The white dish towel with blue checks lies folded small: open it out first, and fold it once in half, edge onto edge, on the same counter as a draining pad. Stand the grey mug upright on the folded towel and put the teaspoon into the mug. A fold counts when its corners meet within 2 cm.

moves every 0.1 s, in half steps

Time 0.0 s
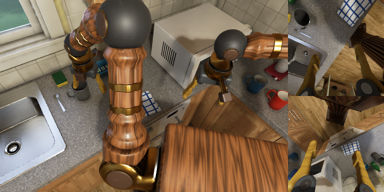C554 R556624339501600500402501518100e625558311 L456649365501600500598499482100e494546316

R501500496 L501500496
R498502496 L498502496
R498514496e501534520 L498514496e504534534
R498534496e501552520 L498532496e503552532
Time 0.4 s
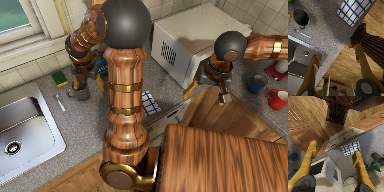C554 R556625339500600500402501518100e626558311 L456650365500600500598499482100e494546316

R498552496e500568521 L498552496e502568534
R498562496e500574521 L497562497e502574537
R498560496e500574521 L497562497e502574537
R498556496e501572520 L498554496e504572534
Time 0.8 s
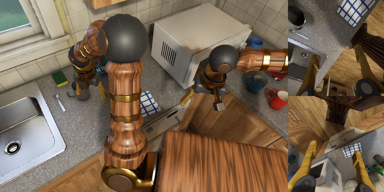C554 R556635339501600500402501518100e626567311 L456661365500600500598499482100e493555317

R498550496e501570520 L498550496e506570529
R498550496e499570518 L498548496e506570529
R500550497e499570518 L498550496e504572531
R499546499e501570517 L500546497e507570528
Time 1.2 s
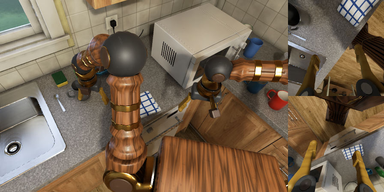C554 R556644339501600500402501518100e626576311 L456670365500600500598499482100e493564317

R497532497e501562514 L500532497e510562525
R498516496 Le510544525
hold
hold
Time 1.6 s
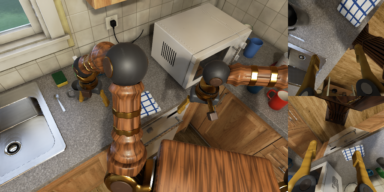C554 R556647339500600500402500518100e626582311 L456672365500600500598500482100e494570316

hold
hold
L498500496
hold
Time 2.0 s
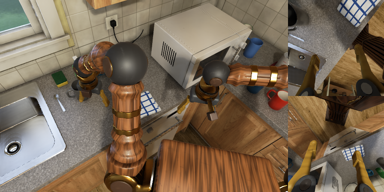C554 R556647339500600500402500518100e626582311 L456673365500600500598500482100e494570316

R498498496
hold
hold
hold
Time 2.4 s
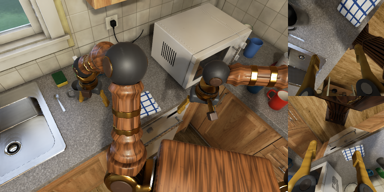C554 R556647339500600500402501518100e626582311 L456673365500600500598500482100e494570316

hold
L517510505500502500460
L539524514500502500460
L566542528500504500460
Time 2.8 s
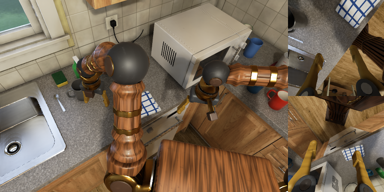C554 R556647339501600500402501518100e626582311 L459675367501600499598499481067e495570317

L587552539501504501465
L601560544501506501500
L607564546501506499500e561556575
L610568546501506499500e561564575
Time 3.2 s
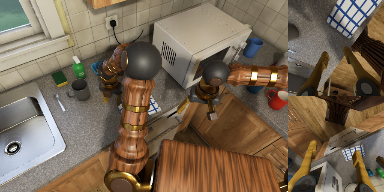C554 R556647339501600500402501518100e626581311 L476685375500600499598500478042e503575324

L610568549501506499500e563570574
L611568547501508499500e562574568
L610566549
L611568547501506499500
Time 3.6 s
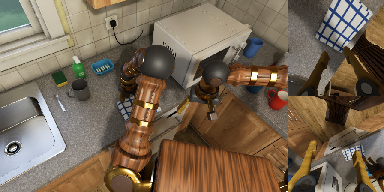C554 R556647339501600500402501518100e626582311 L494697383500600499597500475042e513583332

L610568546501506499500
L607566546503508500500e549586556
L601560544e535582554
L582548535503506500500e521574549
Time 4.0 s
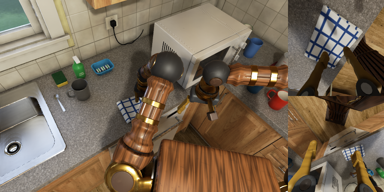C554 R556647339500600500402501518100e626581311 L512708392499600500596501471042e521593339

L562536524
L535520513501502499500
hold
L503500500
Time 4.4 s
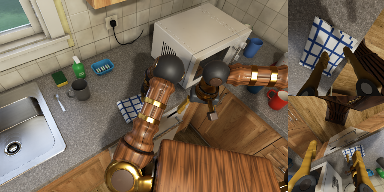C554 R556647339500600500402501518100e626581311 L518712394500600500595500470042e523598341

hold
hold
hold
hold
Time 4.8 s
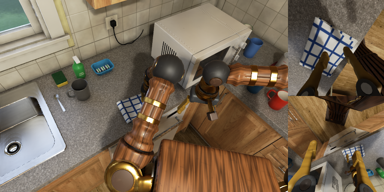C554 R556647339500600500402500518100e626581311 L518712395500600500595500470042e523598341

hold
L497496494
hold
L497496494
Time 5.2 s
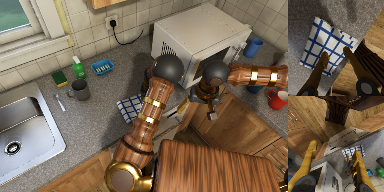C554 R556647339500600500402501518100e626581311 L518712394500600500595500470042e523597341

hold
hold
hold
L500514497
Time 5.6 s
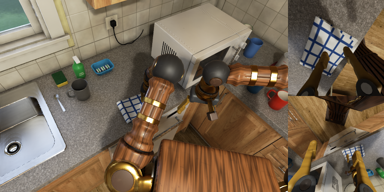C554 R556647339500600500402501518100e626581311 L518712394500600500595500470042e523597341

L500530497
L500548497
L500554497
L500546497
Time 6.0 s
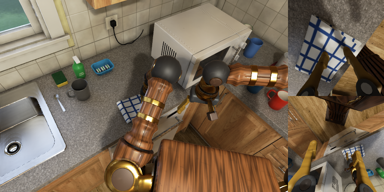C554 R556647339500600500402501518100e626581311 L518719394500600500595500470042e522602344

L501534496
L500518497
hold
hold
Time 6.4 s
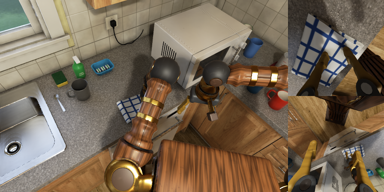C554 R556647339500600500402500518100e626581311 L518722395500600500595500470042e522604346

hold
L498506496
L498508496
hold
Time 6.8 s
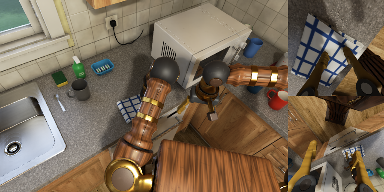C554 R556647339500600500402500518100e626581311 L518722395500600500595500470042e522604346

hold
L498508496500500500490
L498508496501500501490
L498508496501500501490
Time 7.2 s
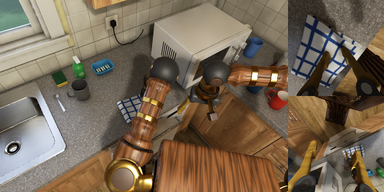C554 R556647339500600500402500518100e626581311 L518722395501600500595499469032e521604346

L496508496500498503490
L496508496499498501490
L496506496499500501490
L496506496501500501490
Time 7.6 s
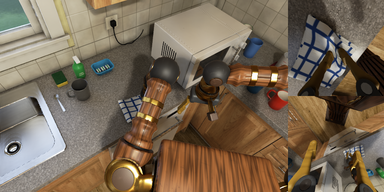C554 R556647339500600500402500518100e626581311 L518723395501600500595499470013e522605346

L496504496501500501492
L496504496501500501493
hold
hold
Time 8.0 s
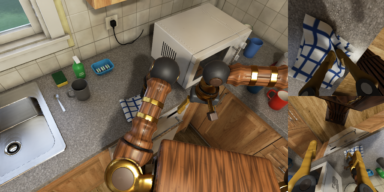C554 R556647339500600500402500518100e626581311 L518723395500600500595500470003e522605346

hold
hold
hold
hold
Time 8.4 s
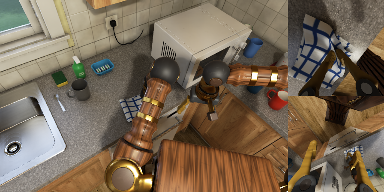C554 R556647339500600500402500518100e626581311 L518723395500600500595500470003e522605346

hold
hold
hold
hold
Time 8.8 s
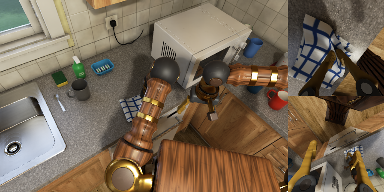C554 R556647339500600500402500518100e626581311 L518723395500600500595500470003e522605346

hold
hold
hold
hold
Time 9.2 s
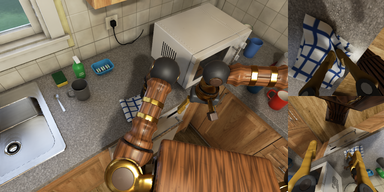C554 R556647339500600500402500518100e626581311 L518723395500600500595500470003e522605346

hold
hold
hold
hold
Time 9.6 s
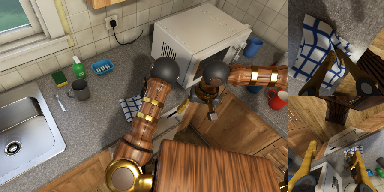C554 R556647339500600500402500518100e626581311 L518723395500600500595500469003e522605346

hold
hold
hold
hold
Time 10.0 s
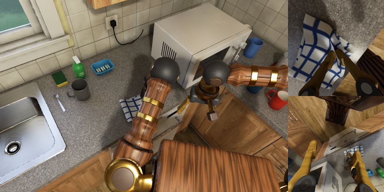C554 R556647339500600500402500518100e626581311 L518723395500600500595500469003e522605346

hold
hold
hold
hold
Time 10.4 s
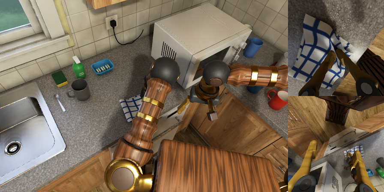C554 R556647339500600500402500518100e626581311 L518723395500600500595500469003e522605346

hold
hold
hold
hold
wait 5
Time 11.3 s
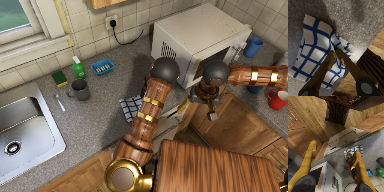C554 R556647339500600500402500518100e626581311 L518723395500600500595500470003e522605346

hold
hold
hold
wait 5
R501508501502510507460 L497478494
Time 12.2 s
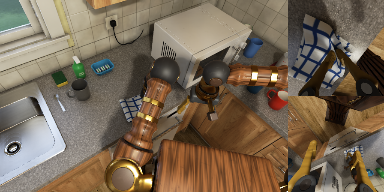C554 R556647339500600500402500518100e626581311 L518723395500600500595500470003e522605346

R507518507502524515460 L497452494
R515534514503540530460 L498422496500500500495
R521542516505552539460 L501404496500504500500
R522550520505560545466 L505392494500510500500e495462476
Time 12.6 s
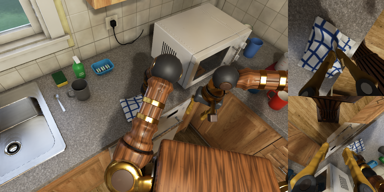C554 R559653342484599503410484540035e634583310 L518711394500600500595500468002e522598342

R522552523506564546500 L508384494500520500500e489458474
R522552523505566548500 L511374494500532500500
R525552523504566549500 L514368494499542501500
R525552523499564551500e562532489 L518362492499550501500
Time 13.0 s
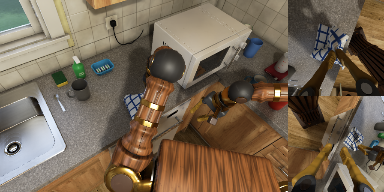C554 R563663346461591516439461569026e647586306 L520690394500600501587501451002e520586332

R524554524497562554500e548528492 L522358491500556500500
R519556523493560556500e530522497 L522356491499558499500
R515558519488556557500e493498505 L522356491499560499500
R515560514483552560500e450480516 L525356490499560499500
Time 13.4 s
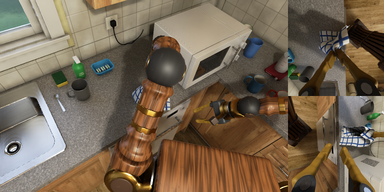C554 R567672351442576528480453586026e652585301 L524666393500600500566500425002e516576322

R519554518481548562500e439490537 L531358490500562500500
R524552522482548565500e489542563 L538362488500562500500
R525552523480546566500e557602580 L548368487500564500500
R529554524478544569500e600640578 L564376486499564501500
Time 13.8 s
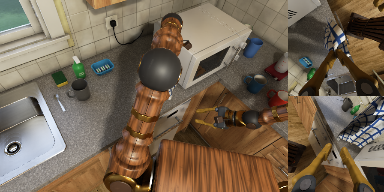C554 R571681356426555539520463591026e644584306 L531643392500600501535501406002e513571315

R530554527476540568500e610658563 L576384482499564501500
R527552524477538566500 L588398478499562499500
R524548522479534562500 L599414474499560499500
R521538516482528549500 L609432473499558499500
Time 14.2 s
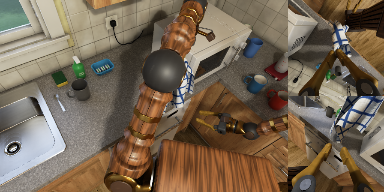C554 R576690361419532550549489586026e660608314 L546626389499600500499500400002e515571314

R515528511487520537500 L609444473499554499500
R507514504494512522500 L591456475499544499500
R501506499496506510500 L568468479500534497500
L539482484
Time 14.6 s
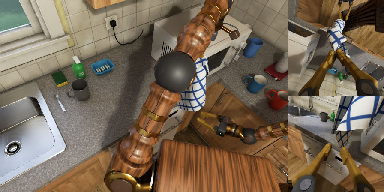C554 R578693362420524554556500583026e666619315 L561618387500600500474500403002e522575317

hold
L501498493500502500500
hold
hold
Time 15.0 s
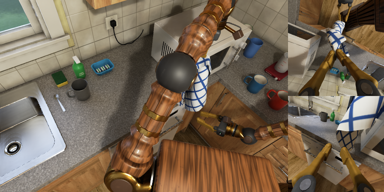C554 R578693362420525554556500583026e666619315 L563618386500600500472500404002e523576318

hold
hold
hold
R494496492 L498502493
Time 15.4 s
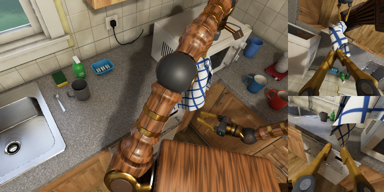C554 R578693362420525554556500583026e666619315 L563618386500600500472500404002e523576318

hold
hold
hold
hold
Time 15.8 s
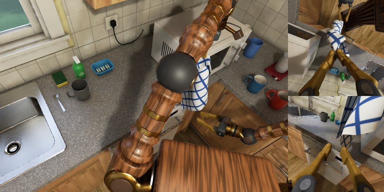C554 R577692362420525554556500583026e666619315 L563618386500600500472500404002e523577318

hold
hold
hold
hold
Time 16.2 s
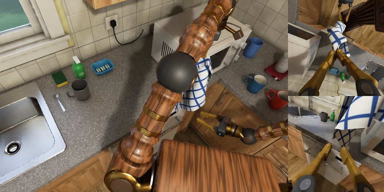C554 R577692362420525554556500583026e666619315 L563618386500600500472500404002e523577318

hold
hold
hold
hold
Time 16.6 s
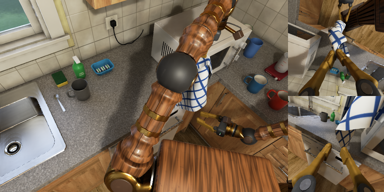C554 R577692362420525554556500583026e666619315 L563618386500600500472500404002e523577318

hold
hold
hold
hold
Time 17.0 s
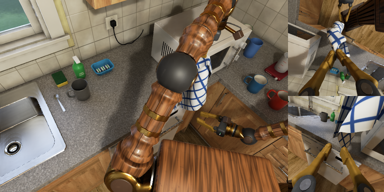C554 R577692362420525554556500583026e666619315 L563618386500600500472500404002e523577318

hold
hold
hold
hold
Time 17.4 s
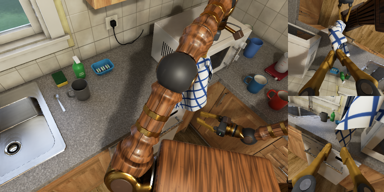C554 R577692362420525554556500583026e666619315 L563618387500600500472500404002e523577318

hold
hold
hold
hold
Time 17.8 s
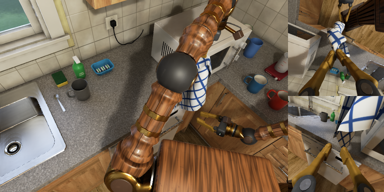C554 R577692362420525554556500583026e666619315 L563618387500600500472500404002e523577318

hold
hold
hold
hold
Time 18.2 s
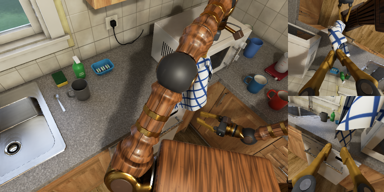C554 R577692362420525554556500583026e666619315 L563618387500600500472500404002e523577318

hold
hold
hold
hold
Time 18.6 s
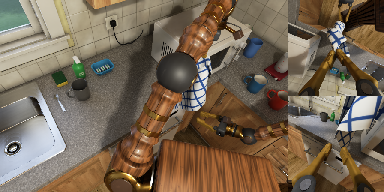C554 R577692362420525554556500583026e666619315 L563618387500600500472500404002e523577318

hold
hold
hold
hold
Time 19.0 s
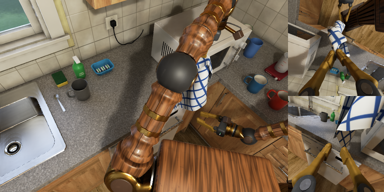C554 R577692362420525554556500583026e666619315 L563618387500600500472500404002e523577318

hold
hold
hold
hold
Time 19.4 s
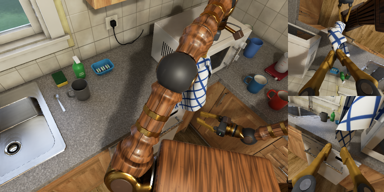C554 R577692362420525554556500583026e666619315 L563618387500600500472500404002e523577318

hold
hold
hold
hold
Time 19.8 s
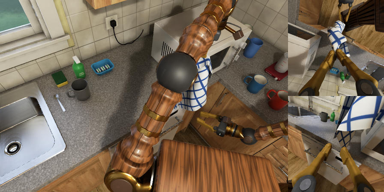C554 R577692362420525554556500583026e666619315 L563618387500600500472500404002e523577318

hold
hold
hold
hold
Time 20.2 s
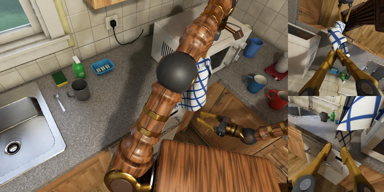C554 R577692362420525554556500583026e666619315 L563618387500600500472500404002e523577318

hold
hold
hold
hold
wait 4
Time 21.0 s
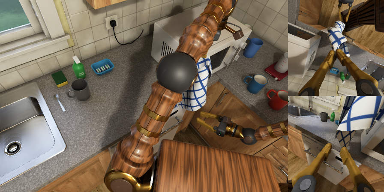C554 R577692362420525554556500583026e666619315 L563618387500600500472500404002e523577318

hold
hold
hold
hold
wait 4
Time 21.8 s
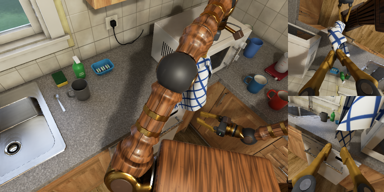C554 R577692362420525554556500583026e666619315 L563618387500600500472500404002e523577318

hold
hold
R474504498503514503500
R451510504506532505500
R421522512506550508500
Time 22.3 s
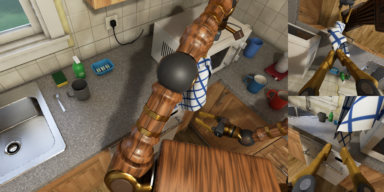C554 R574693362423522560561500579026e663621318 L563618386499600500472500404002e523577318

R408530521507560507500
R409532534506554505500
R421528545506538503500
R437520554503522503500
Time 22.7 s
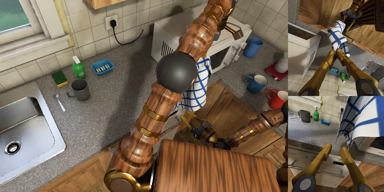C554 R560698368444518581582500557026e643635333 L563618387500600500472500404002e523577318

R450514557
R460510556
R468506547500500500500
R479504529
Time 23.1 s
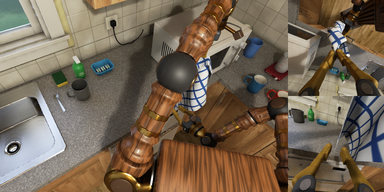C554 R552700377447517583584500554026e634638336 L563618387500600500472500404002e523576318

hold
R496498502
hold
hold
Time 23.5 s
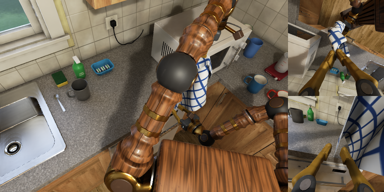C554 R551701380447517583584500554026e633638337 L563618386500600500472500404002e523577318

hold
hold
hold
R498498496500500500474
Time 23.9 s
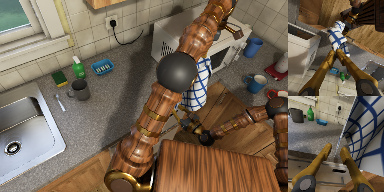C554 R551701380447517583584500554026e633638337 L563618387500600500472500404002e523577318

hold
hold
hold
L495502493
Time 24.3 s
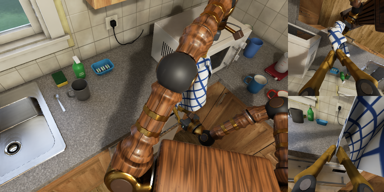C554 R551701380447517583584500554002e633638337 L563618387500600500472500404002e523577318

R514490494498500496500 L493514502
R535478489494498492500 L489530512
R564462483488498484500 L484546523
R591448478483496477500 L483558530
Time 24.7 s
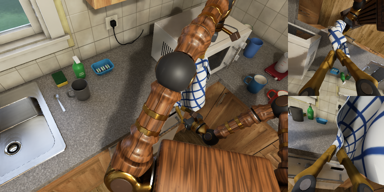C554 R556698379447522582584498555002e637632335 L562622389500600499472499404002e523577320

R606436473482496472500 L482562535
R612426472480494471500e554336414 L479564535
R608416474479494470500e517314396 L482558532
R602404477476494470500e487308377 L483552525
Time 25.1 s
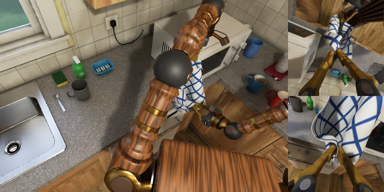C554 R574687375449539577581491558002e647605321 L559632396499600499472499404002e522580325

R588392481475494469500e468322363 L486536515
R576380485475494469500e463352357
R562372489476494467500e470390364
R556366492477494468500e499434380 L497500494
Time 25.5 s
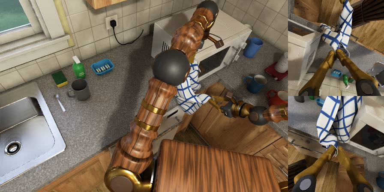C554 R588668373454557568576486563002e642576295 L558637399499600500472499404002e521582327

R551368492479492470500e536476408
R549370494477492471500e568512440
R545388495482494475500e577534478
R537412496485496481500e571542508
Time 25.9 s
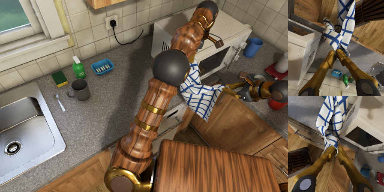C554 R595647372462572557570482569002e649572276 L558637399500600500472500404002e521582327

R524444495491498489500e548536528
hold
hold
hold
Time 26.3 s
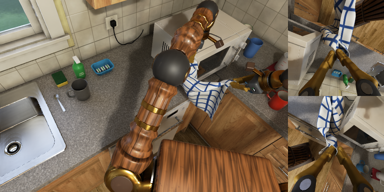C554 R599640372465576554569482570002e655575275 L558637399500600500472500404002e521582327

hold
hold
R498498496 L498500493500500500538
hold
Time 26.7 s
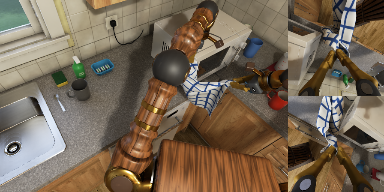C554 R599640372465576554569482570002e655575275 L558637399500600500472500404002e521582327

hold
hold
hold
hold
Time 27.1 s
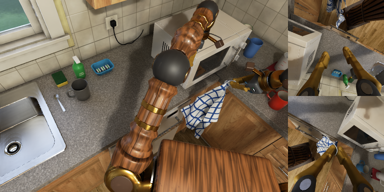C554 R599640372465576554569482570002e655575275 L558637399499600500472499404040e521582327

R498496496500498497500 L495498493501500499500
R498484496494496492500e506518549 L485490502502498491500
R498468496487490485500e510524560 L471482511502496483500
R498442496475484477500e505530580 L455488513501490466500
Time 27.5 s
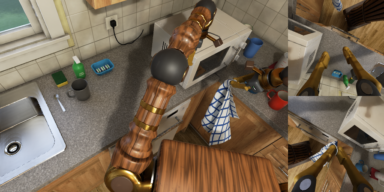C554 R599638372467579551567481572002e655576276 L556636400503600500473501404040e519581327

R498422496465476468500e485528600 L451506506501484449500
R500406494457472461500e457520615 L464540483500482441500e397488517
R500400492454470458500e420508620 L485572457499482439500
R498400490454470458500 L504594436496484442500
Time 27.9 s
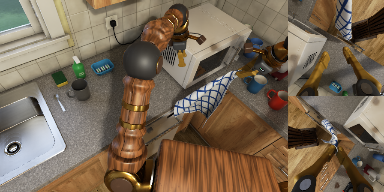C554 R599624372479594528552486584002e651578288 L550641399533594502484508402040e501575324

R499404489456472459500 L515602427495486446500
R497420489463476466500 L515604427495486446500
R495440490470480473500 L514606429495486446500
R498464490482488484500 L512606427495486446500
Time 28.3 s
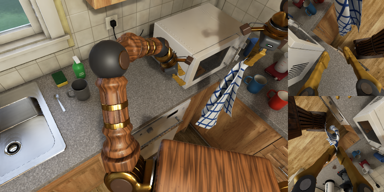C554 R599610371496600504537497593002e634576300 L553659388561579504494509401040e481577326

L514606426495486446500
R501494493497498497500 L514606426495486446500
L512604427495486446500
L510594436495488452500
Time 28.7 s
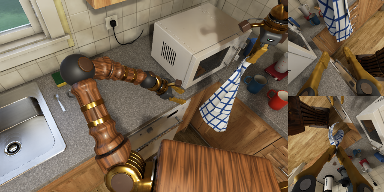C554 R599608371500600500534500594002e631576301 L556677376582557507504506400040e455602338

L506582446495488458500
L504570455496490463500
L503560462497490468500
L501548469499492475500
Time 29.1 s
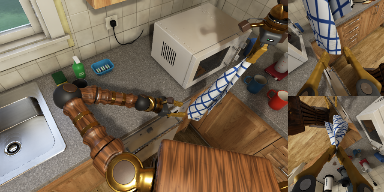C554 R599608371500600500534500594002e631576302 L557689368592538511511501401040e439637339

L499532480
L501516487500498492500
hold
hold
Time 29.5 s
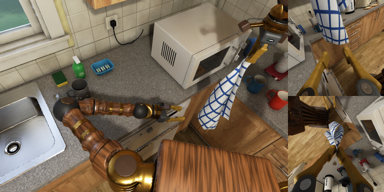C554 R599608371500600500534500594002e631576302 L557694366594531513514500401040e437649336

hold
hold
hold
hold
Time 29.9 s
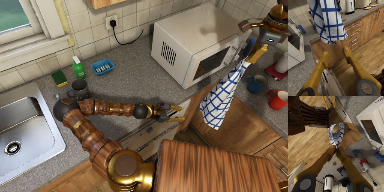C554 R599608371500600500534500594002e631576302 L557694366594531513514500401040e437649336

R501502496
L500500494
hold
hold
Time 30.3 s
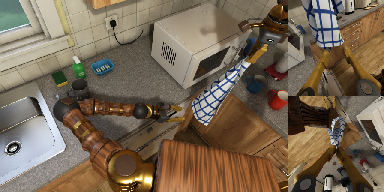C554 R599608371500600500534500594002e631576302 L557694365594531513514500401040e436650336

hold
L501500496
hold
hold
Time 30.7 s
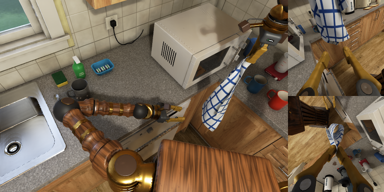C554 R599608371500600500534500594002e631576302 L557694365594531513514500401040e437650336

hold
hold
hold
hold
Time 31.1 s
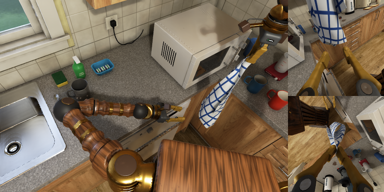C554 R599608371500600500534500594002e631576302 L558694365594531513514500401040e437650336

hold
hold
hold
hold
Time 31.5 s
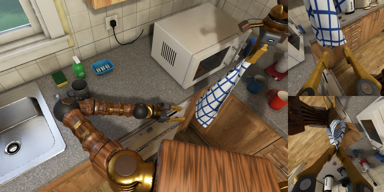C554 R599608371500600500534500594002e631576302 L558694365594531513514500401040e437650336

hold
hold
hold
hold
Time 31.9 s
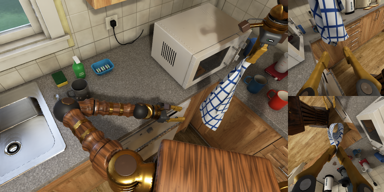C554 R599608371500600500534500594002e631576302 L558694365594531513514500401040e437650336

hold
hold
hold
hold
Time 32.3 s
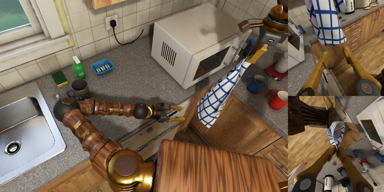C554 R599608371500600500534500594002e631576302 L558694365594531513514500401040e437650336

hold
hold
hold
hold
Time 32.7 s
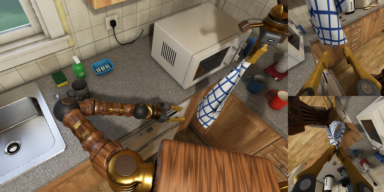C554 R599608371500600500534500594002e631576302 L558694365594531513514500401040e437650336

hold
hold
hold
hold
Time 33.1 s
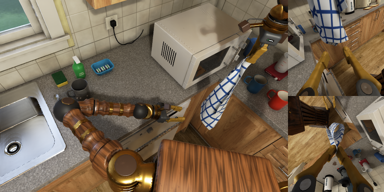C554 R599608371500600500534500594002e631576302 L558694365594531513514500401040e437650336

hold
hold
hold
hold
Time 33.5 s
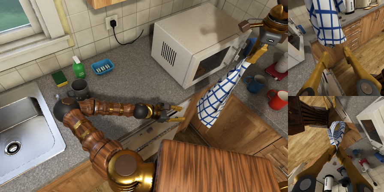C554 R599608371500600500534500594002e631576302 L558694365594531513514500401040e437650336

hold
hold
hold
hold
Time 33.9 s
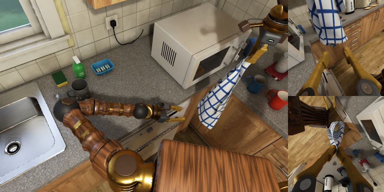C554 R599608371500600500534500594002e631576302 L558694365594531513514500401040e437650336

hold
hold
hold
hold
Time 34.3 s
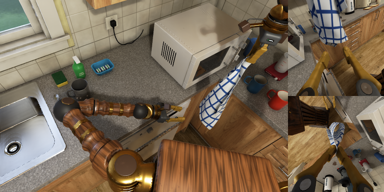C554 R599608371500600500534500594002e631576302 L558694365594531513514500401040e437650336

hold
hold
hold
hold
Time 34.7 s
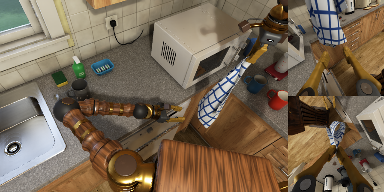C554 R599608371500600500534500594002e631576302 L558694365594531513514500401040e437650336

hold
hold
hold
hold
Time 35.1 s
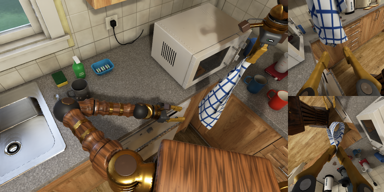C554 R599608371500600500534500594002e631576302 L558694365594531513514500401040e437650336

hold
hold
hold
hold
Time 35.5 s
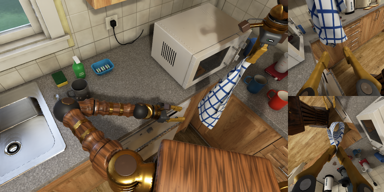C554 R599608371500600500534500594002e631576302 L558694365594531513514500401040e437650336

hold
hold
hold
hold
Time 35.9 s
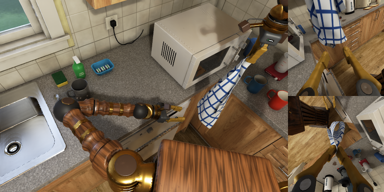C554 R599608371500600500534500594002e631576302 L558694365594531513514500401040e437650336

hold
hold
hold
hold
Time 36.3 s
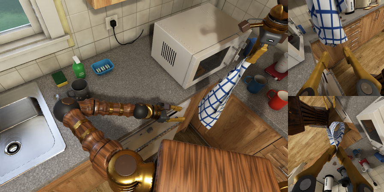C554 R599608371500600500534500594002e631576302 L558694365594531513514500401040e437650336

hold
hold
hold
R501500496500488500500
R501500499500476500500
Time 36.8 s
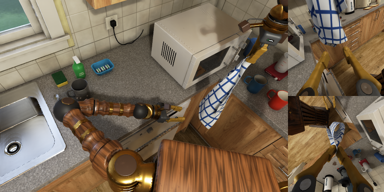C554 R599608371500600500533500594002e631576302 L558694365594531513514500401040e437650336

R503500500500458500500
R501500501500446500500
R501500501500436500500
R500500503500434500500
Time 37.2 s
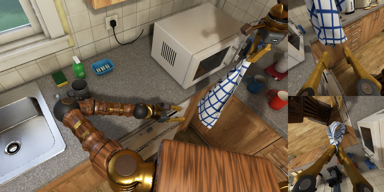C554 R600608372500600500506500600002e632578304 L558694365594531513514500401040e437650336

R501502501500432500500
R501500501500432500500
R501500501500430500500
R502500504500430500500
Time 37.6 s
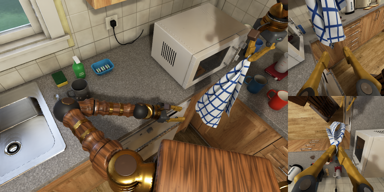C554 R600608373500600500466500594002e632580306 L558694365594531513514500401040e437650336

R500502503500430500500
R500502503500432500500
R501502501500434500500
R501500501500438500500
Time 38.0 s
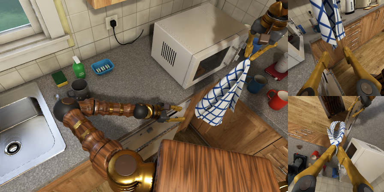C554 R600608375500600500432500574002e632582309 L557694365594531513514500401040e437650336

R500502500500450500500
R499500499501462501500
R500502494500478500500
hold
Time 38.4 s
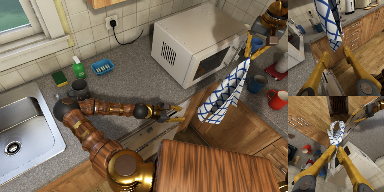C554 R600608376500600500416500554002e632583311 L557694365594531513514500401040e437650336

hold
R500500494
hold
hold
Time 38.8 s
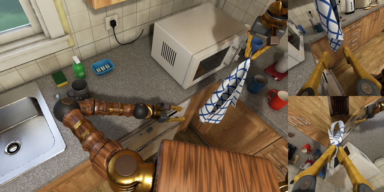C554 R600608376500600499415500553002e632583311 L557694365594531513514500401040e437650336

hold
hold
hold
hold
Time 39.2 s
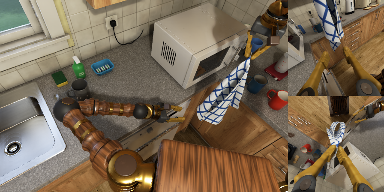C554 R600608376500600499415500553002e632583311 L558694365594531513514500401040e437650336

hold
hold
hold
hold
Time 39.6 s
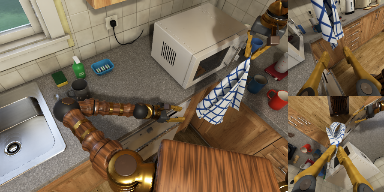C554 R600608376500600499415500553002e632583311 L558694365594531513514500401040e437650336

L503496494500500500476
L514480494500502500500
L531458493500504497500
L551430492501508496500
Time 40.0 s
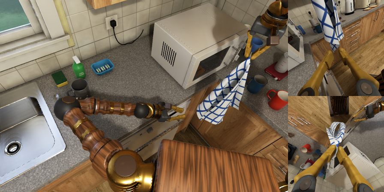C554 R600608376500600500415500553002e632583311 L559691365594531512513500401016e438648337

L568408491500510494500
L577394489500512494500
L582388488500512494500
L583386489501512493500
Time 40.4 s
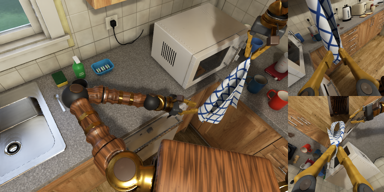C554 R600608376500600500415500553002e632583311 L571675364596528506506500400016e446637345

L583390489501512493500
L585412491501510496500
L585440491501508496500
L583468492
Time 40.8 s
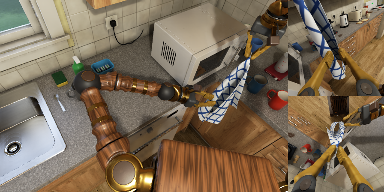C554 R600608376500600500415500553002e632583311 L586659363597525500500500400016e459626351

L575490495
L554516495500504500500
L529542494500508500500
L507558495500512500500e529534516
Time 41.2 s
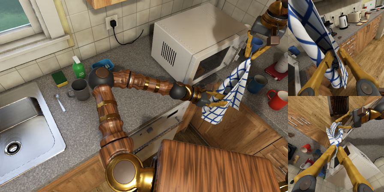C554 R600608376500600500415500553002e632583311 L596660363597525497497500400016e469628355

L491568498500514500500e519538512
L484570499500516500500e516532509
Re470514524 L482572499500516500500e519530509
L482572502500516500500e522526509
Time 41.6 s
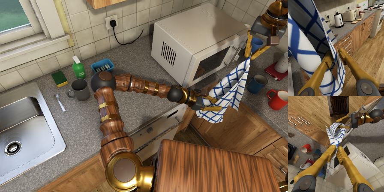C554 R600608376500600499415500553002e632583311 L594672364596525489488500401016e469634356

L482570502500516500500e526528510
L482572502500516500500e529532510
L482570502500514500500e529536510
L482572499500514500500e530536509
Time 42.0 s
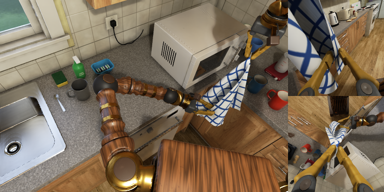C554 R600608376500600499415500553002e632582310 L591684365595524480479500402016e471639357

L479568500500514500500
L480564498500512500500
L483554498500510500500
L490536496
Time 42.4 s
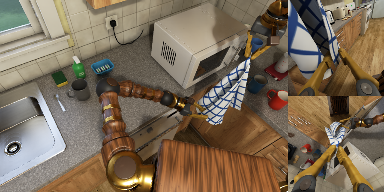C554 R600608376500600500415500553002e632582310 L588695365593524473472500404016e473644358

L494518497500504500500
hold
hold
hold
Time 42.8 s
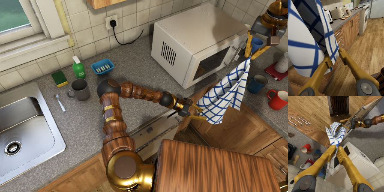C554 R600608376500600499415500553002e632582310 L587698365593524471470500405016e473646358

hold
hold
hold
L498496496
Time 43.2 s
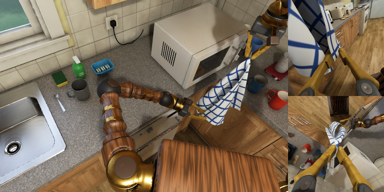C554 R600608376500600499415500553002e632582310 L587698365593524471470500405016e473646358

hold
hold
hold
hold
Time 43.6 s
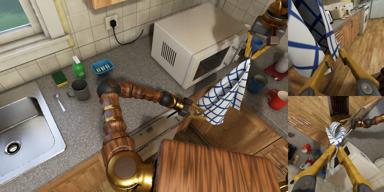C554 R600608376500600499415500553002e632582310 L587697365593524471470500405016e473645358

hold
hold
hold
hold
hold
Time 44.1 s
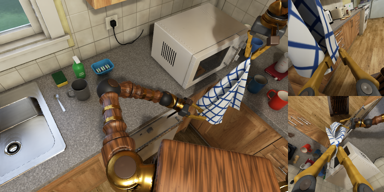C554 R600608376500600499415500553002e632582310 L587697365593524471470500405016e473645358

hold
hold
hold
hold
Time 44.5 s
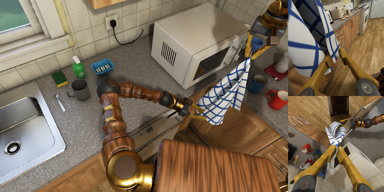C554 R600608376500600499415500553002e632582310 L587697365593524471470500405016e473645358

hold
hold
L501498496500500500484
hold
hold
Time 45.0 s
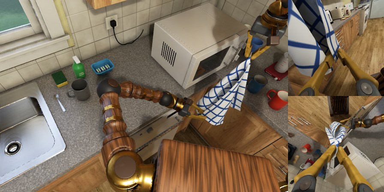C554 R600608376500600499415500553002e632582310 L587697365593524471470500405002e473645358

hold
L497498497501500501500
R503500494501502501500 L483490501506496508500
R505500494503506500500 L462478506512492519500
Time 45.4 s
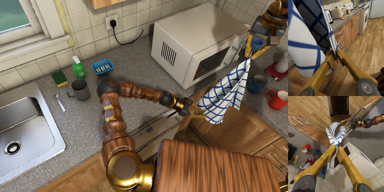C554 R600608376500600500416500554002e632582310 L587697365593525472471501404002e473644358

R511496497503510500500 L434462513523488534500
R514494497503514500500 L412448517532486545500
R517496499503516503500 L398438520536484552500
R517500499504518501500 L391432525536482555500
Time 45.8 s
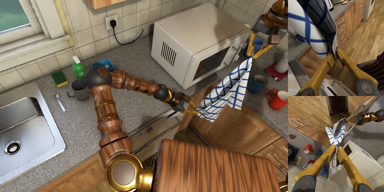C554 R602607377500600501420499559002e633582309 L574690368586548485477510403002e466621353

R516504501506518503500 L389428529536482555500
R513508501506516503500 L390426532538480554500
R510512504506516503500 L390422535538480551500e563334390
R509518505506516503500 L390418535536480549500
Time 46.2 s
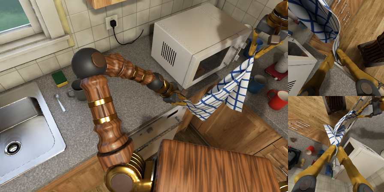C554 R605608378499600504426496567002e635582308 L556678374569572506483524404002e468589335

R505522507507518504500 L391416539536480549500
R500526508509518505500 L394412539536480547500
R493528513509518505500 L396412540536480547500
R488530513509516505500 L400410541537480545500
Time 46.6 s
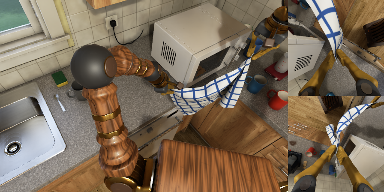C554 R605612380497600508433492574002e638583308 L539664380546584529485539409002e479569311

R485526513507514504500 L418424536531484537500
R488520508507510504500 L442444525523488529500
R490514505504508504500 L461464513512492519500e517500511
R490512505503506503500 L471468511512494514500e470512530
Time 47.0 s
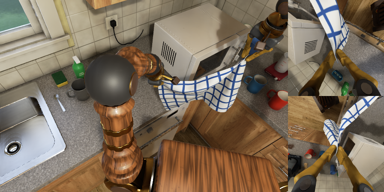C554 R603616383496599512439488578002e639584308 L527656385527587542484547413002e489563299

R490510505503506503500 L475456512515496511500e434518537
R487510502504506501500 L474450517519496509500e428522537
R490510502504506501500 L474446517520494510500e438522535
R487514505504508504500 L467440521522492515500e441526535
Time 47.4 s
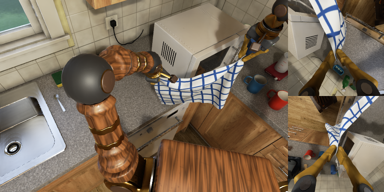C554 R602618384495599514442486580002e639584308 L523653387521586547483550415002e477566301

R474524517507514507500 L446424535529488524500e438530532
R457534529512520508500 L423408552540484531500e442530531
R442540542516524512500 L407398566547480535500e463522529
R430542553520528513500 L400402574548480536500e494510527
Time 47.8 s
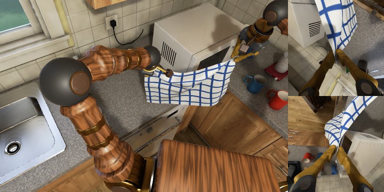C554 R596623389493598520450479584002e637585310 L512644395503580560480560422002e465570302

R424540563522530517500 L400414579545482533500e520502529
R420540570525532520500 L400434582539484528500e529502537
R416538577528532523500 L399456587531486520500
R413536580529530524500 L399480587523490513500
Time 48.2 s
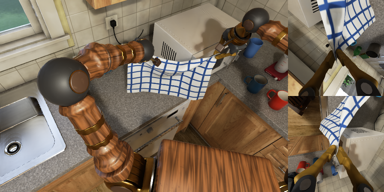C554 R583630401488593534469464588002e631587315 L496633409485564576476572435002e465570303

R416534583529528524500 L401510588513492507500
R419534586528528526500 L403532588
R422536586528526526500 L403540588503496500500e485556603
R424538583528524528500 L405544583501496499500e482564603
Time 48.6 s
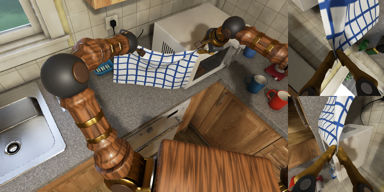C554 R569636416482585550489448585002e621592322 L480635425480559578477575438002e462574311

R426538578528522528500 L404548581
R430538577527520527500 L406548579500498497500
R432536574528518526500 L409548576500498497500
R441534565525516523500 L415544569
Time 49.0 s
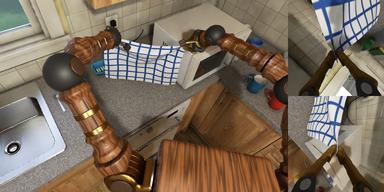C554 R557643430477573564508436576002e611599328 L464642439480559578480576438002e457583321

R453526549521512519500 L432538554501498499500
R469516531515510514500 L453526536
R485508511 L477516514
R494502497504502504500 L492508500
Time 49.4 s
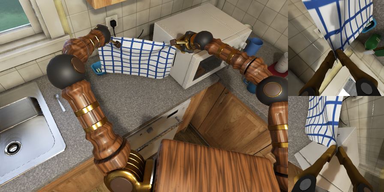C554 R550647439475565571519431570002e604606331 L454647448480559578482576438002e455590328

L498502493
hold
hold
hold
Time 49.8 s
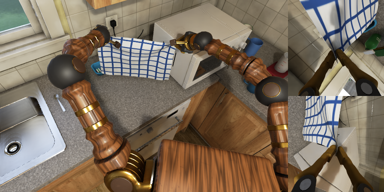C554 R550648439474565572520431569002e604606331 L454647448480559578481576438002e455590328

hold
hold
hold
hold
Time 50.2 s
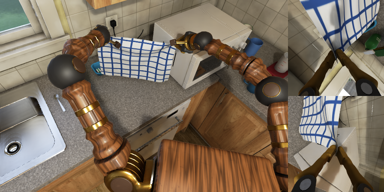C554 R550647439474565572520431569002e604606331 L454647448480559578481576438002e455590328

hold
hold
hold
hold
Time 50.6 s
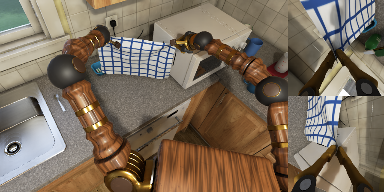C554 R550647439474565572520431569002e604606331 L454647448480559578481576438002e455590328

hold
hold
hold
hold
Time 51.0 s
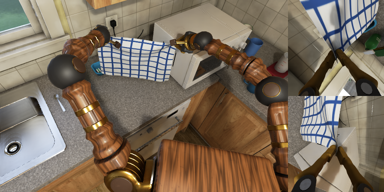C554 R550647439474565572520431569002e604606331 L454647448480559578481576438002e455590328

hold
hold
hold
hold
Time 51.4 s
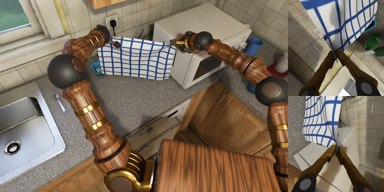C554 R550647439474565572520431569002e604606331 L454647448480559578481576438002e455590328

hold
hold
hold
hold
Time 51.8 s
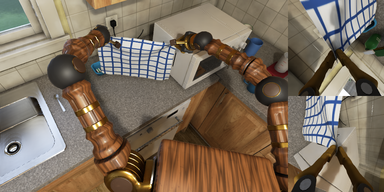C554 R550647439474565572520431569002e604606331 L454647448480559578481576438002e455590328

hold
hold
hold
hold
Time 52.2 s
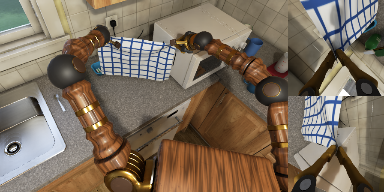C554 R550647439474565572520431569002e604606331 L454647448480559578481576438002e455590328

hold
hold
hold
hold
R502516472490500496500 L498518476489500498500
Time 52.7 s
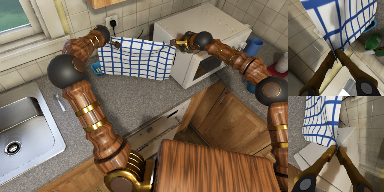C554 R550648439474565572520431570002e604606331 L454647448480559578481576438002e455590328

R501536452477500493500 L494538459477500495500
R500558426464500489500 L490558431461500492500e474546522
R497568408456500486500 L488568413451498491500e470546518
R494572391453498487500 L487570393447498490500
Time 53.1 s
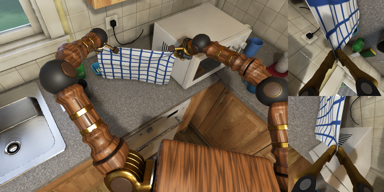C554 R550657429479579557516445582002e605606331 L452657438482575563485562423002e449593326

R492570381453498487500 L488570383447498490500
R492576381460498488500 L489576382451500491500
R491582386464500489500e491526510 L488582386456500492500
R490590396473500491500e492526512 L487590393463498493500
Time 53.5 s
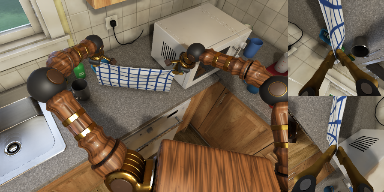C554 R548671410484592537512465593002e606604330 L451670419487590541488539409002e442596322

R490594401478500494500 L487594399470498494500
R490596404484500496500 L489596403480498498500
R493598407490500499500 L489596403487498499500e488526510
R493598410493500502500 L489596406493498502500e491524510
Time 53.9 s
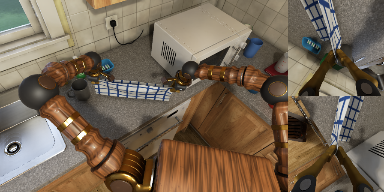C554 R547687395486595529511473596002e606603330 L450687404489595530489529405002e437599318

R492596411 L489596408e494524516
R491592415497498503500 L489592414497500503500e501520523
R491588421 L491586421497500503500e506520529
R493580428497498503500 L491578427497500503500e507524534
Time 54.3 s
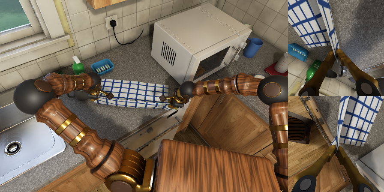C554 R546703382485595527511474596002e603603329 L448703391488595529489527404002e434601316

R493572434496498502500 L491572432
R493562439494498500500 L492564438
R495556444493498499500e504552525 L495556444499500501500
R495550449493498499500e514556529 L495548449
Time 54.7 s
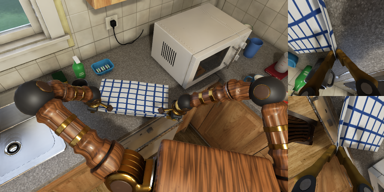C554 R545714372484596524510478597002e598605329 L447714381487595528489527404002e433604316

R495544455493498499500e524562533 L494544454499500504500
R495540458493496499500e528562531 L494538456
R494534462494496500500e525560529 L493532461
R496522472496498502500 L494520471
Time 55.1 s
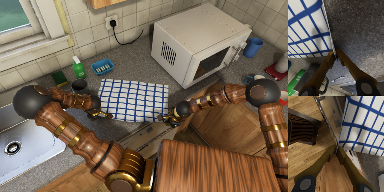C554 R544721366484597519508482598002e599610332 L447721375486595527489526404002e430608316

L495508482
hold
hold
hold
R499478504503500500500 L497478503499498501500
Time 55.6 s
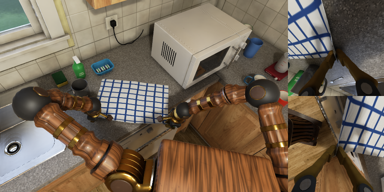C554 R544722365484597518508483598002e599611333 L447722374486595527489526404002e429609315

R501456514504502498500 L498458514
R501428531507504498500 L501432531499498504500e545460536
R503410544507504498500 L501416544497498506500e548458533
R503404559507504498500 L503410559497498503500e540468531
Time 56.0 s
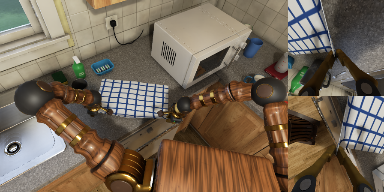C554 R545713370485597522510480597002e603607331 L447713379484595526490525404002e434602316

R503406571 L502410572499500499500e530486530
R504418585504502498500 L504420588500502492500e516512536
R504434596 L504434599499504489500e512534552
R506456603504500498500 L506456606499502489500
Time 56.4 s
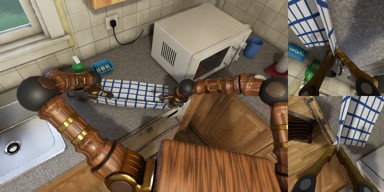C554 R545698384486596524511478597002e607607332 L448700394487596525490524403002e436600318

R508478607504500498500 L505476610501502493500
R507502604506500500500 L506500609501500496500
R507520602508500500500 L506520603503500497500
R505538589511500502500 L505538592
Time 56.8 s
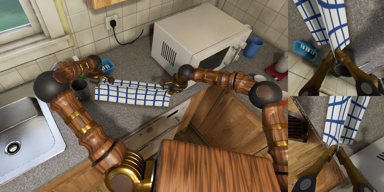C554 R546697403487596525510476597002e605618336 L449698413490596525490524403002e441607330

R505552578516500504500 L504552582
R504558564520500505500 L503558568
R504558552524500506500 L504558555503502500500
R502552540524500506500 L503556541
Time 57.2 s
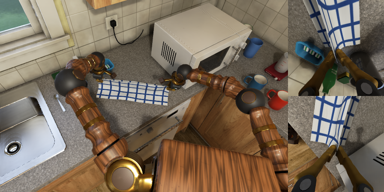C554 R547707416484593533511468594002e601630338 L450707427491596525490524403002e448617342

R500546530524500506500 L501550531
R500540521522500506500 L501544523
R499536516520500505500 L502538518
R501532511517500505500 L501534514
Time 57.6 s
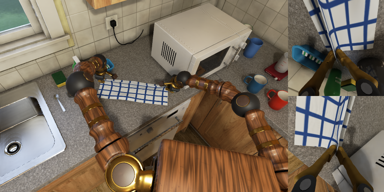C554 R547715422481588544513458590002e600636339 L450716433492596526490525404002e452626347

R499526507514500505500 L501530511
R499516501510500504500 L500518503
L500508497
hold
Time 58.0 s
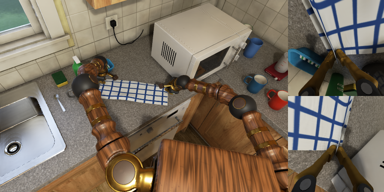C554 R547719425479585549514453587002e600640339 L450721435492596526490525404002e455631349

R501492487503500500500
hold
hold
hold
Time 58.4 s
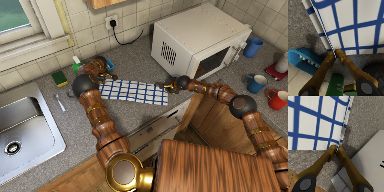C554 R547719425479584550514452587002e600640339 L450721435492596526490525404002e455631350

hold
hold
hold
hold
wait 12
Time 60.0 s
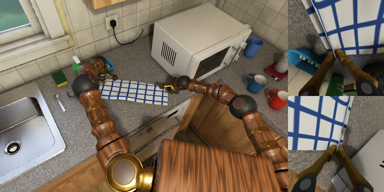C554 R547719425479584550514452587002e600640339 L450721435492596526490525404002e455631350

hold
hold
R499494489503500500516 L500494492500500500516
hold
hold
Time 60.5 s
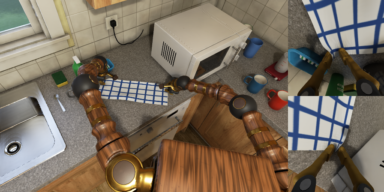C554 R547719425479584550514452586017e600640339 L450721435492596526490525404018e455631350

hold
R499490486 L501490490
R498474487 L500474492501500501500
R501452487 L498452490
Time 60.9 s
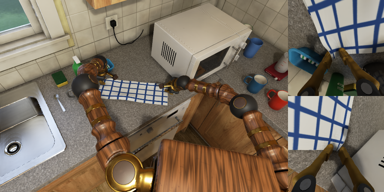C554 R547718425479584550514452586018e600639339 L450719435492596526490525404018e455630349

R504430484 L497430489501496501500
R509418476e511462499 L494414483500492500500
R521414457e532438494 L489400474499484499500
R535416435e548418487 L480392460497472494500e495466487
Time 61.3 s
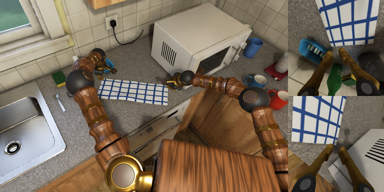C554 R549705422479584551514451586018e603627338 L449706434492596525495525403018e452622346

R549418414500500500500e561408480 L466396439497462492500
R555420404 L453410419495452490500
R558420401 L438438399494450492500
R556424400 L430466387494450492500
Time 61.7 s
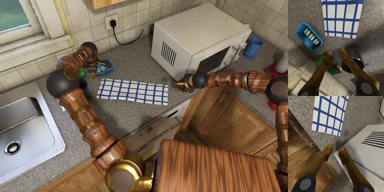C554 R559692407479584551514451586018e612605331 L442692421491597521522522405018e444612336

R557426405 L430488384494454492500
R553432410 L433498390494458492500
R542444427 L444500408494466495500
R530460443 L457500428496474496500e485508486
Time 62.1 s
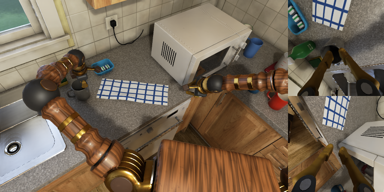C554 R568681394479584551514451586018e621589320 L432692405492598517544518412018e434608322

R517478467 L473498456496484499500e500510506
R506490481
hold
hold
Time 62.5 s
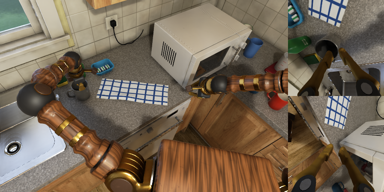C554 R569679391479584550514452586018e624587317 L429692402492599515548517414018e431608318

hold
L498496490
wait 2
L497516492501500501518
L497536492
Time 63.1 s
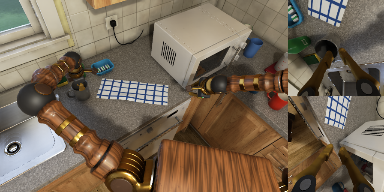C554 R569679391479584550514452586018e624587317 L429693402492599515548517414021e432608319

L495556490
L497560492
L497556492
L498546493
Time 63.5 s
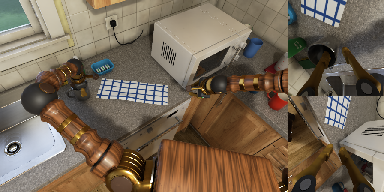C554 R569679391479584550514452586018e624587317 L429703401491599515548517414036e432612322

L498528493
hold
hold
hold
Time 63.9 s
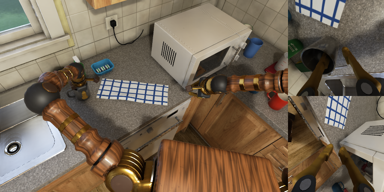C554 R569679391479584550514452586018e624587317 L429707401492598515548517414036e432613323

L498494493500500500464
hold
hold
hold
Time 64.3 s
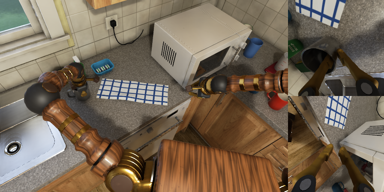C554 R569679391479584550514452586018e624587317 L429707401492599515548517414004e432613323

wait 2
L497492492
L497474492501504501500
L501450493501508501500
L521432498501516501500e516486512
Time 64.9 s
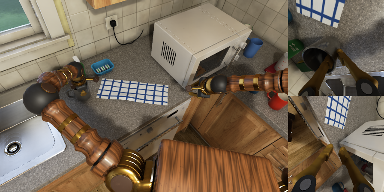C554 R569679391479584550514452586018e624587317 L429705401492599515547517413004e432613322

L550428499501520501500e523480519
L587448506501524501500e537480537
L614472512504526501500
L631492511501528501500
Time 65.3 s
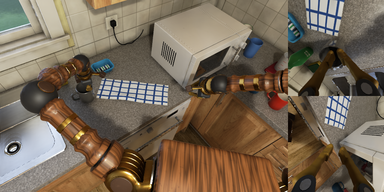C554 R569679391479584550514452586018e624587317 L441696403494598517535518408006e434608321

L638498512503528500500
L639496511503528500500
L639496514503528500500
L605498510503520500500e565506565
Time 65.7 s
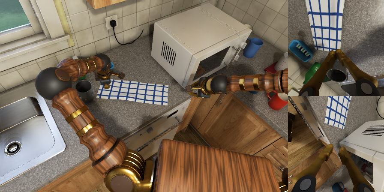C554 R569679391479584550514452586018e624587317 L465695407496598520519520404000e444602329

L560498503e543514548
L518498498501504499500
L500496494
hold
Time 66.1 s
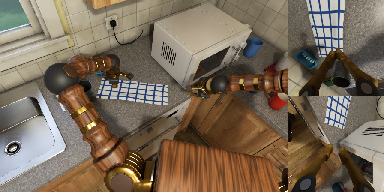C554 R569679391479584550514452586018e624587317 L472696408498598520514520403000e447602332

hold
R500500494 L481494491500494500536
L458488483500488500500
L427482476497480500500
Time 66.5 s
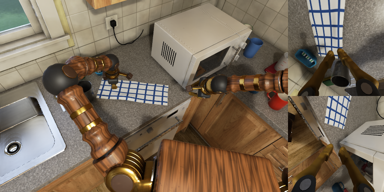C554 R570679391479584550514452586018e624587317 L470695407497598520517520403018e446602331

L404480472497476500500
L387484470497472500500
L380488469497470500500
L380492469499468501500e473528491
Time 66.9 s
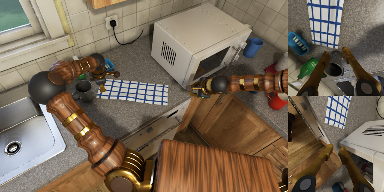C554 R570679391479584550514452586018e624587317 L454693403495598518531518407036e438603323

L390496469497470503500e480528498
L408496473497476503500
L433498479497482503500
L460496485
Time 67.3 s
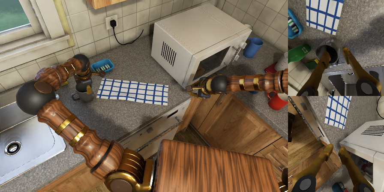C554 R569679391479584550514452586018e624587317 L438693399493599516544517412036e432606318

hold
hold
hold
hold
L497516492
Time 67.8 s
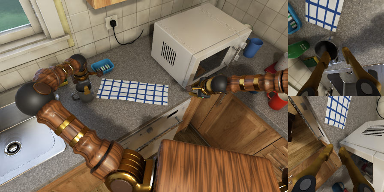C554 R570679391479584550514452586018e624587317 L436693399492599515546517413036e432606317

L495538493
L495558493
L497564494
L498560493
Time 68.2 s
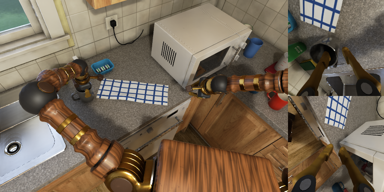C554 R569679391479584550514452586018e624587317 L435701399492599515546517413036e433609320

L498550493
L498530493
hold
L498500493
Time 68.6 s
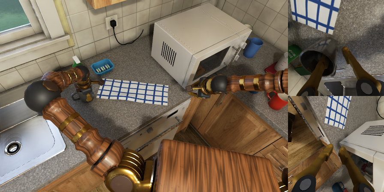C554 R569679391479584550514452586018e624587317 L435709399492599515546517413036e433611323

hold
hold
hold
L498494493500500500464
hold
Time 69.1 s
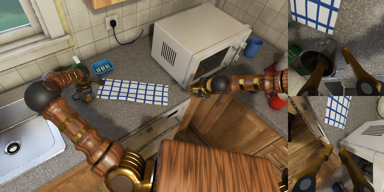C554 R570679391479584550514452586018e624587317 L435709399492599515546517413028e433611323

hold
hold
hold
hold
L497488494
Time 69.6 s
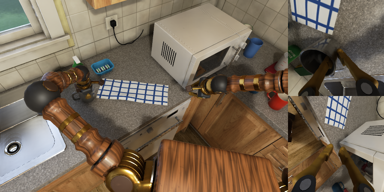C554 R570679391479584550514452586018e624587317 L435708399492599515546517413005e433611323

L497474494
L497460494
L498452493e512498514
L498458493
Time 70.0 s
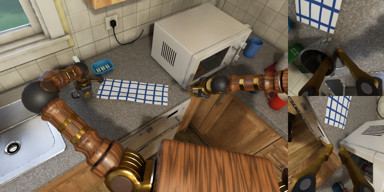C554 R570679391479584550514452586018e624587317 L435703399492599515546517413005e433610321

L498472493
hold
hold
hold
L520490496501504501500
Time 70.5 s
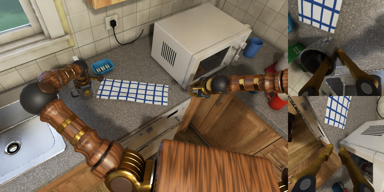C554 R569679391479584550514452586018e624587317 L435702399492599515546516413005e432609320

L543486501504510501500
L570482507504516501500
L584482509503520500500
L595484511501522501500
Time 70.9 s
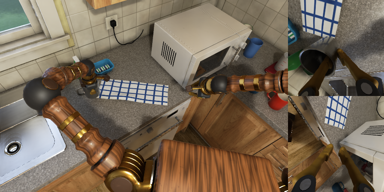C554 R570679391479584550514452586018e624587317 L445700401493598516539518410005e436606323

L601488514503524500500e557498565
L607490514504524501500e561500567
L608494515504526501500
L611494515504526501500
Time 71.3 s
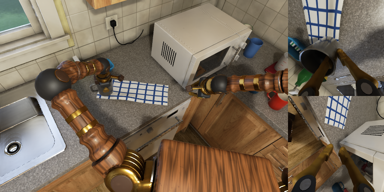C554 R569679391479584550514452586018e624587317 L463699404495598518526519405005e443603329

L611496515503526500500
L611494515503526500500
L611494515504526501500
L608494515504526501500
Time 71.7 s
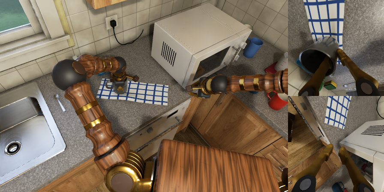C554 R569679391479584550514452586018e624587317 L481699408498598520511520403005e453601336

L611496515506524500500e574526562
L608500515504524498500e572532561
L600506513504522498500e572536558
L574524508503518500500e563542552
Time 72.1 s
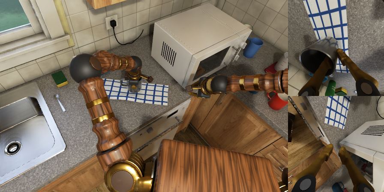C554 R569679391479584550514452586018e624587317 L500700411501598521497521402005e463602343

L545538504
L520542499503506500500
L506536497
L498520496
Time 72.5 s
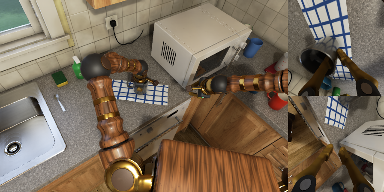C554 R569679391479584550514452586018e624587317 L506706412502598522492522403005e468605347

hold
hold
hold
L498496496501500501536
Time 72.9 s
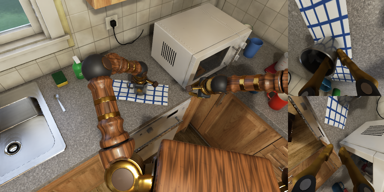C554 R569679391479584550514452586018e624587317 L506708412502598522492522403005e469606348

hold
L500498494
hold
L500496494
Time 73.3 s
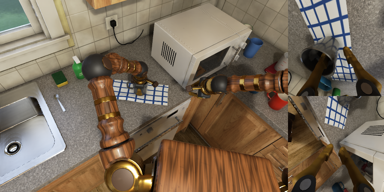C554 R570679391479584550514452586018e624587317 L506708412502597522492522403042e469606347

L500474494
L498450496
L496424496
L483414495501502501500
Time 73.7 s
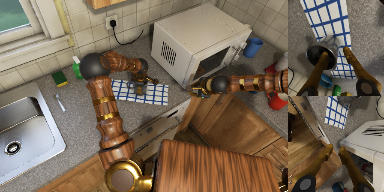C554 R570679391479584550514452586018e624587317 L506702412502597523492523403042e468602345

L447422492500510506500
L408442491500518508500e445514483
L375464491501522511500e431528480
L361478492499524513500e428536481
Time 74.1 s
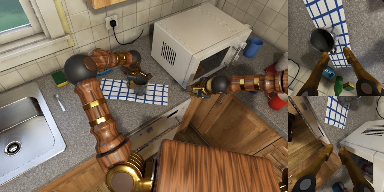C554 R570679391479584550514452586018e624587317 L494691412500597523483523404042e457600338

L357488491501526514500
L357494491499528516500
L356504488499528516500
L355510487499526516500
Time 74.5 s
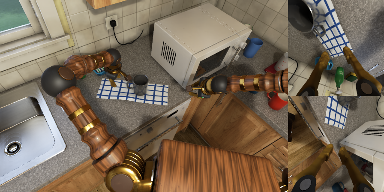C554 R570679391479584550514452586018e624587317 L470690411497597523466520408042e443604330

L354514488499526516500e460550490
L355514487499526516500
L355514487499526516500
L355516487499526516500
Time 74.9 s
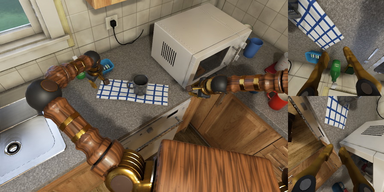C554 R569679391479584550514452586018e624587317 L446693410493597523451517414042e433611323

L358520486498526514500
L359526485498526514500
L361534486499526516500e494554522
L363540486499526516500
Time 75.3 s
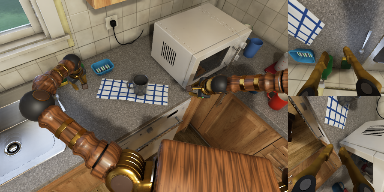C554 R570679391479584550514452586018e624587317 L423698409489597523437512423042e427619319

L366546486499526516500
L370550484498526514500
L378552486498526514500
L388552487498526514500
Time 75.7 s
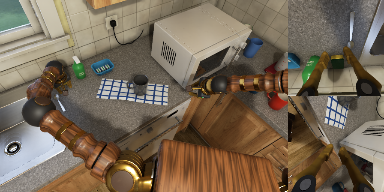C554 R570679391479584550514452586018e624587317 L401707407486596524425505434042e426628321

L410542488499520513500
L436530490499516510500
L464514492
hold
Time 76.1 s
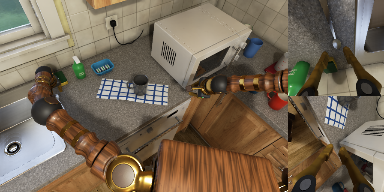C554 R569679391479584550514452586018e624587317 L387714407483596524419500442042e428635325

hold
L504494490501500501500
hold
hold
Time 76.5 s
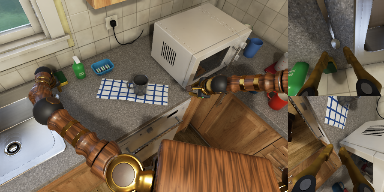C554 R570679391479584550514452586018e624587317 L387714407483595525418500442042e428635326

hold
L502514489
L501534487
L502546489
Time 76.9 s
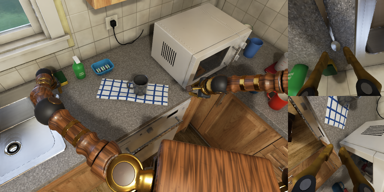C554 R570679391479584550514452586018e624587317 L387718407483595525418500442042e428637327

L502540489
L504522490
hold
hold
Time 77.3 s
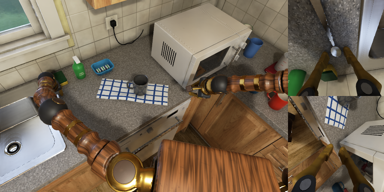C554 R570679391479584550514452586018e624587317 L387723407483595525418500442042e430640328

hold
hold
L504496490500498500490
L504496490500498500490
L507494490500500500461
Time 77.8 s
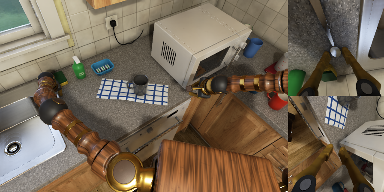C554 R570679391479584550514452586018e624587317 L386723407482595524419500442033e430640329

L505494491
hold
hold
L504480487
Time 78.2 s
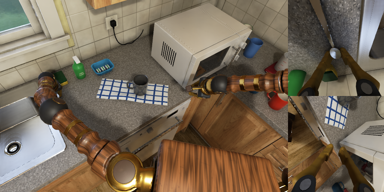C554 R570679391479584550514452586018e624587317 L387723407483595524418500442022e430640329

L504458487
L514428491504500504500
L534406496510500507500
L559396500517502511500e481440461
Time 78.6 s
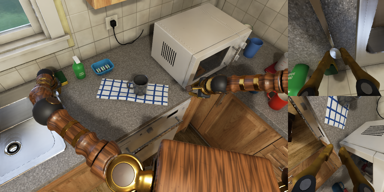C554 R569679391479584550514452586018e624587317 L389715407481595527418500442022e427634324

L582396502526504513500e478444450
L596396504532506516500
L604396508533506517500
L605394510535506518500
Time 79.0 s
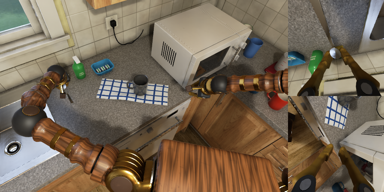C554 R569679391479584550514452586018e624587317 L404699410475587542416502445022e421627311

L605396510535506518500
L604396508535506518500
L604398508535506515500e525444523
L608404509535506515500e531448537
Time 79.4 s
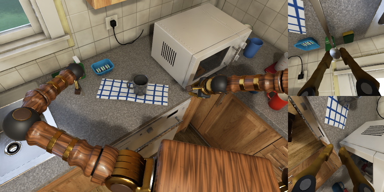C554 R569679391479584550514452586018e624587317 L422683414468574559414504449022e421621306

L614412515536506517500e538452551
L621428516535506518500e551446571
L628442520535506518500e566442590
L635458521535506518500e584440607
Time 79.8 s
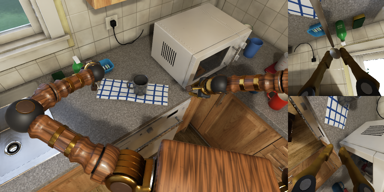C554 R569679391479584550514452586018e624587317 L443670418463557573412504452022e425615311

L640472522535506518500e600448622
L643480522533506520500e616460631
L643486522533506520500e630474633
L643490522533504520500e642486630
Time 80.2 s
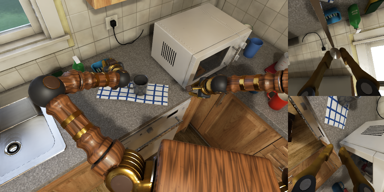C554 R570679391479584550514452586018e624587317 L467666423460537584410503456022e439607328

L641490521533504517500e651502622
L641490521533504517500e654514611
L638488518532504518500
L622490514528504517500e656520578
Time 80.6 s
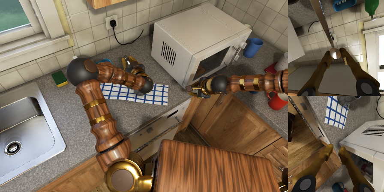C554 R570679391479584550514452586018e624587317 L491664427459516590409502458022e462606345

L597492510523504513500e640512555
L563492506515502508500e606510535
L531494501e565512521
hold
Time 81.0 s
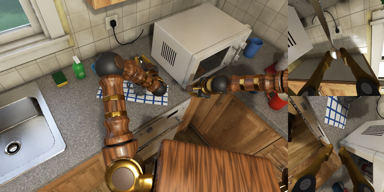C554 R570679391479584550514452586018e624587317 L504663429460504591409500460022e479605350

hold
hold
hold
L498498496501500501500
hold
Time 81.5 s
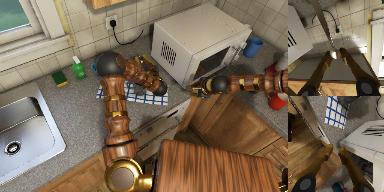C554 R570679391479584550514452586018e624587317 L504663429460504591409500460022e480605350

L500510494e525520514
L500530492e538524518
L501554487e559532524
L504572484e576540526
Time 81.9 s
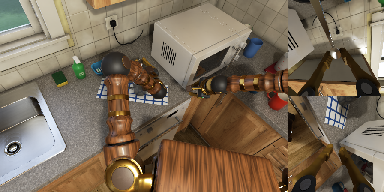C554 R570679391479584550514452586018e624587317 L504669428460503591408500460022e483606352

L503582481e587546526
L505588480e582558526
L505584480e575564525
L503580481e560568523
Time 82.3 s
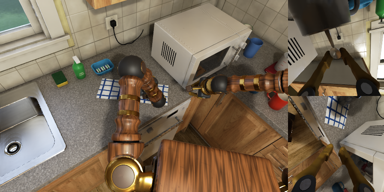C554 R570679391479584550514452586018e624587317 L505684426460503592408500460022e496612355

L502566486
L501550490
L500530492
L500514494
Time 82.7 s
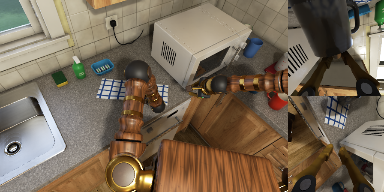C554 R570679391479584550514452586018e624587317 L506692425460503591409500460022e501619357

L498504496
hold
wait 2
L498498496500500500520
hold
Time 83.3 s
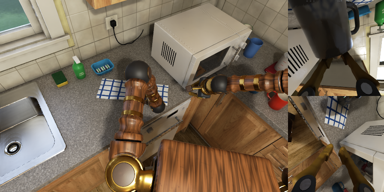C554 R570679391479584550514452586018e624587317 L506692425460503591409500460022e501620357

hold
hold
L501496493
L506484478e521498498
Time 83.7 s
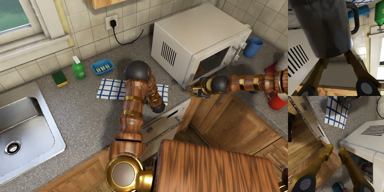C554 R570679391479584550514452586018e624587317 L506692425460503591408500460042e501620357

L515468460e534480490
L526452437e540464483
L535444418e539458478
L540440403e554450468
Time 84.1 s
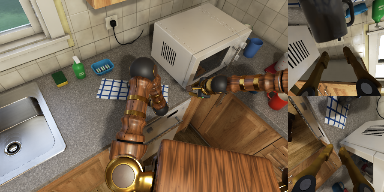C554 R570679391479584550514452586018e624587317 L509686416460503592408500460042e506612354

L541442399e555452466
L537452409e550464469
L529462429e541476476
L517478458e529490486
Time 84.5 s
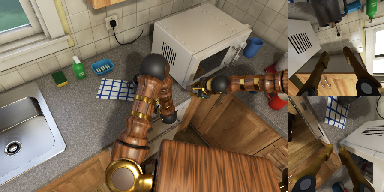C554 R570679391479584550514452586018e624587317 L516677402460504592408500460042e514603348

hold
hold
L500500494
hold
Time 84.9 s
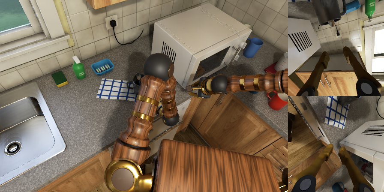C554 R570679391479584550514452586018e624587317 L517676400460503592408500460042e517601346

hold
hold
hold
hold
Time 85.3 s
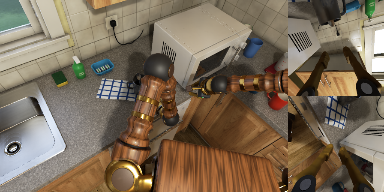C554 R570679391479584550514452586018e624587317 L517676399460503591408500460042e517601346

hold
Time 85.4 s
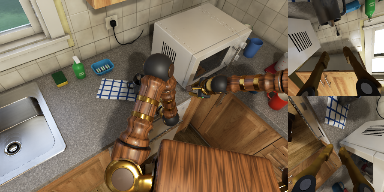C554 R570679391479584550514452586018e624587317 L517676399460503591408500460042e517601346

hold
hold
L498500496
done
